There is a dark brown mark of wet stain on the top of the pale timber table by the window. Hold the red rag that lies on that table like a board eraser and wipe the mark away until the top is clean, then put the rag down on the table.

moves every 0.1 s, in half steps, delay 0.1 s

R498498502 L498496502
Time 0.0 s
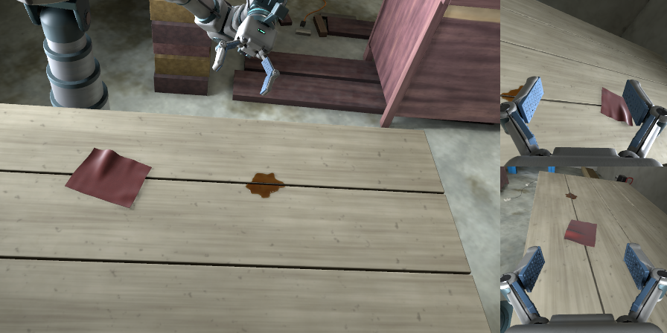C550 R374663428595520478482480404096e291703493 L507654434476527407409460512096e501696537

L490502492502500498500
L478514476506502494500
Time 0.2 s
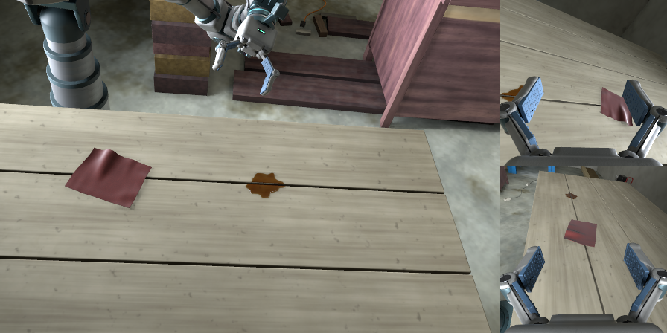C550 R374663428595520478482480404096e291703493 L507655433476527407409460512096e501696537

L462526458508506492500
L451534443512506490500
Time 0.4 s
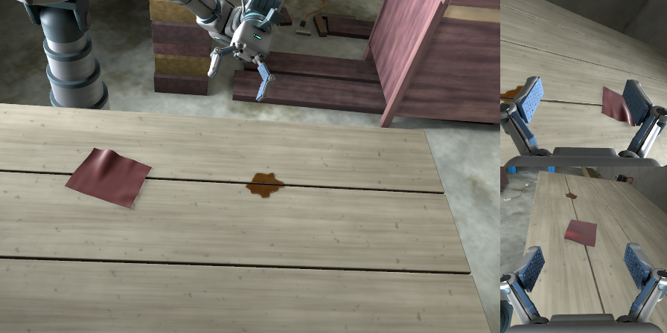C550 R374663428595520478482480404096e291703493 L504657430476530408408462512096e503695536

L443540435516506488500
L439542435516508486500
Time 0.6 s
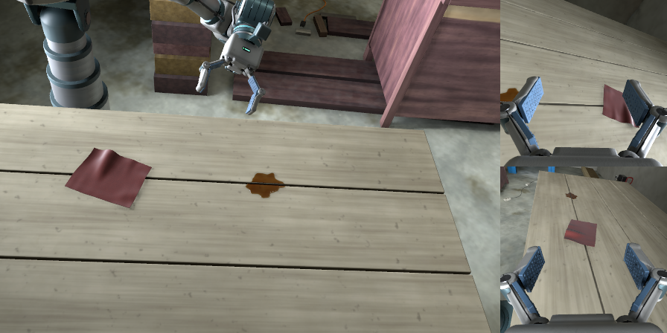C550 R374663428595520478482480404096e291703493 L500660425475534409408464512096e506694533

L435540439516508486500
L429540445518508486500
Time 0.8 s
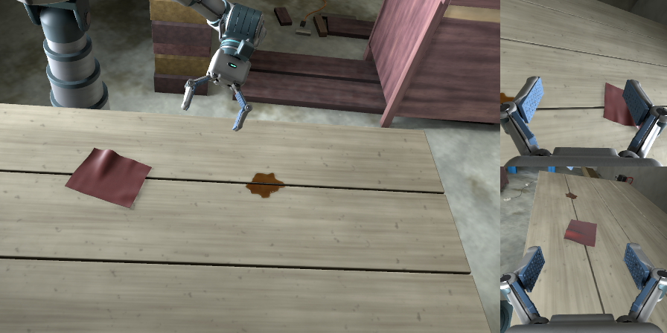C550 R374663428595520478482480404096e291703493 L494665417474541412406468513096e512692527

L421538453518508484500
L414534463518508484500
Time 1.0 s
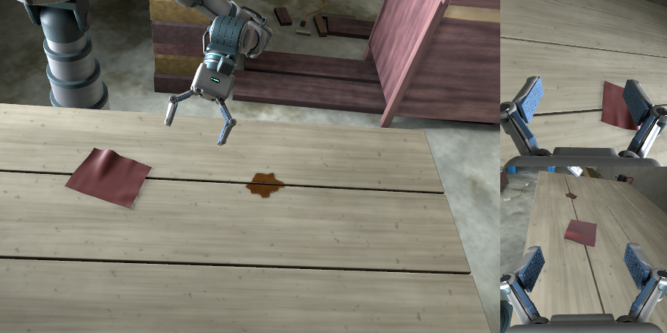C550 R375663428595520478482480404096e291703493 L484671409473550417405473514096e517688520

L416526477520510484500
L426520489524512482500
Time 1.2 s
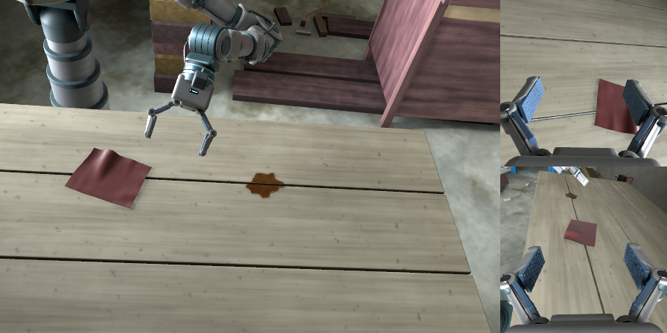C550 R375663428595520478482480404096e291703493 L475675405474557422404477516096e522684510

L432516499524512480500
L436514505524512480500e519442398
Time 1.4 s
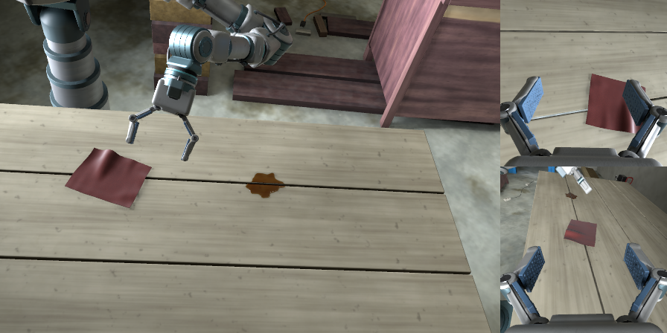C550 R374663428595520478482480404096e291703493 L467678404475565429403482518096e527678500

L436512511526512480500e489478392
L432510515526512480500e461510388
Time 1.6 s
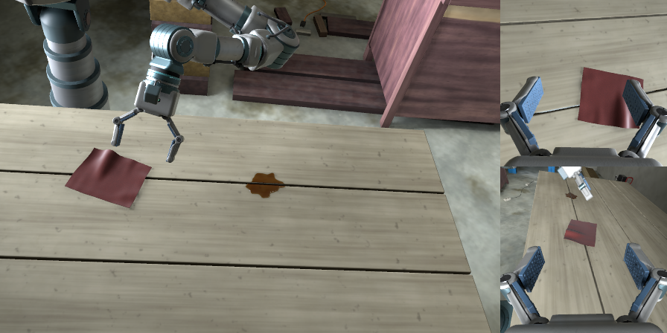C550 R374663428595520478482480404096e291703493 L462680405477571434403487520096e529671489

L428508519526512482500
L428506523524512482500
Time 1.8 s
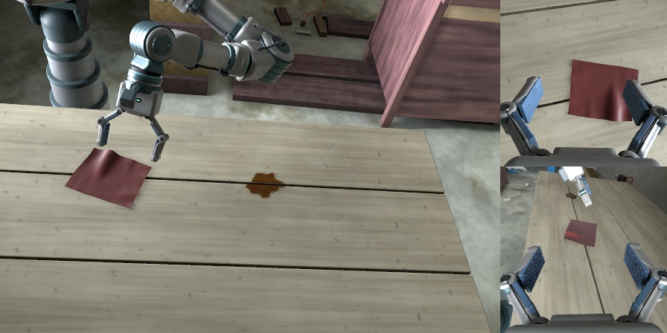C550 R375663428595520478482480404096e291703493 L455681406480579442403492523096e525672477

L438502523520510484500e445502409
L454498519516508488500e469480434
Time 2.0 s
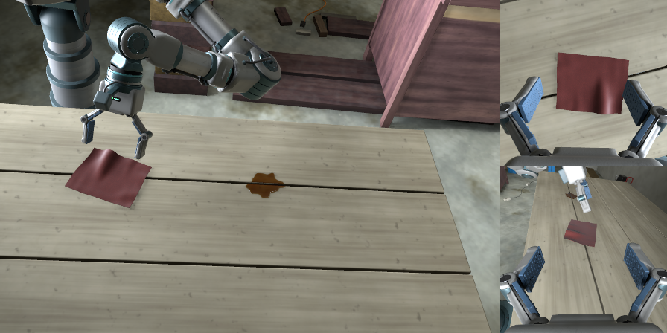C550 R374663428595520478482480404096e291703493 L445683409484586452404498528096e518675465

L472498512510506494500e482480462
L488498506504502498500
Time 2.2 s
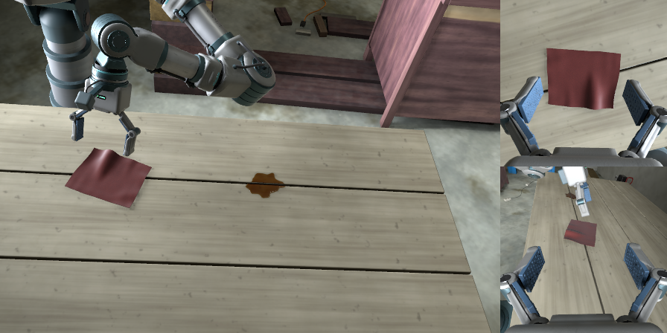C550 R374663428595520478482480404096e291703493 L441683410487589457405500530096e514673458

L498496504
hold
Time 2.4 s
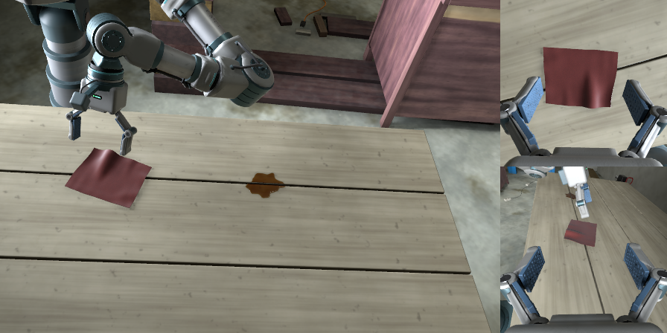C550 R374663428596520478482480404096e291703493 L440683411487590458405500531096e513672456

hold
L500498502
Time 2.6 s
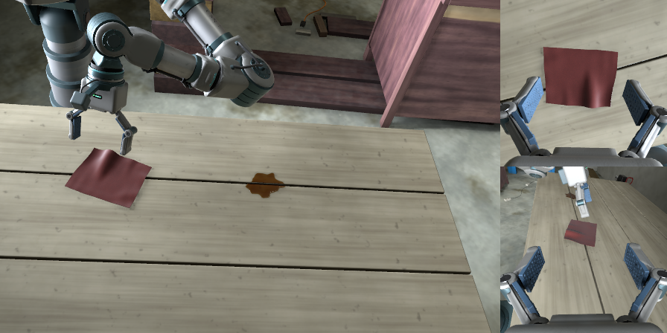C550 R374663428595520478482480404096e291703493 L440683411487590458405500531096e513672456

hold
L500496504
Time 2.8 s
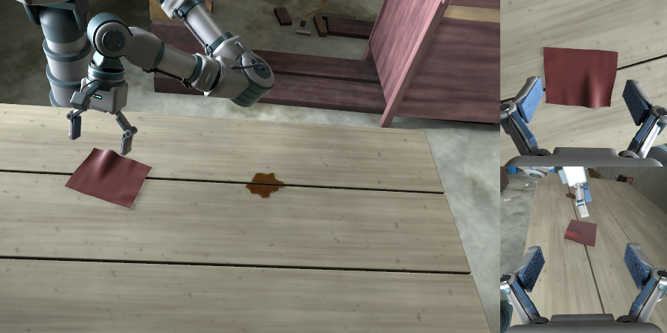C550 R374663428595520478482480404096e291703493 L440683411487590458405500531096e513672456

hold
hold
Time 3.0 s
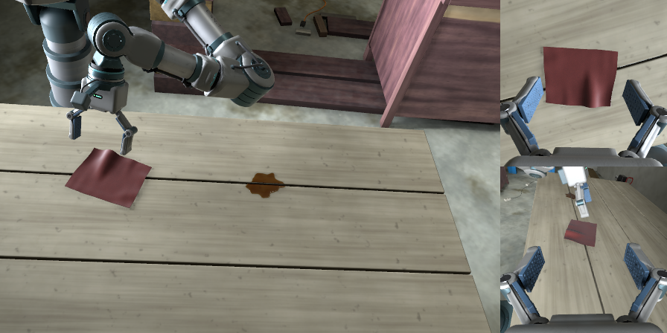C550 R374663428595520478482480404096e291703493 L440683411487590458405500531096e513672456

hold
L502516502502500500494e512492508
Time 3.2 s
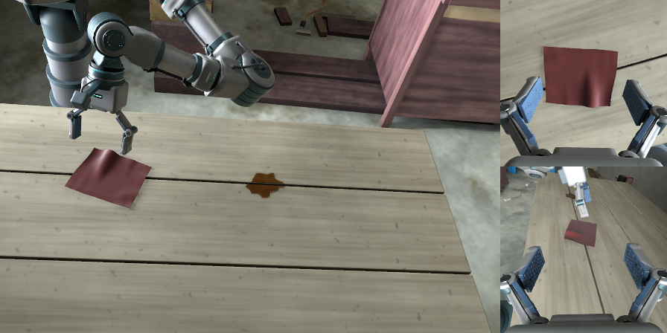C550 R374663428596520478482480404096e291703493 L440683411487590458405500531096e513672456

L504536502504500498482e522486514
L508554502506502498500
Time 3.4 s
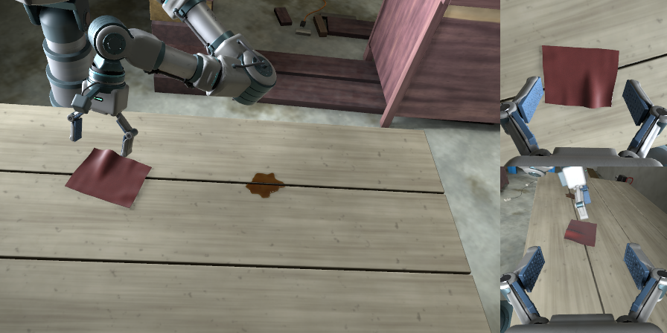C550 R374663428596520478482480404096e291703493 L440686411487590459405500531093e514671457

L510566502506502498483
L510564502506502498500
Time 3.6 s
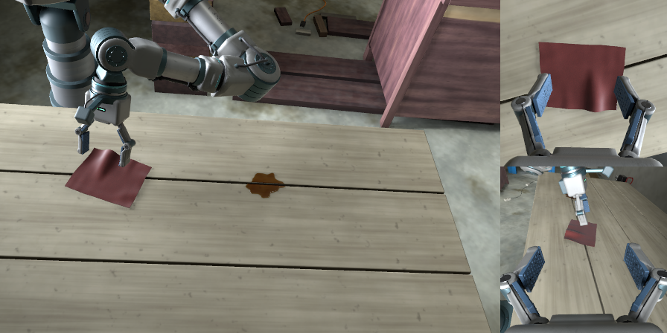C550 R374663428596520478482480404096e291703493 L441692411487592462405500532075e517671459

L506552502506500498500
L504538500
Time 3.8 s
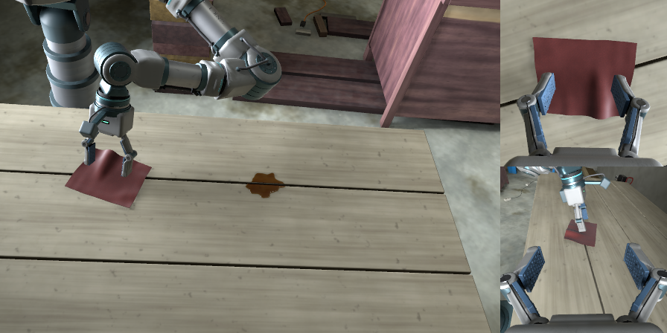C550 R374663428595520478482480404096e291703493 L442699411488593464405500532071e518672462

L500528500
L500522500
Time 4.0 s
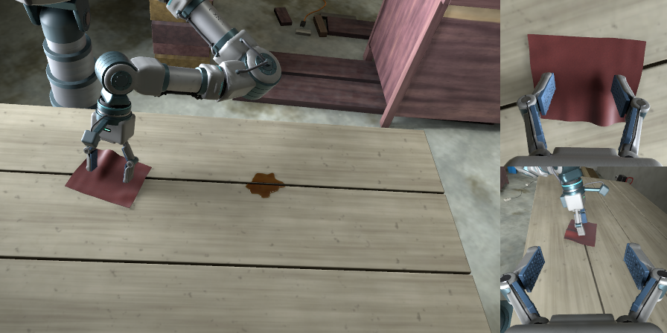C550 R374663428595520478482480404096e291703493 L443704411488593465405500532071e518674463

L500518500
L500514500500500498497
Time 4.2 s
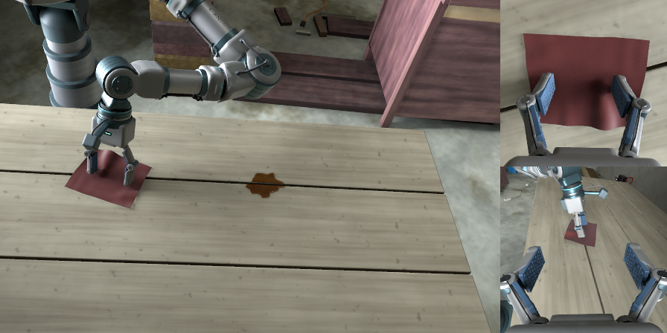C550 R374663429595520478482480404096e291703493 L442705411488593465405499532072e518674464

R500498500
hold
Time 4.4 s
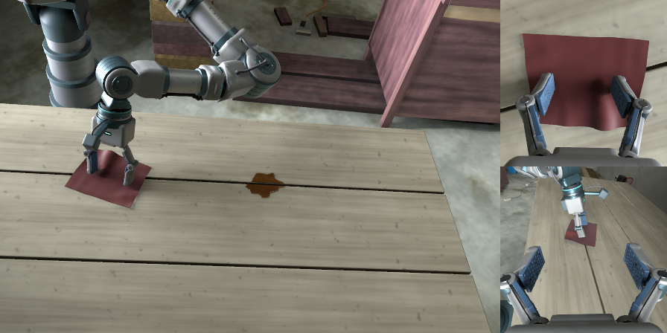C550 R374663429596520478482480404096e291703493 L442705411488593464405500532072e518674465

hold
hold
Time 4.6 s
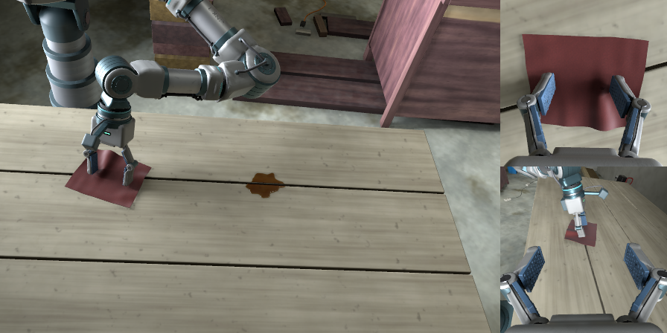C550 R374663429596520478482480404096e291703493 L442705411488593464405500532070e518674464

hold
L502502500502500498490
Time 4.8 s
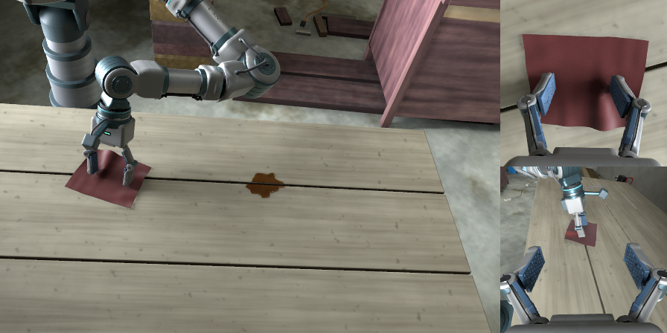C550 R374663429596520478482480404096e291703493 L442705411488593464405500532070e518675464

L502494500502500498490
L502490500500500500490
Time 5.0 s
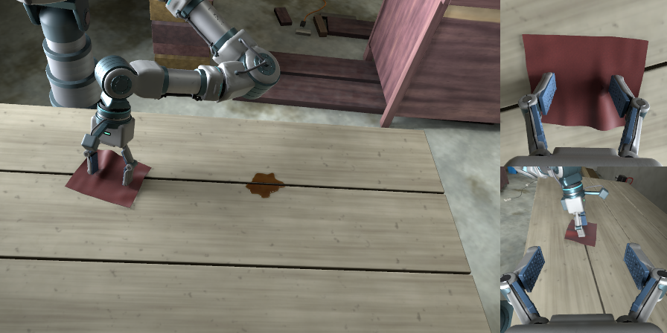C550 R374663429596520478482480404096e291703493 L442705410488593465405500532066e518675464

L502492502498500500490
L500494502498500500490
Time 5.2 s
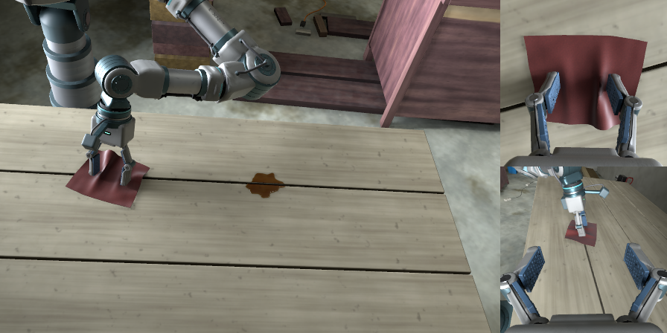C550 R374663428596520478482480404096e291703493 L442704410488593465405499532057e518674464

L500496502500500498460
L500496502500500498490
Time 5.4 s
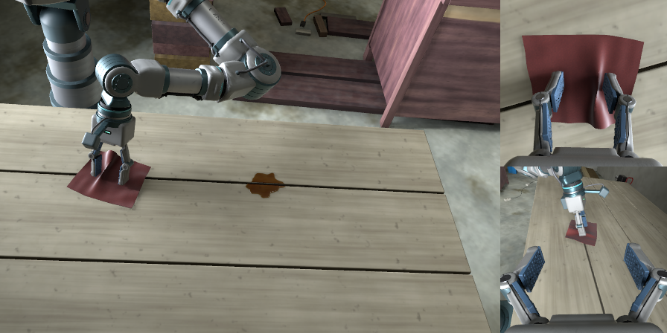C550 R374663428595520478482480404096e291703493 L442704410488593465405500532048e518674464

L500498502500500500490
L500498502500500500490
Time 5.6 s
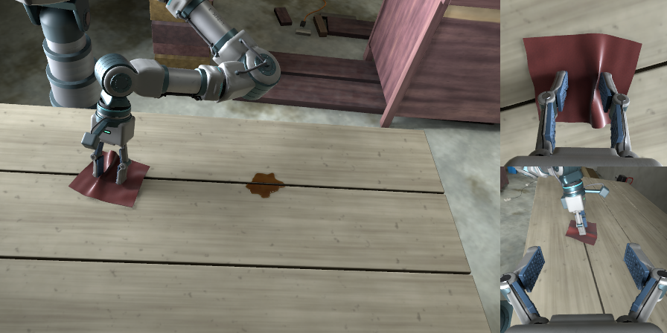C550 R374663428595520478482480404096e291703493 L442704410488593465405500532040e518674463

L500498502500500500490
L500500502500500500490
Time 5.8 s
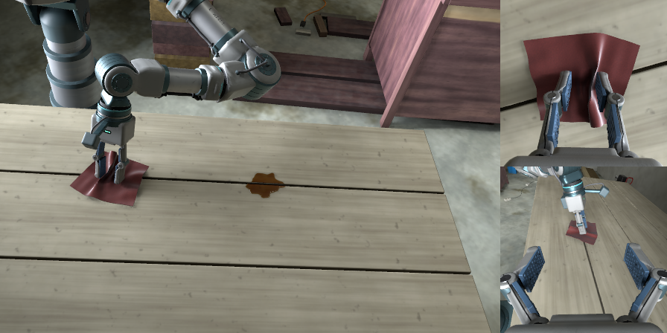C550 R374663428595520478482480404096e291703493 L442704410488593465405500532029e518674464

L500500502500500498490
L500500502500500498490
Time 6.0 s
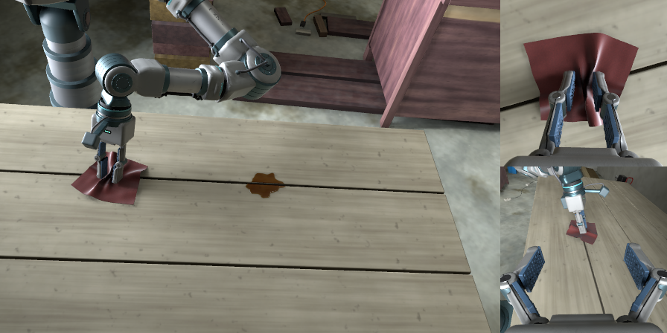C550 R374663428596520478482480404096e291703493 L442704410488593465405500532020e518674464

L500500500500500500490
L500500500500500500494
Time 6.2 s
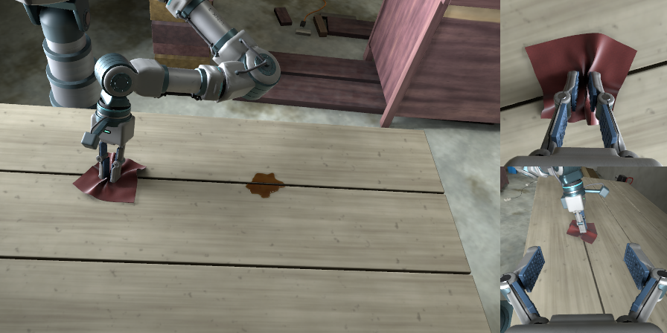C550 R374663428596520478482480404096e291703493 L442704410488593465405500532010e518674463

L500498502500500500495
L500494502
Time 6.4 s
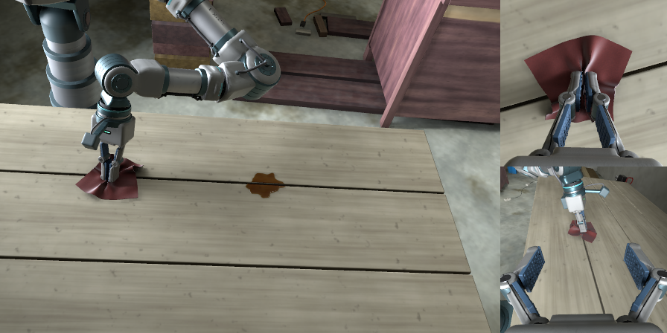C550 R374663428595520478482480404096e291703493 L442704410488593465405500532003e518674464

L500490502
L500472502
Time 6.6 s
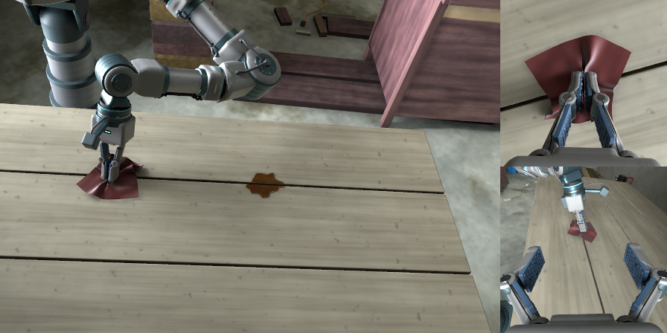C550 R374663428595520478482480404096e291703493 L442704410488593465405500532003e518674464

L500450502
L510436498500498500500
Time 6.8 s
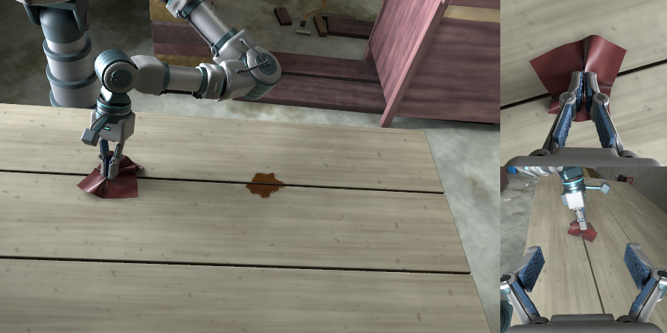C550 R374663428595520478482480404096e291703493 L443700410488593465405500532003e518673463

L524434494500494500500
L536448492498482500500
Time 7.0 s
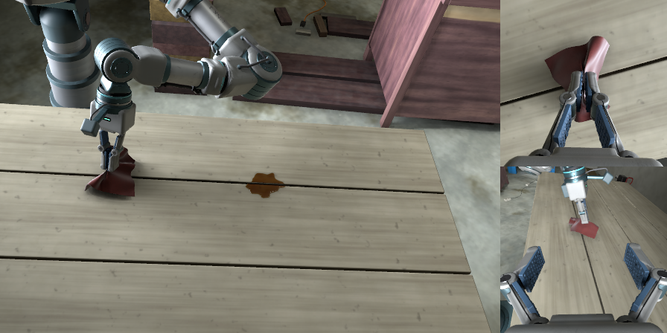C550 R374663428596520478482480404096e291703493 L444693410488593465405500531003e518671461

L544468490498470500500
L554486489498466500500
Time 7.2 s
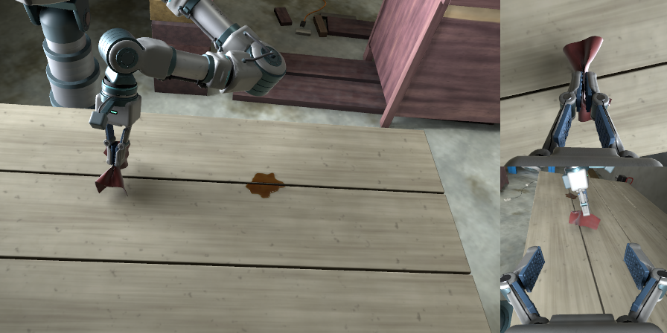C550 R374663428596520478482480404096e291703493 L449688409491593463403500522003e519668461

L560496487498464498500
L564500485500464498500
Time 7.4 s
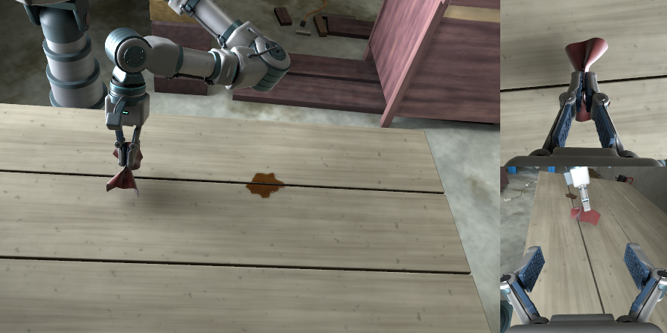C550 R374663428596520478482480404096e291703493 L455687407496593462400500509003e522666463

L564502485498464500500
L566502487498464500500
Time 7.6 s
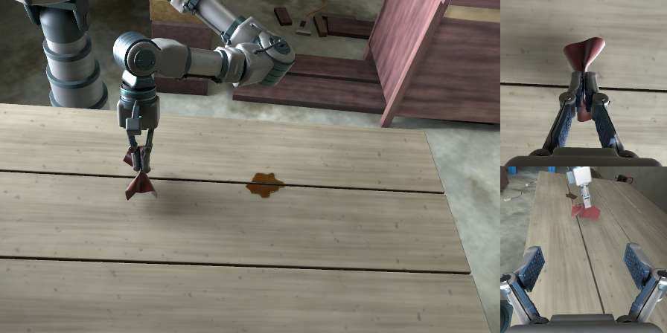C550 R374663428596520478482480404096e291703493 L462688405502593462400500495003e524664465

L566502487498464498500
L566502485498464498500
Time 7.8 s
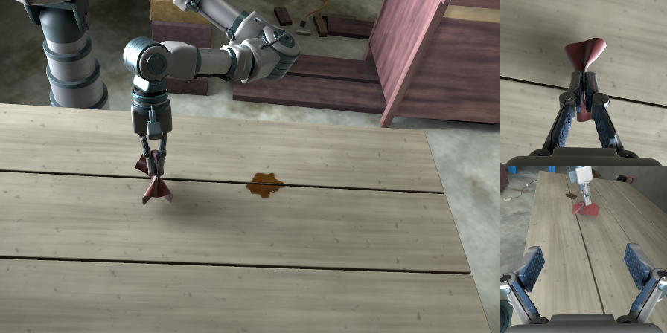C550 R374663428595520478482480404096e291703493 L470688403507592462402500482003e526662468

L564502487498464500500
L564500487498464500500
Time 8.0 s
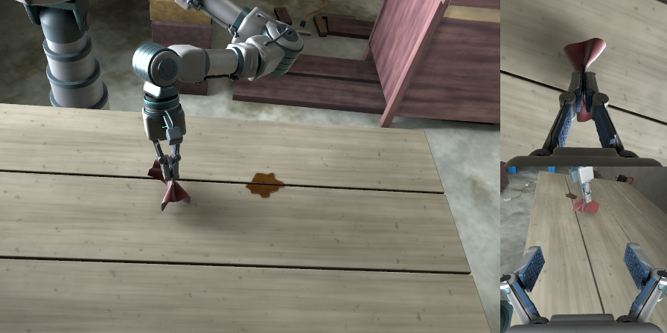C550 R374663428595520478482480404096e291703493 L477689401512592463405500468003e528660471

L564502487498464498500
L562506491498464498500
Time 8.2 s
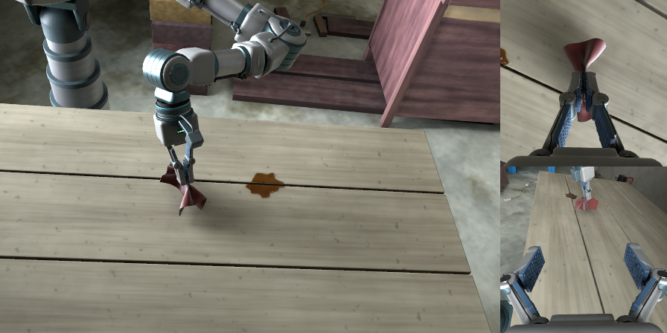C550 R374663428595520478482480404096e291703493 L484690400517592465410500456003e530659473

L558510497498464498500
L562520507498476498500
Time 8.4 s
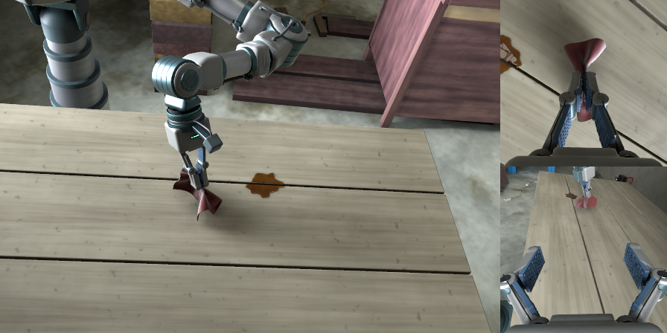C550 R374663428595520478482480404096e291703493 L491691398522592467417500444003e531658474

L568532517
L566540525500498500500
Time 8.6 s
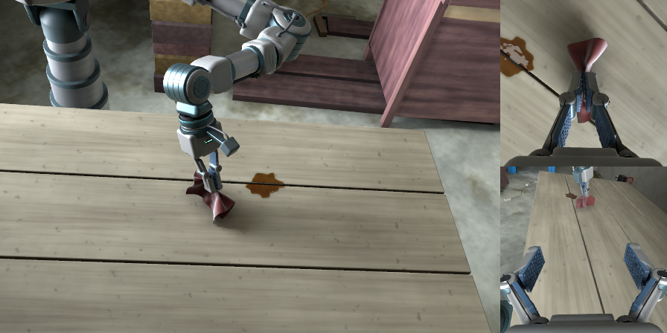C550 R374663428596520478482480404096e291703493 L498694399525592469422500438003e532655477

L560542529
L548534527
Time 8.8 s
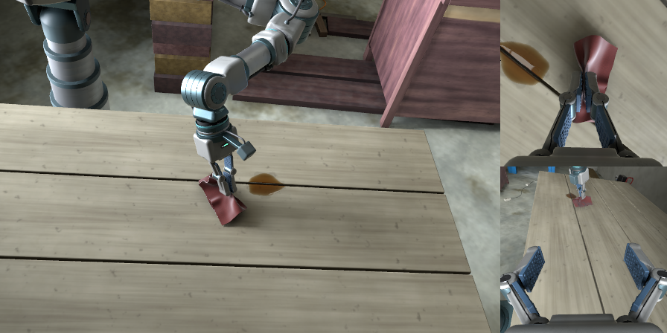C550 R375663429595520478482480404096e291703493 L505700402525592469422500437003e536648484

L534520524
L518508518
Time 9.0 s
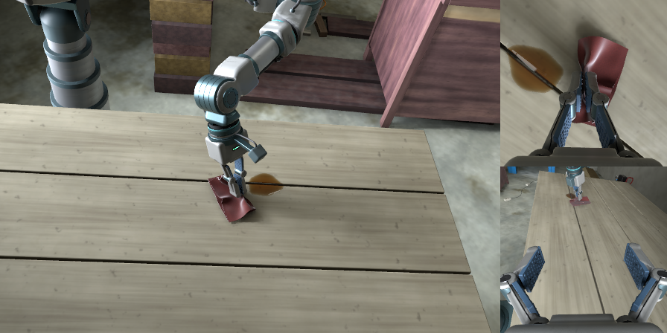C550 R375663428595520478482480404096e291703493 L510703404525592469422500437003e538640488

hold
hold
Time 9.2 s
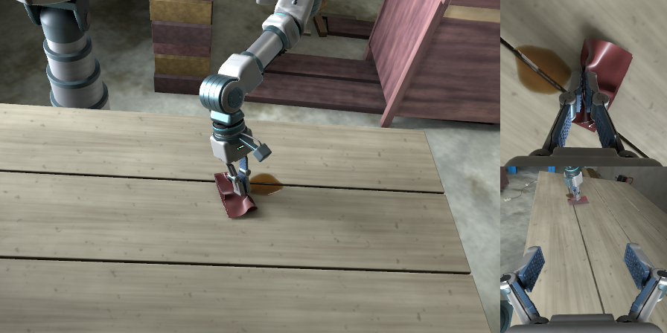C550 R374663428595520478482480404096e291703493 L512704406525592469422500437003e538635489

hold
L518498516
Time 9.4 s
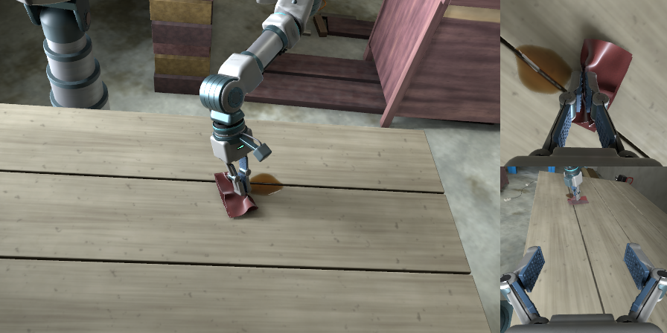C550 R374663428595520478482480404096e291703493 L512704406525592469422500437003e538635489

L536498532498500498500
L546498541
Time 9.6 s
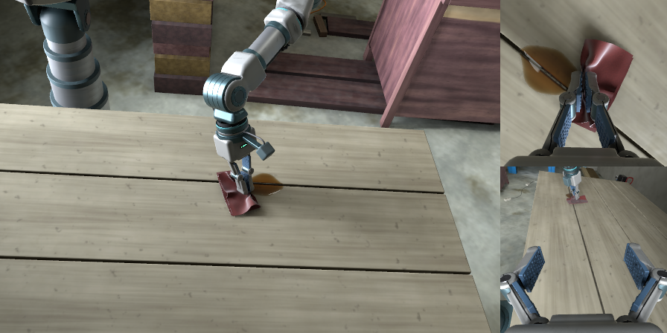C550 R374663428595520478482480404096e291703493 L515704408525592469422500437003e539631490

L550498543
L552498543
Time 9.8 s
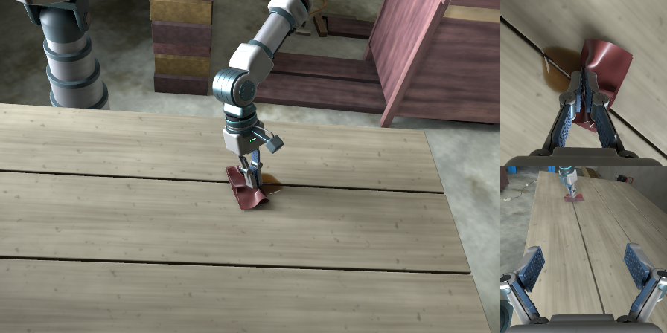C550 R374663429596520478482480404096e291703493 L520704412525591468422500437003e538620493

L550498541
L550500541
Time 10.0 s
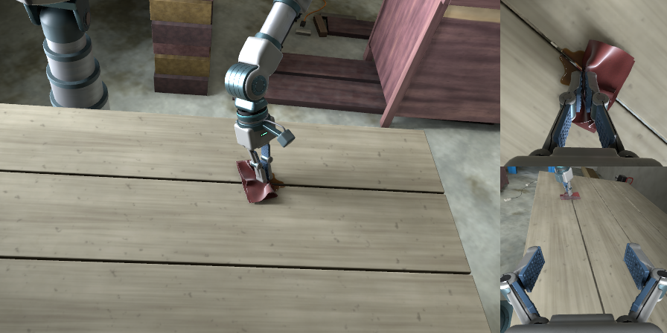C550 R374663428596520478482480404096e291703493 L525704417525591468422500437003e536611495

L548500539
L530500524
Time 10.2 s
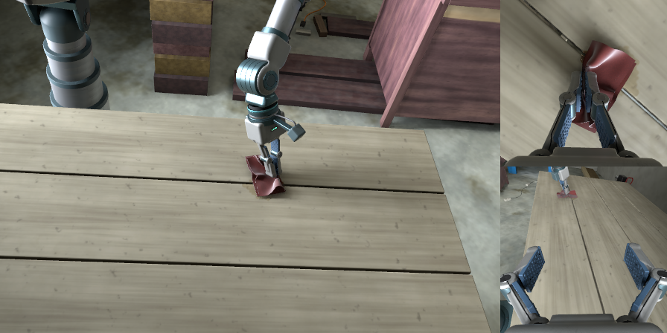C550 R374663428596520478482480404096e291703493 L530704421525591468422500437003e535605497

L508500506
L484500482
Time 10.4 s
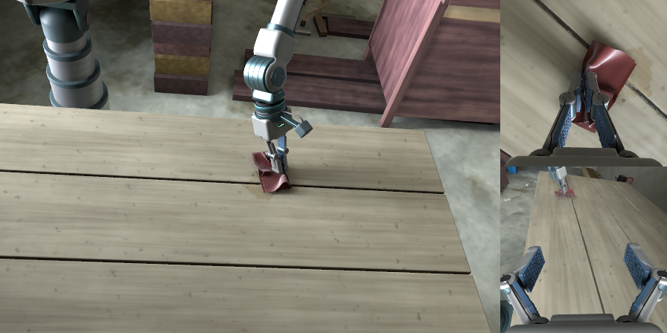C550 R374663429596520478482480404096e291703493 L533704422525592468422499437003e534602499

L464500464
L452500455
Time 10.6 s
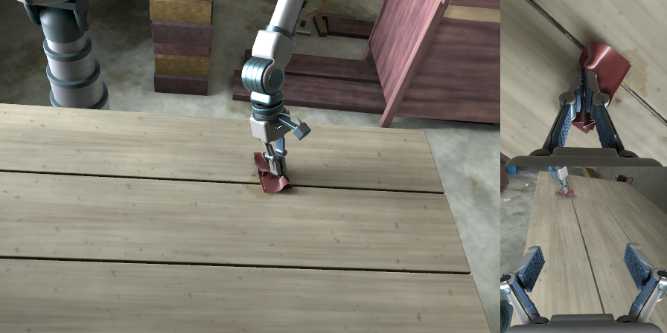C550 R374663429595520478482480404096e291703493 L531704420525592469422500437003e534603498

L449500453
L449500453
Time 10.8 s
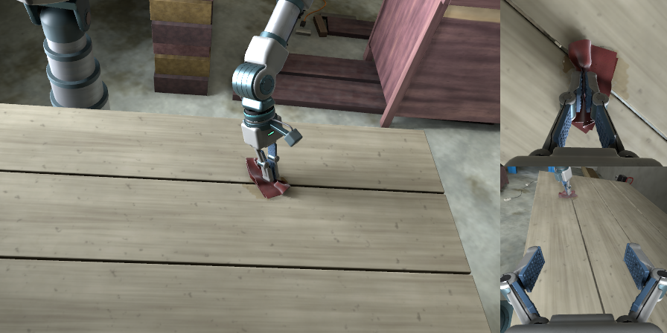C550 R375663429595520478482480404096e291703493 L526704415525592469422500437003e536609496

L454502455
L476502472
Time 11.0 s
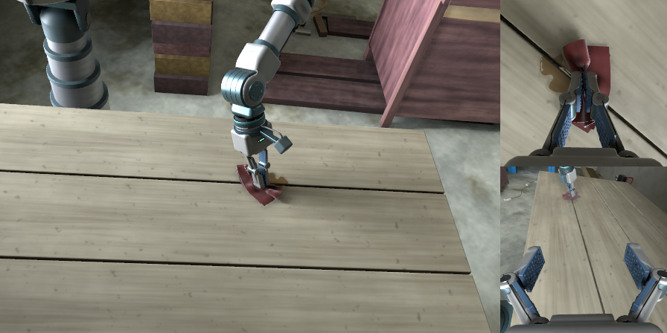C550 R375663428595520478482480404096e291703493 L521704410526592469422500437003e538617493

L502500492
L528500508
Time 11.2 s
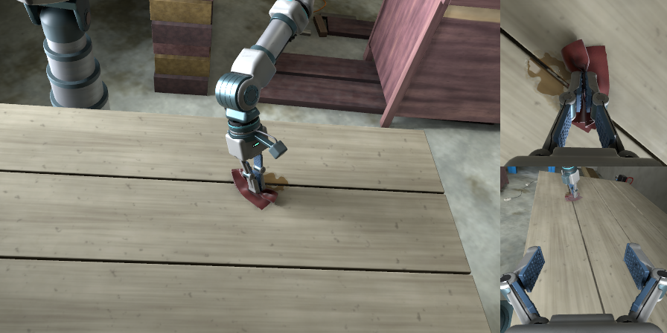C550 R374663429595520478482480404096e291703493 L520704408526592469422501437003e538624492

L548500523
L556500533
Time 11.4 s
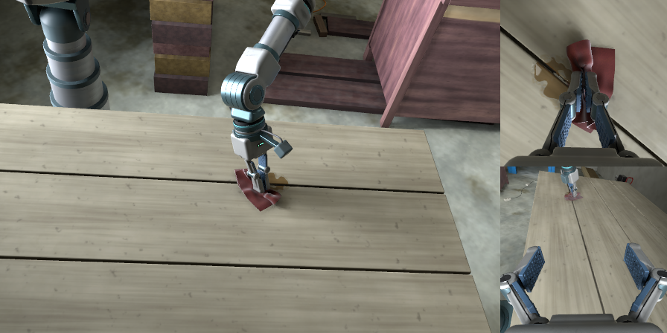C550 R374663428595520478482480404096e291703493 L523704409525592469422500437003e538620492

L558500535
L556500535
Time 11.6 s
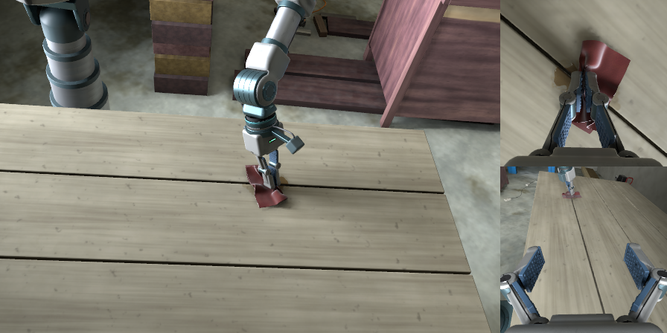C550 R374663428596520478482480404096e291703493 L530705413525592468422500437003e537613494

L552498531
L528498514
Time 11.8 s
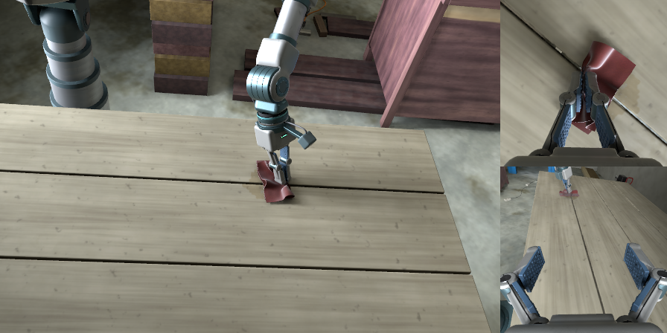C550 R374663428596520478482480404096e291703493 L535705416525592468422500437003e535607496

L500500492
L474500474
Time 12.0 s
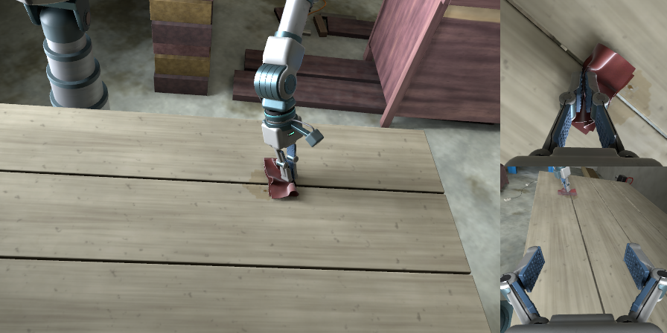C550 R374663429595520478482480404096e291703493 L538705417525592469422500437003e535605497

L454500461
L446500457
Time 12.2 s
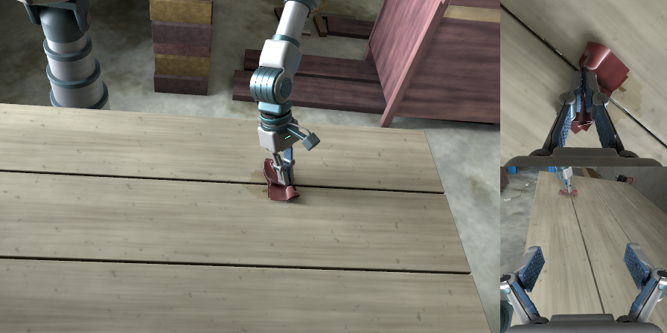C550 R375663429595520478482480404096e291703493 L535705413525592469422500437003e536608496

L446500459
L446500459
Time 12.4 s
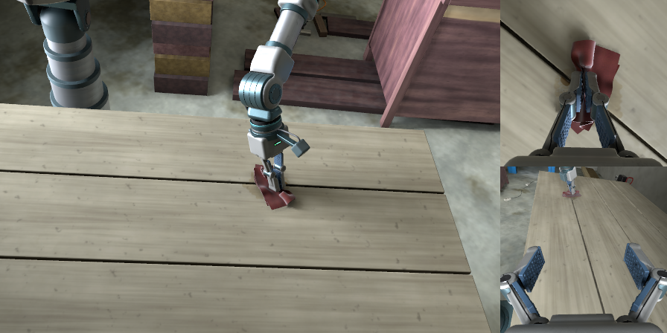C550 R375663428595520478482480404096e291703493 L529705409526592469422500437003e537615494

L452500463500500502500
L476500488
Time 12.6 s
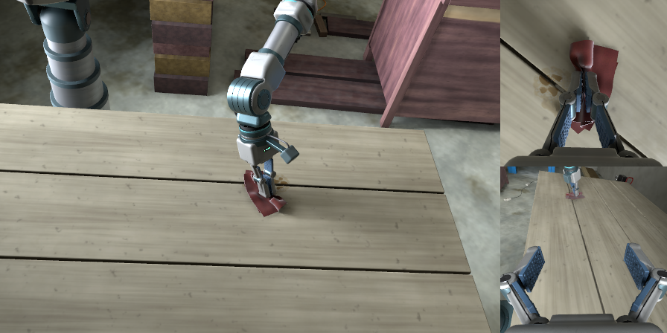C550 R374663429595520478482480404096e291703493 L525704406526592469422500437003e538624492

L504500514
L524500534
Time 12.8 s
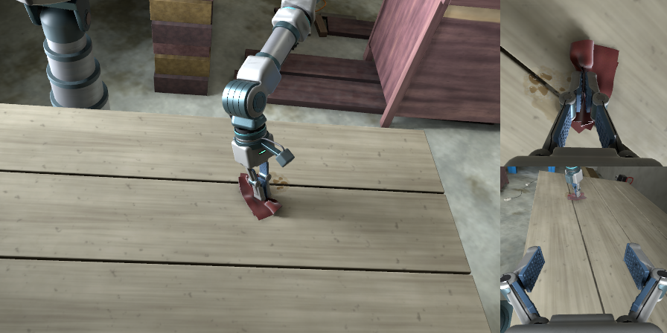C550 R375663428595520478482480404096e291703493 L523704404525592469422500437003e539629491

L537500548
L543500552
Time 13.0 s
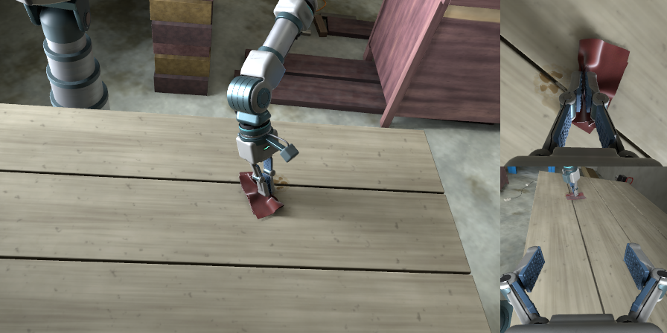C550 R374663428595520478482480404096e291703493 L525704406525592469422500437003e538621492

L545500553
L543500550
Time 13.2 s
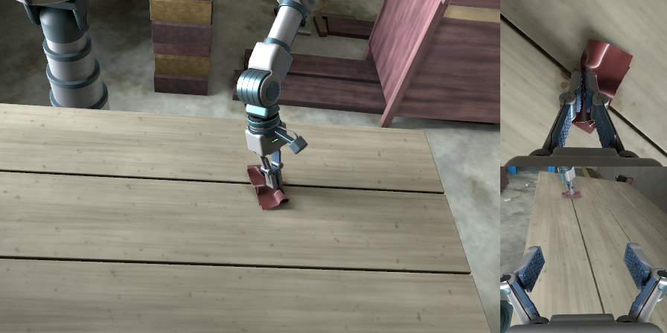C550 R374663428596520478482480404096e291703493 L531705413525592469422499437003e536612494

L537500546
L508500526
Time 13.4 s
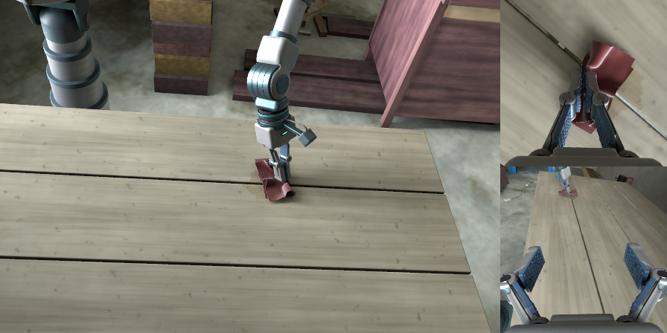C550 R374663428596520478482480404096e291703493 L535705418525592469422499437003e535605496

L474500502
L452500481
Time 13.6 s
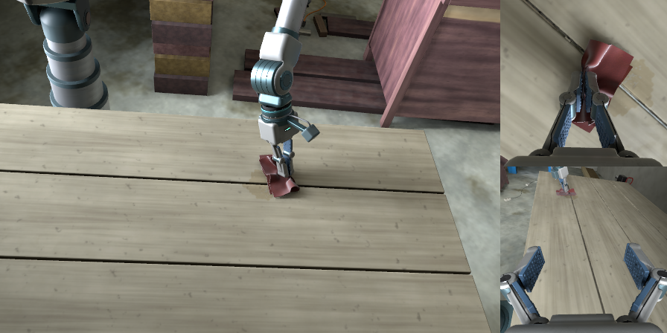C550 R374663429595520478482480404096e291703493 L535705420525592469422499437003e534603498

L442500473
L436500469
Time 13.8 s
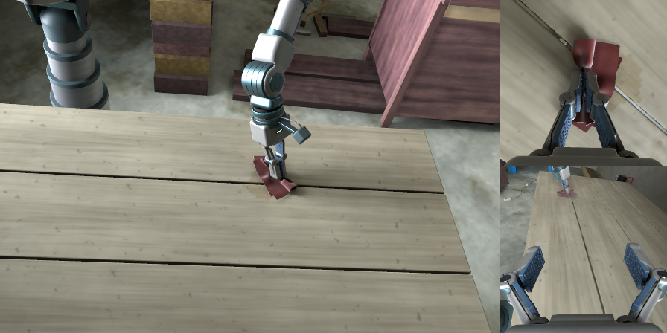C550 R375663429595520478482480404096e291703493 L530705418525592469422500437003e535605497

L436500469
L438502471
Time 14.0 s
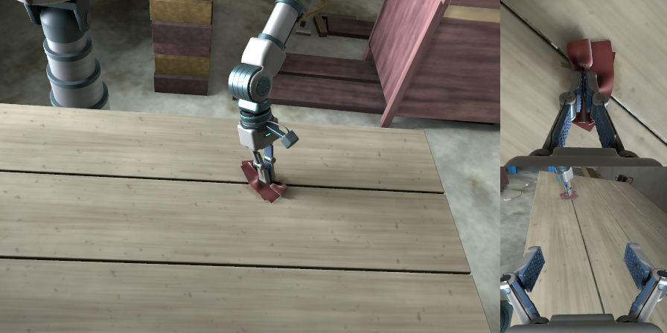C550 R375663428595520478482480404096e291703493 L525704415525592469422500437003e536611495

L444502475
L474502498
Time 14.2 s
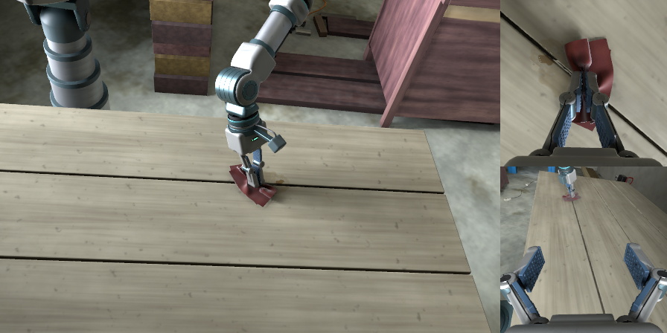C550 R374663429595520478482480404096e291703493 L518704411525592469422500437003e538618493

L508502522
L530500540
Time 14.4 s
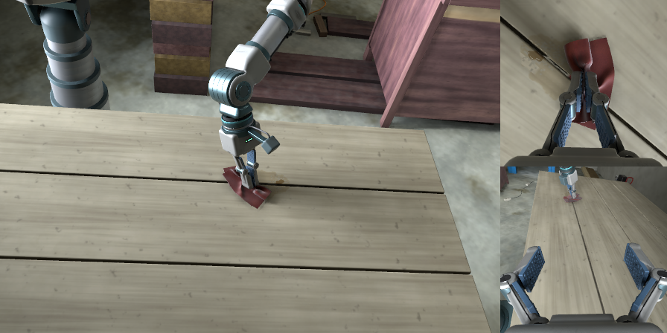C550 R374663428595520478482480404096e291703493 L516704411525592469422500437003e538621492

L541500550500500500500
L547500551e482428518
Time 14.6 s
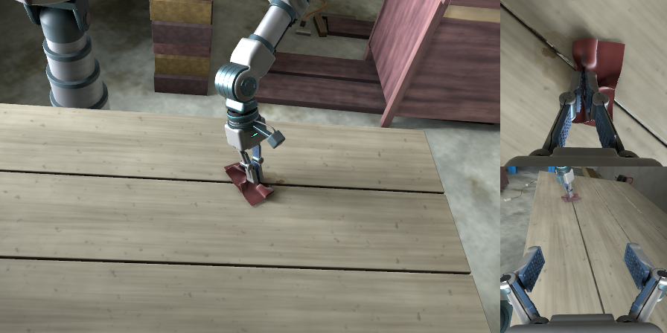C550 R374663428596520478482480404096e291703493 L520704416525592469422500437003e537614494

L547500549
L545500549
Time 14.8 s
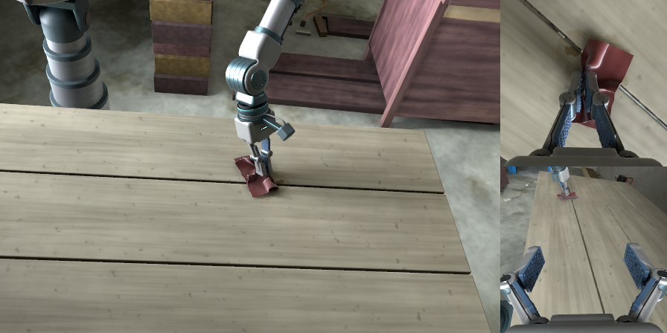C550 R374663428596520478482480404096e291703493 L525705421525592468422499437003e535605496

L540500542
L510500512
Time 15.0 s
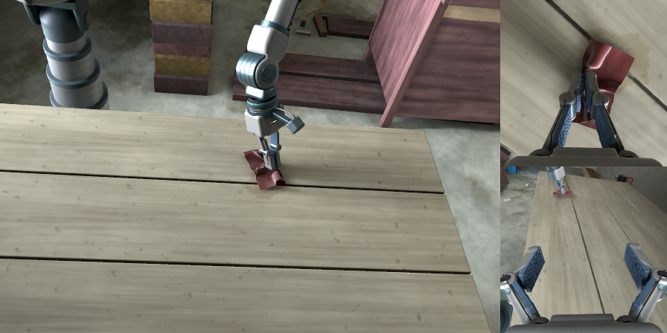C550 R374663428596520478482480404096e291703493 L529705425525592468422499437003e533600498

L478500478
L458500460
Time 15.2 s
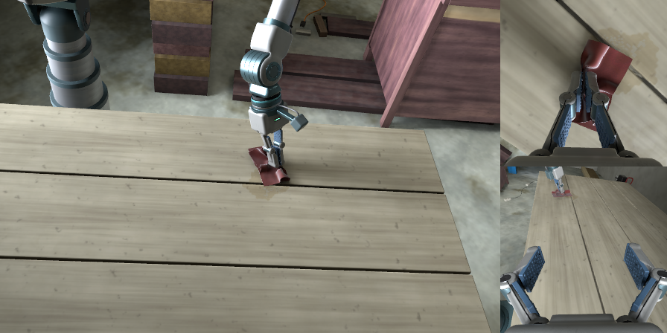C550 R374663429595520478482480404096e291703493 L530705426525592469422499437003e532598499

L453500453
L451500451
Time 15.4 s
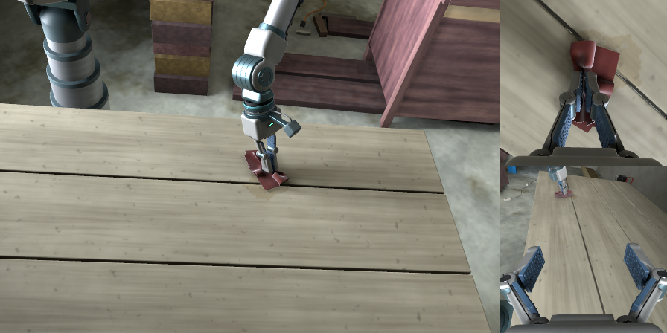C550 R375663428595520478482480404096e291703493 L526704421525592469422500437003e534602497

L451500451
L451500451
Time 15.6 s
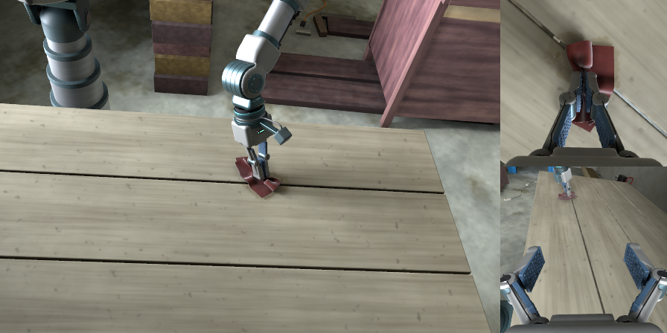C550 R374663429595520478482480404096e291703493 L521704416525592469422500437003e536609495

L451498451
L451482449
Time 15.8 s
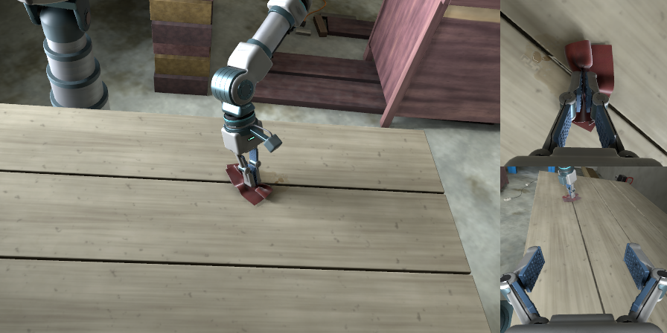C550 R374663429595520478482480404096e291703493 L516704411525592469422500437003e538618492

L453462447
L451446443
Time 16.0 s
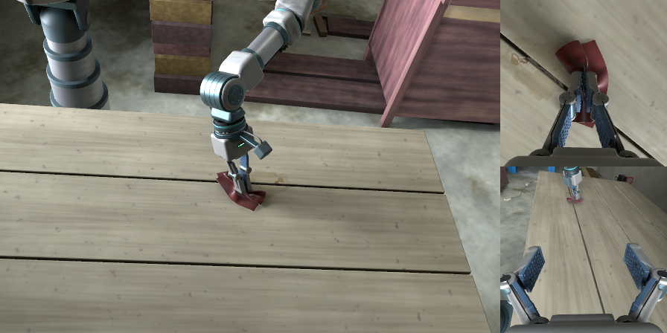C550 R375663428595520478482480404096e291703493 L511702405525592469422500437003e538632490

L449442441500500500500
L453448449
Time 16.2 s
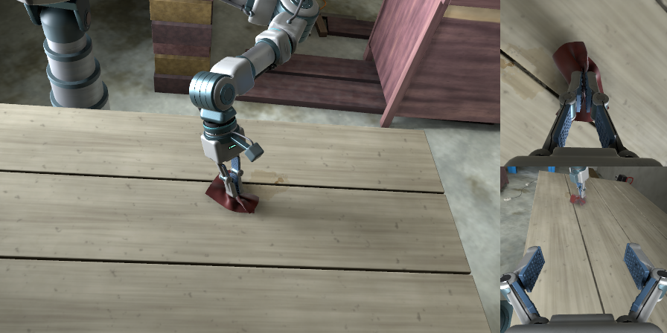C550 R375663428595520478482480404096e291703493 L507698400525592469422500438003e536649485

L464460464
L480476482
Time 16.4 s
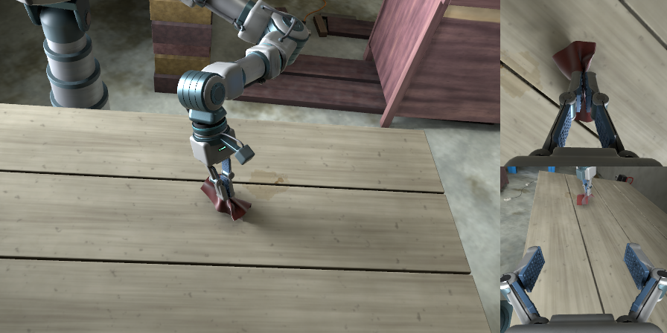C550 R375663428595520478482480404096e291703493 L502693394524592469422500438003e531658477

hold
hold
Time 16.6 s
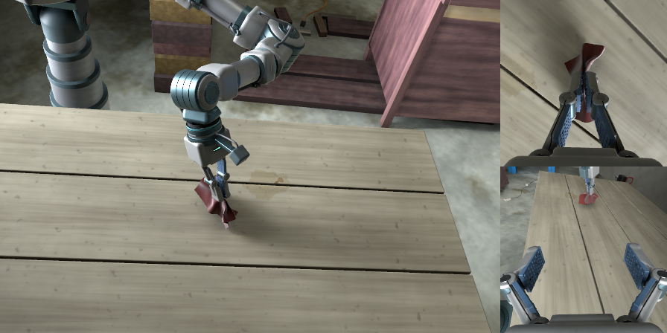C550 R374663428595520478482480404096e291703493 L500690392525592469422500438003e529661473

hold
hold
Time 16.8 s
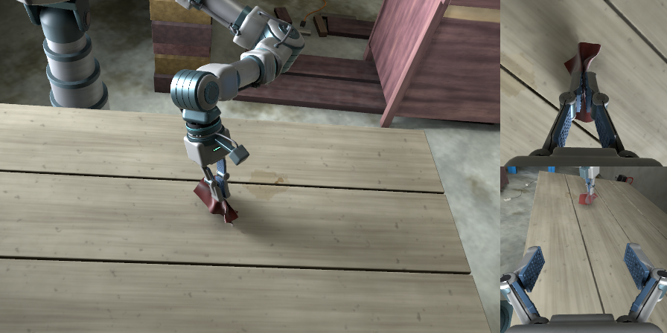C550 R374663428595520478482480404096e291703493 L500690392525592469422500438003e529661473

hold
L498494502
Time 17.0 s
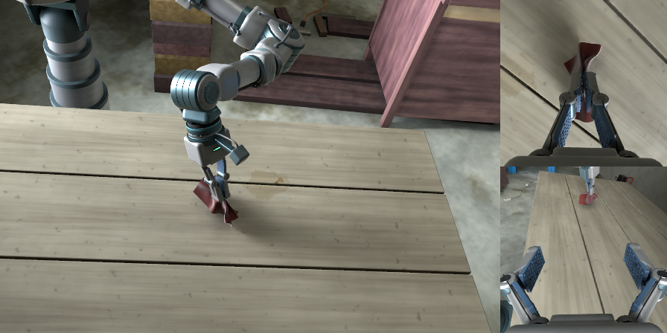C550 R374663428595520478482480404096e291703493 L500690392525592469422500438003e529661473

L496494502
L496494502
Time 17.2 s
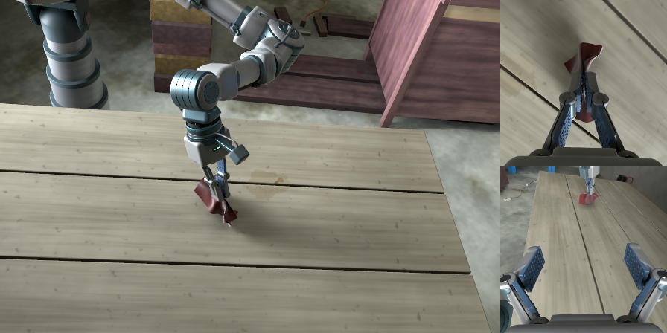C550 R374663428595520478482480404096e291703493 L500690392525592469422500438003e529661473

hold
hold
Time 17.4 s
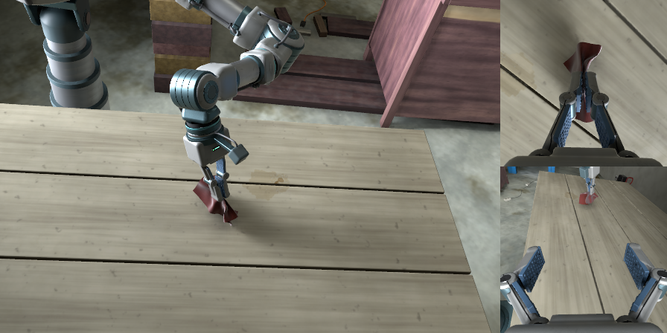C550 R374663428595520478482480404096e291703493 L500690392525592469422500438003e529661473

hold
hold
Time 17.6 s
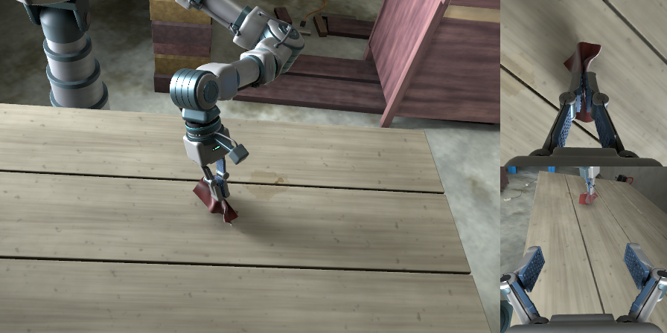C550 R374663428595520478482480404096e291703493 L500690392525592469422500438003e529661473

hold
hold
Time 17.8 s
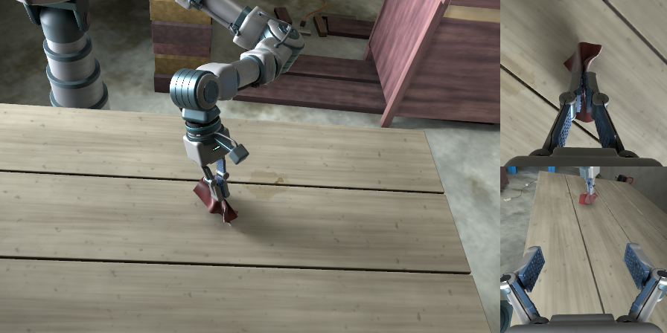C550 R374663428595520478482480404096e291703493 L500690392525592469422500438003e529661473

hold
L520512510
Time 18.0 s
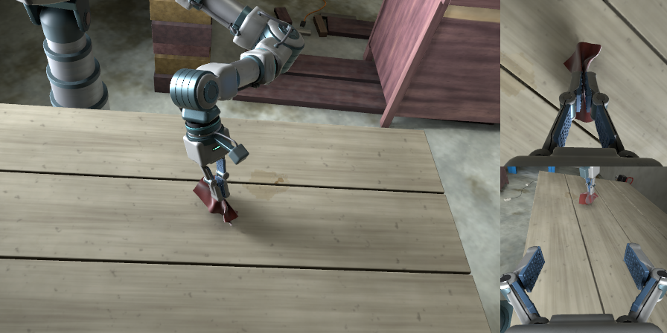C550 R374663428595520478482480404096e291703493 L500690392525592469422500438003e529661473

L540526518
L554536527
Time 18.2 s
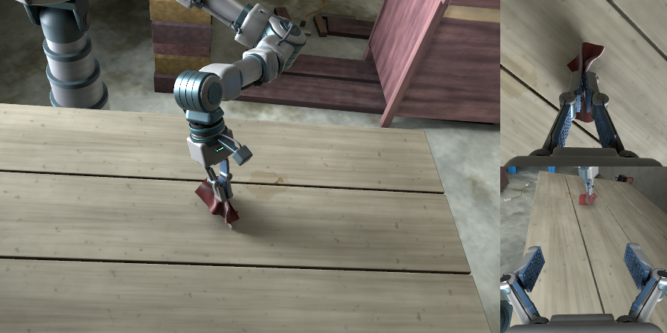C550 R374663428596520478482480404096e291703493 L503692393525592469422500438003e530660475

L558540529
L558540529
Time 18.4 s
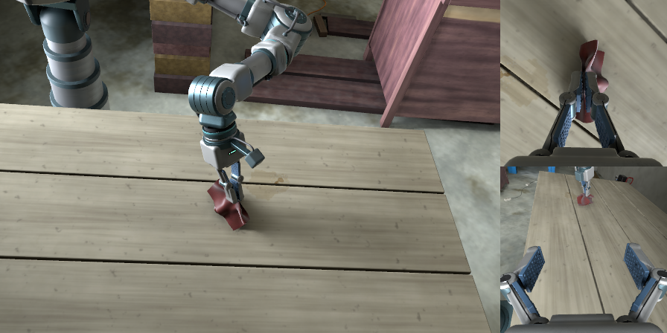C550 R374663428596520478482480404096e291703493 L509697395525592469422500438003e533656480

L556534529
L550524531
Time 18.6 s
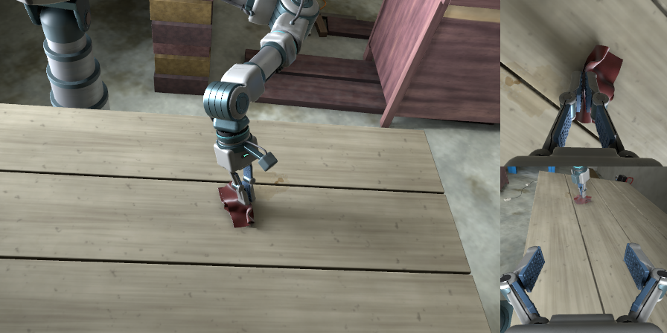C550 R375663428595520478482480404096e291703493 L514701397525592469422500438003e536649486

L544512534
L542502536
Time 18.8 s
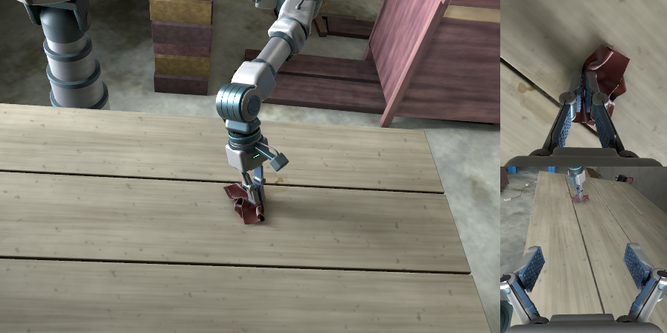C550 R375663428595520478482480404096e291703493 L521704401525592469422500437003e538638489

L542502540
L546500545500500500500
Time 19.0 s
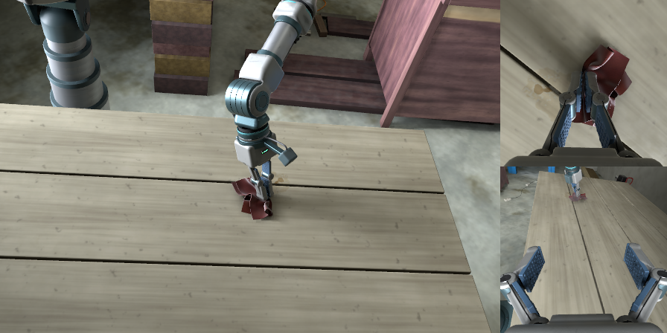C550 R374663428596520478482480404096e291703493 L525704405525592469422500437003e538622490

L548500545
L546500545
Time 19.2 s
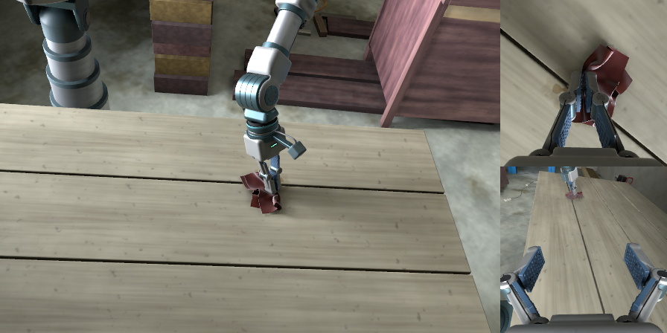C550 R374663428596520478482480404096e291703493 L530704410525592468422499437003e536612491

L546500543
L546500543
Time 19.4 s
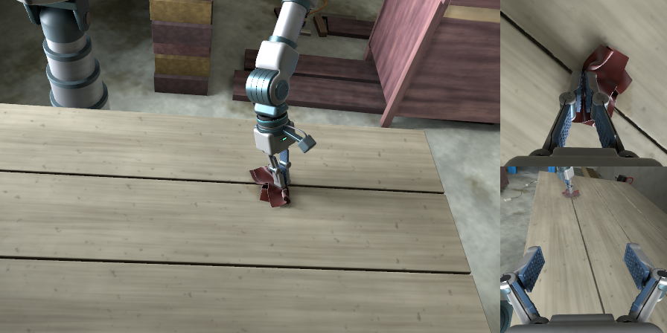C550 R374663428596520478482480404096e291703493 L534704413525592468422499437003e535606493

L542500540502500498500
L532500534
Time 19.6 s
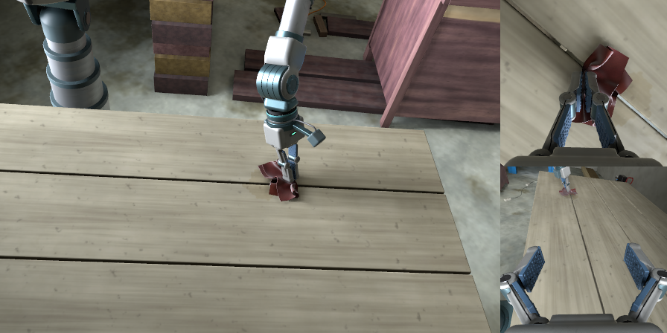C550 R374663428596520478482480404096e291703493 L540704418525592468422499437003e533602495

L518500524
L490500504
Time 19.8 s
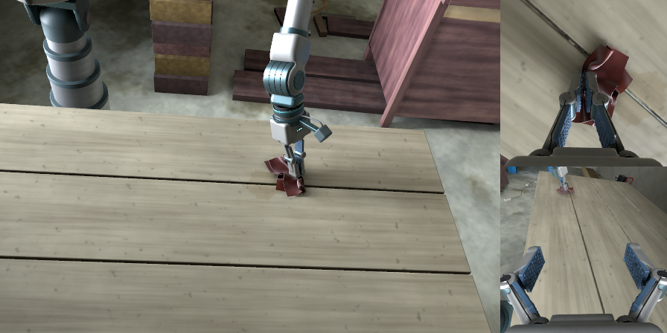C550 R374663428596520478482480404096e291703493 L543704421525592469422500437003e532599496

L462500482
L448500471
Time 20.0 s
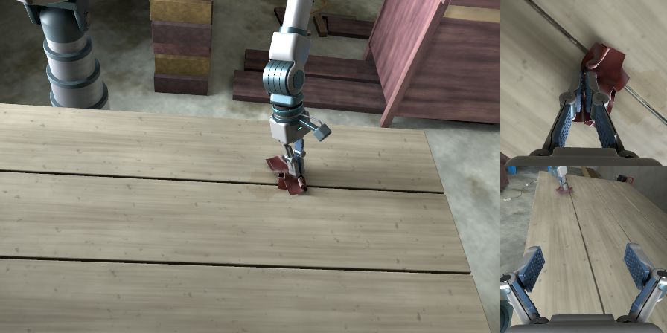C550 R375663429595520478482480404096e291703493 L541704420525592469422500437003e532599496

L446500469
L446500469
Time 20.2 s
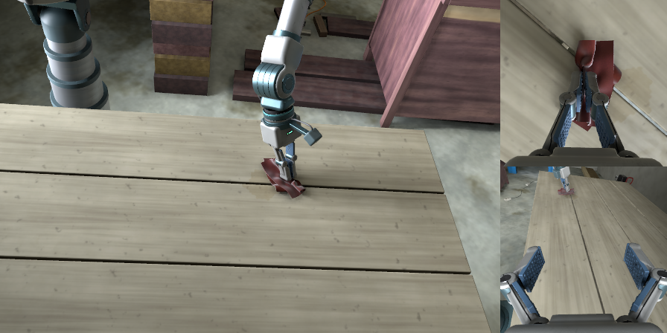C550 R375663428595520478482480404096e291703493 L537704418525592469422500437003e533602495

L446500469
L446502469
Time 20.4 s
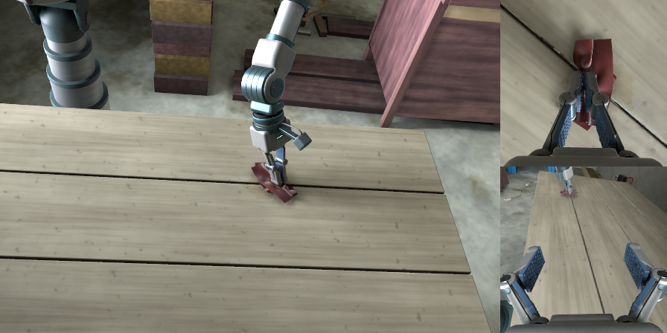C550 R374663428595520478482480404096e291703493 L531704414525592469422501437003e535606493

L450502471
L470500490
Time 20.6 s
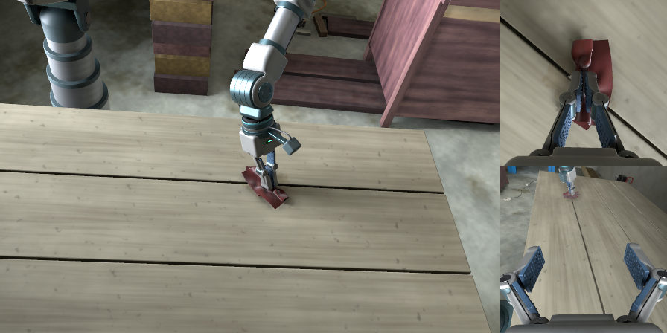C550 R374663429595520478482480404096e291703493 L525704410526592469422501438003e536612492

L494502510
L518500526
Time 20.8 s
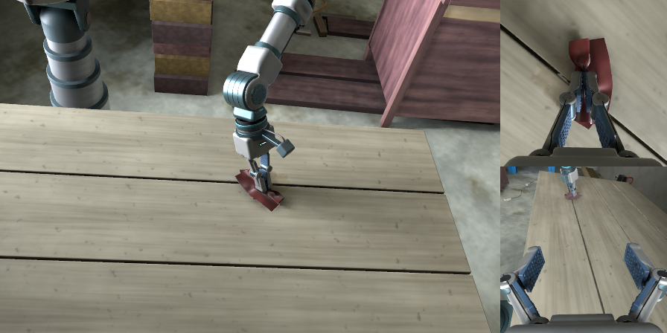C550 R374663428595520478482480404096e291703493 L523704409525592469422500438003e537616491

L534500538
L542500544
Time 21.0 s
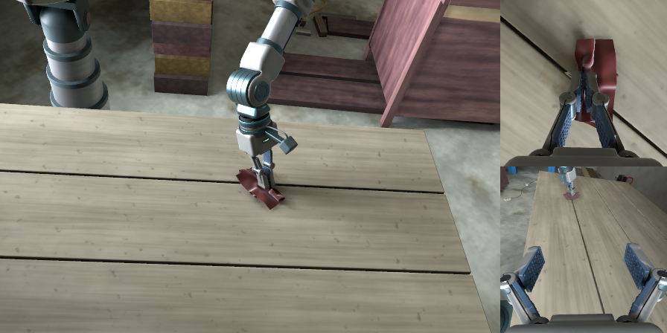C550 R374663428596520478482480404096e291703493 L526704412525592469422500438003e536611492

L544500544
L544500542
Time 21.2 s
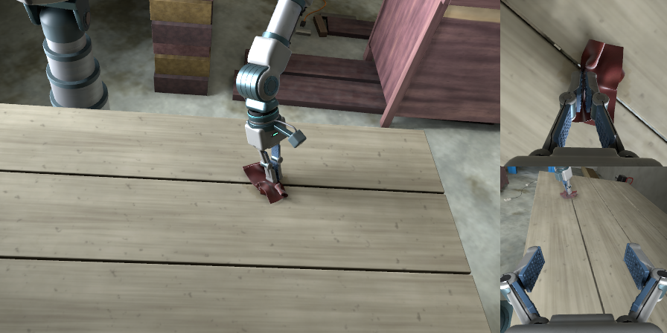C550 R374663428596520478482480404096e291703493 L530704417525592469422500438003e535605494

L542500542e486464512
L542500542
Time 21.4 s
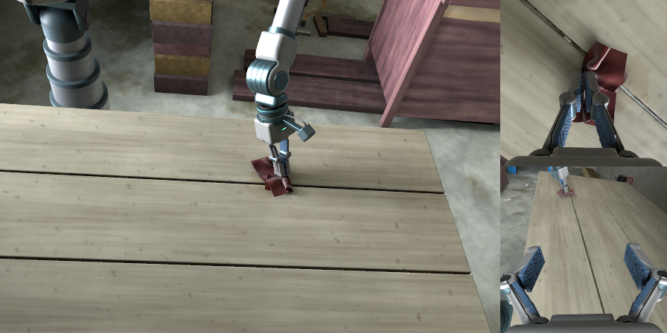C550 R374663428596520478482480404096e291703493 L535704421525592469422500437003e533601496

L534500536
L506500508
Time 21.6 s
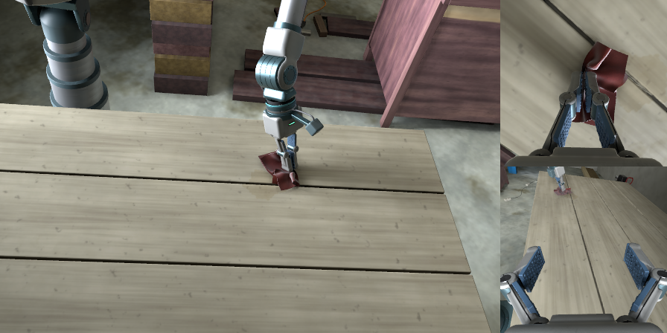C550 R374663428596520478482480404096e291703493 L540704425525592469422500437003e531597497

L476500476
L458500460
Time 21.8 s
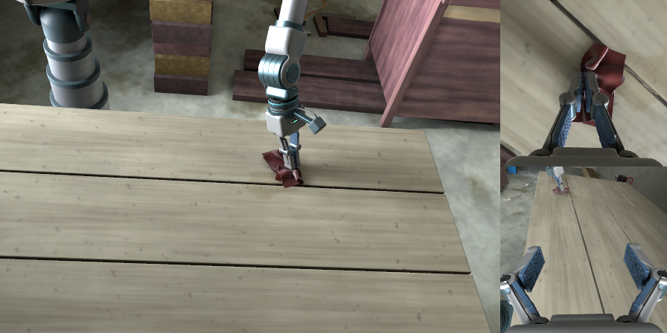C550 R374662429595520478482480404096e291703493 L539704425525592469422500437003e531596498

L454500457
L454500457
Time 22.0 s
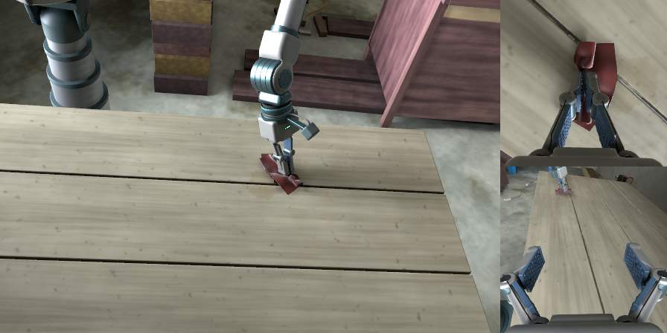C550 R375663428595520478482480404096e291703493 L535705420525592469422500437003e532599496

L454500457
L454500457
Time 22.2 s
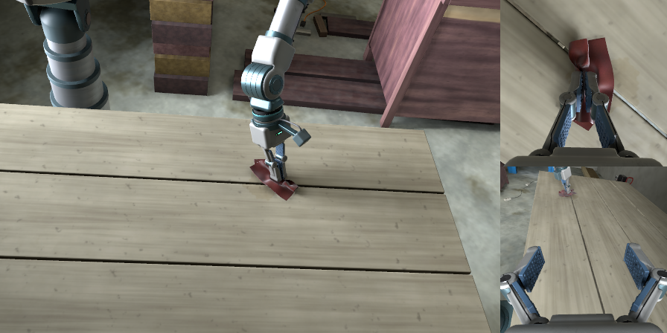C550 R374663428595520478482480404096e291703493 L532704417525592469422501437003e534604494

L454500457
L454496457
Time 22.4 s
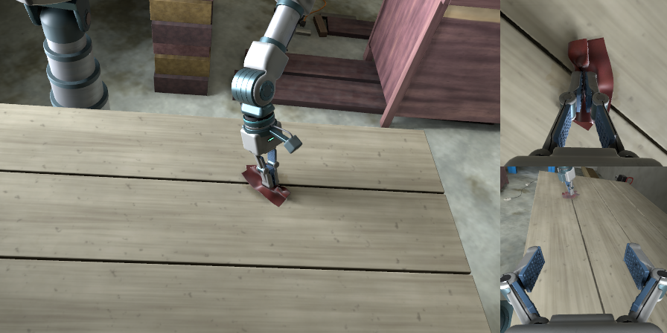C550 R374663428595520478482480404096e291703493 L526704411525592469422501438003e536610492

L450492457
L446476459
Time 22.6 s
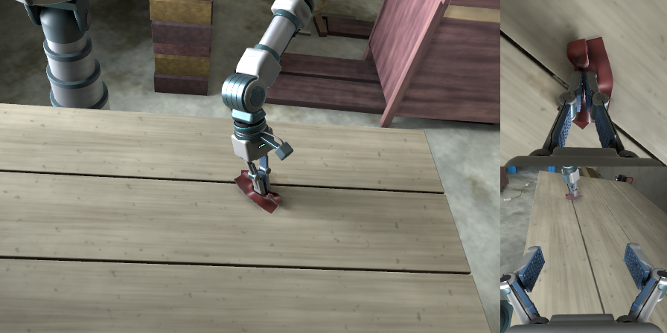C550 R374663428595520478482480404096e291703493 L521704406525592469422501438003e537618490

L444460461e488678478
L436450459500498500500e469658450
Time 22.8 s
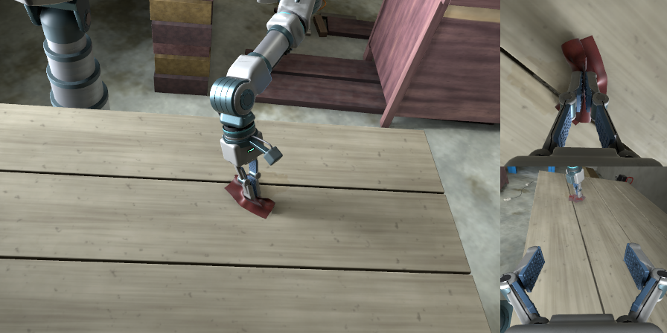C550 R374663428595520478482480404096e291703493 L516701402525592469422500438003e538634489

L429446453e457616426
L436452457500500500500e457576424
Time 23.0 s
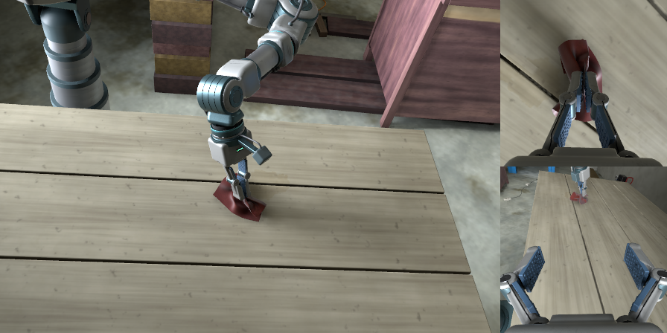C550 R375663429595520478482480404096e291703493 L509696397525592469422500437003e536651485

L450462467
L470476484
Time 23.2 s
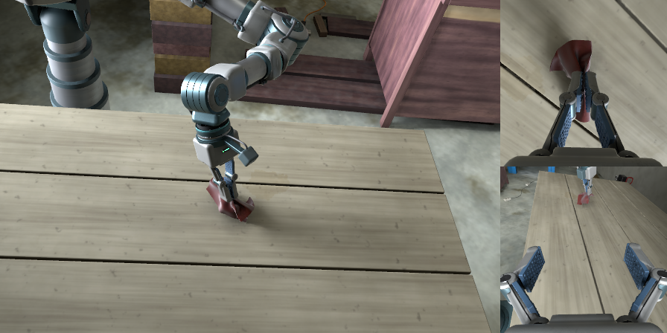C550 R374663428595520478482480404096e291703493 L503692392525592469422500438003e531659477

hold
hold
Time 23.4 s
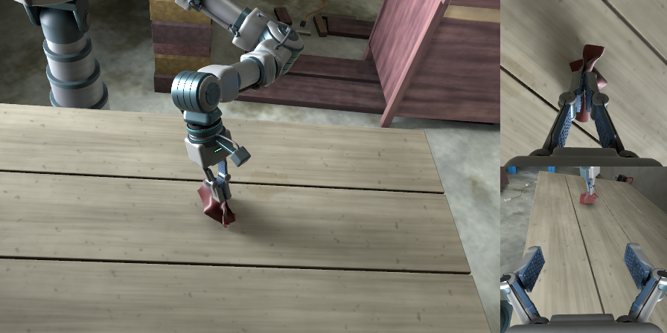C550 R374663428595520478482480404096e291703493 L500690391525592469422500438003e529661472

L500496502
hold
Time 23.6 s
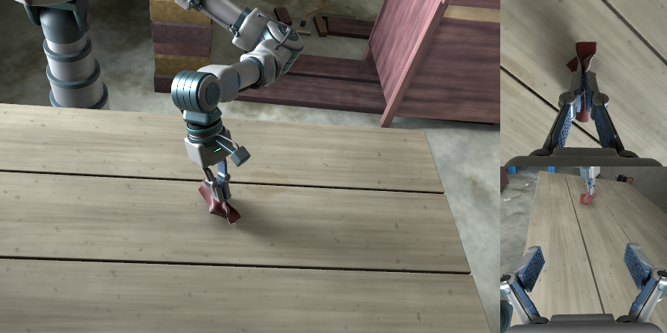C550 R374663428595520478482480404096e291703493 L501690391525592469422500438003e528662472

hold
hold
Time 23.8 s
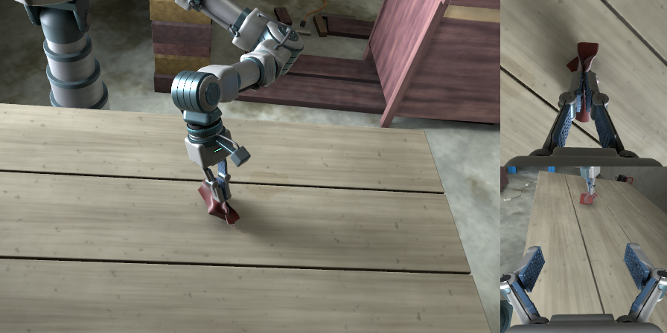C550 R374663428595520478482480404096e291703493 L501690391525592469422500438003e528662472

L498496502
hold
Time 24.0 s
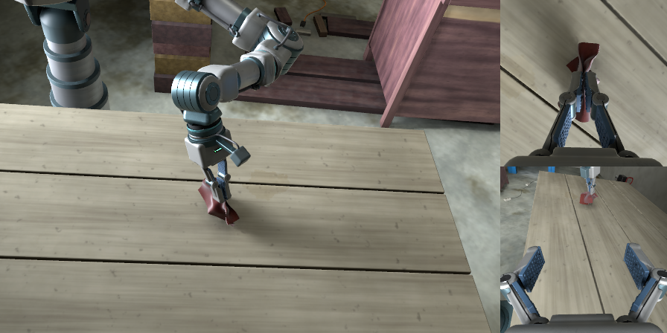C550 R374663428595520478482480404096e291703493 L501690391525592469422500438003e528662472

hold
hold
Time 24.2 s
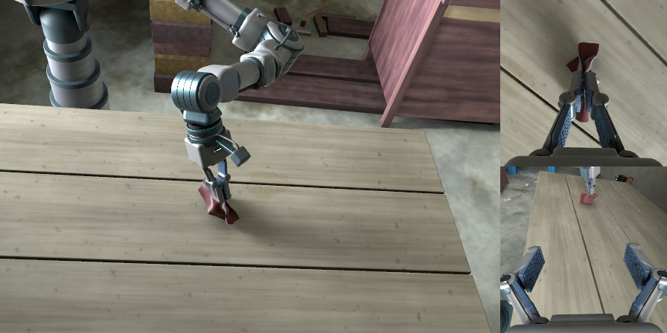C550 R374663428595520478482480404096e291703493 L501690391525592469422500438003e528662472

hold
hold
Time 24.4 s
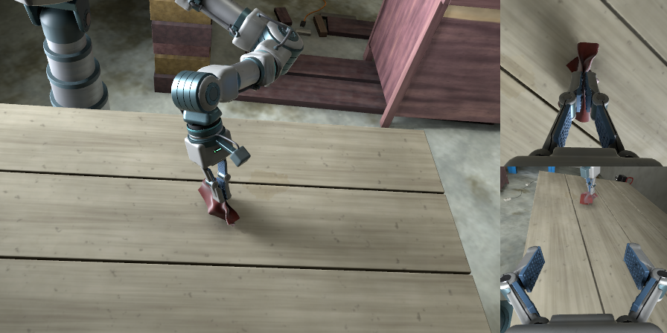C550 R374663428595520478482480404096e291703493 L501690391525592469422500438003e528662472

hold
L494512500
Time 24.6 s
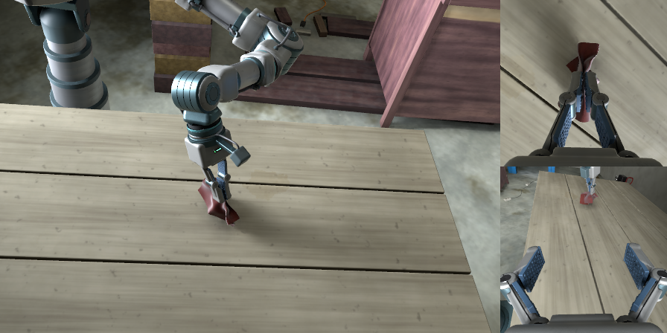C550 R374663428595520478482480404096e291703493 L501690391525592469422500438003e528662472

L490528496
L488540494
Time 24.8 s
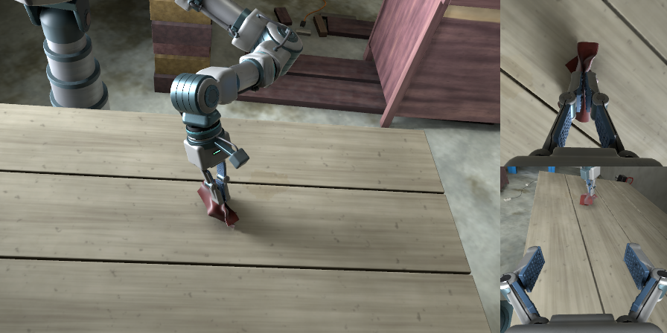C550 R374663428595520478482480404096e291703493 L500692390525592469422500438003e528662472

L488542494
L488536496
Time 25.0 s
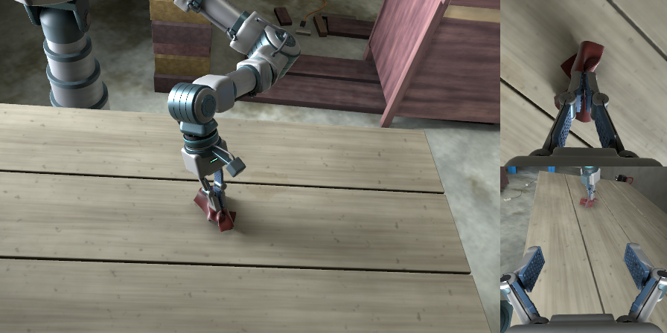C550 R374663428595520478482480404096e291703493 L499697389525592469422500438003e527664472

L492524498
L494512500
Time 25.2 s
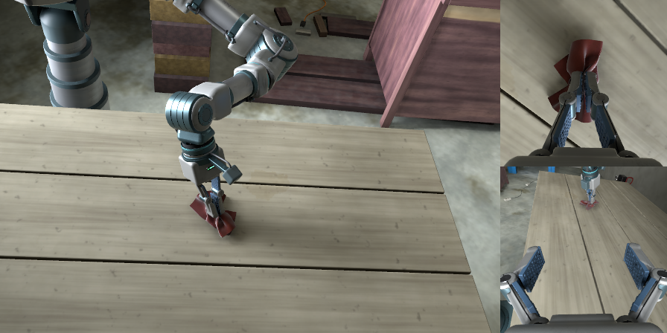C550 R374663428595520478482480404096e291703493 L498701389525592469422500438003e526666472

hold
hold
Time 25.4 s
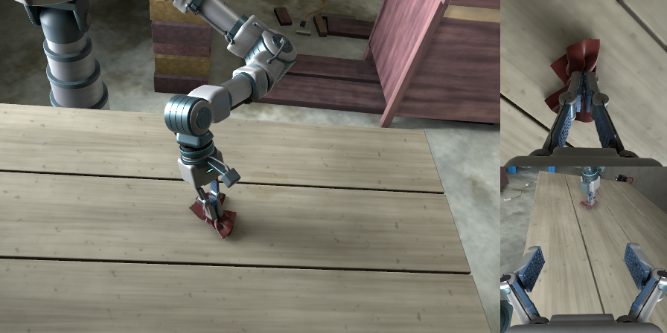C550 R374663428595520478482480404096e291703493 L497702389525592469422500438003e526667472

hold
L500494502500500500537
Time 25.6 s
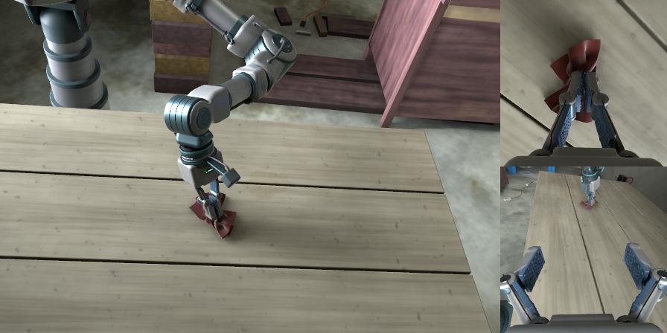C550 R374663428595520478482480404096e291703493 L497702389525592469422500438003e526667472

L500492502500500500540
L498492502498500500540
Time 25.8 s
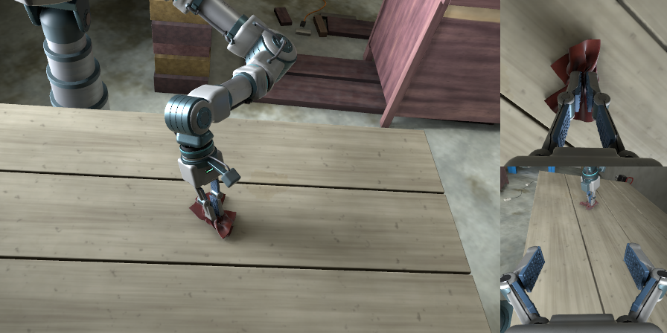C550 R374663428595520478482480404096e291703493 L497702389525592469422500438006e526667472

L498488502498500500540
L498468504500500500539
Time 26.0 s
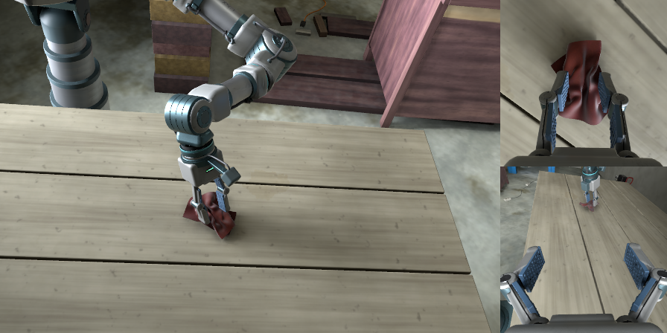C550 R374663428595520478482480404096e291703493 L497702389525592469422500438038e526667472

L496446506500500500530
L492428514
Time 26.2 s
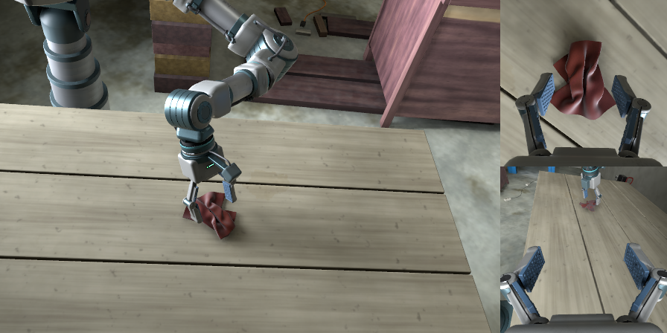C550 R375663428595520478482480404096e291703493 L497698389525592469422500438081e526666471

L488416526500500500506e514454492
L486412540e524432500
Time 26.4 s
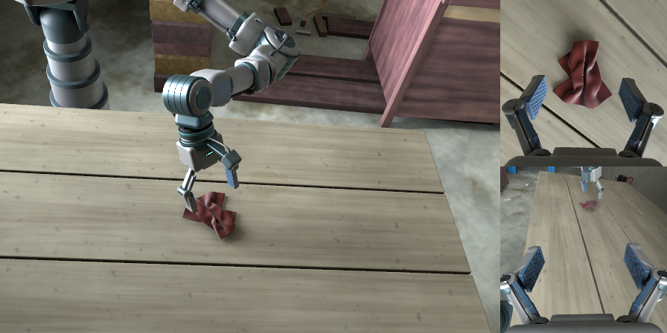C550 R375663428595520478482480404096e291703493 L496690390525592468422499438090e527664470

L483414550e524430506
L484434544e516448504
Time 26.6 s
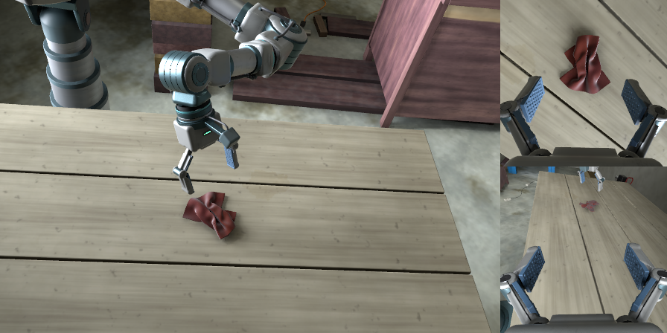C550 R374663428596520478482480404096e291703493 L495682394525591468422500438094e529656471

L488454530e508466500
L494476516
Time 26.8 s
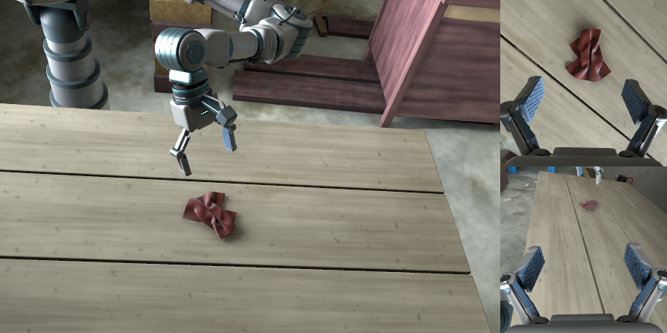C550 R374663429596520478482480404096e291703493 L493674399525591468422500438094e532650472

L498490506
hold
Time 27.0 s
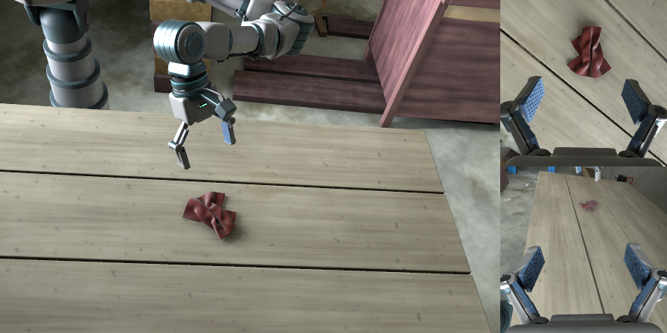C550 R374663428595520478482480404096e291703493 L493672400525592469422500438094e532648472

hold
hold
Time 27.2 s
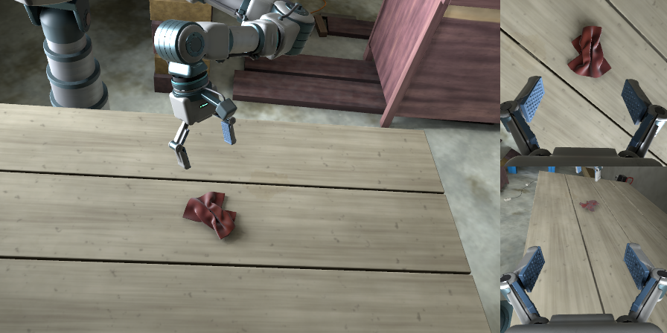C550 R375663428595520478482480404096e291703493 L493672400525592469422500438094e532648472

hold
L498496502
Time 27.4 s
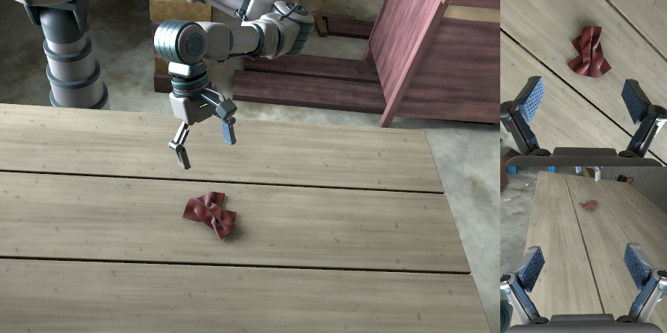C550 R374663428595520478482480404096e291703493 L493672400525592469422500438094e532648472

hold
hold
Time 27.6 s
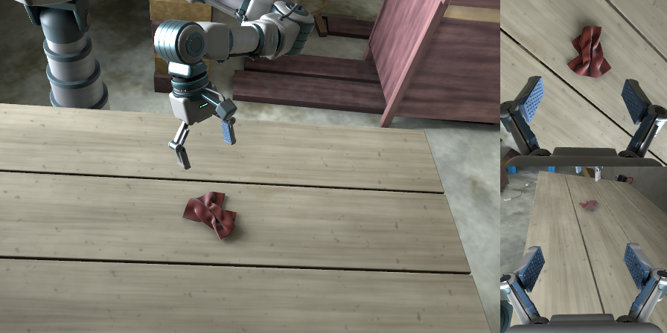C550 R374663428595520478482480404096e291703493 L493672400525592469422500438094e532648472

hold
hold
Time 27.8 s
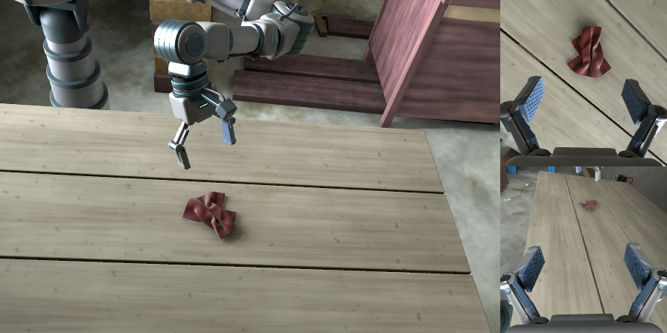C550 R374663428595520478482480404096e291703493 L493672400525592469422500438094e532648472

hold
hold
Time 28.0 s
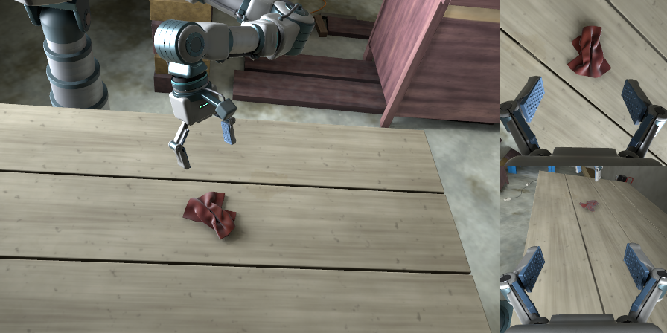C550 R374663428595520478482480404096e291703493 L493672400525592469422500438094e532648472

hold
hold
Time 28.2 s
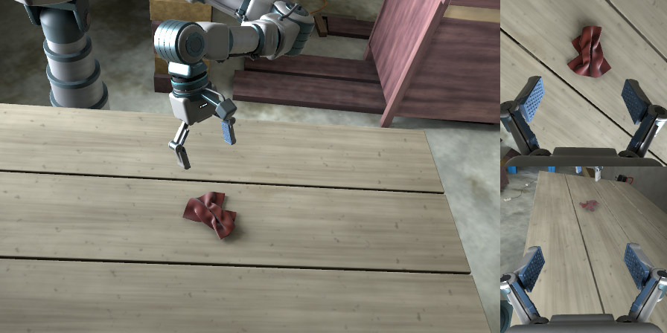C550 R374663428595520478482480404096e291703493 L493672400525592469422500438094e532648472

hold
hold
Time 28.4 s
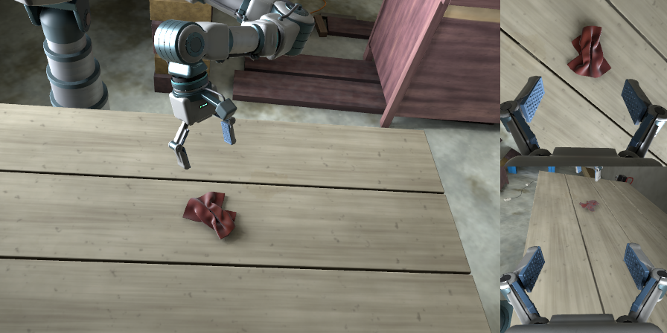C550 R374663428595520478482480404096e291703493 L493672400525592469422500438094e532648472

done
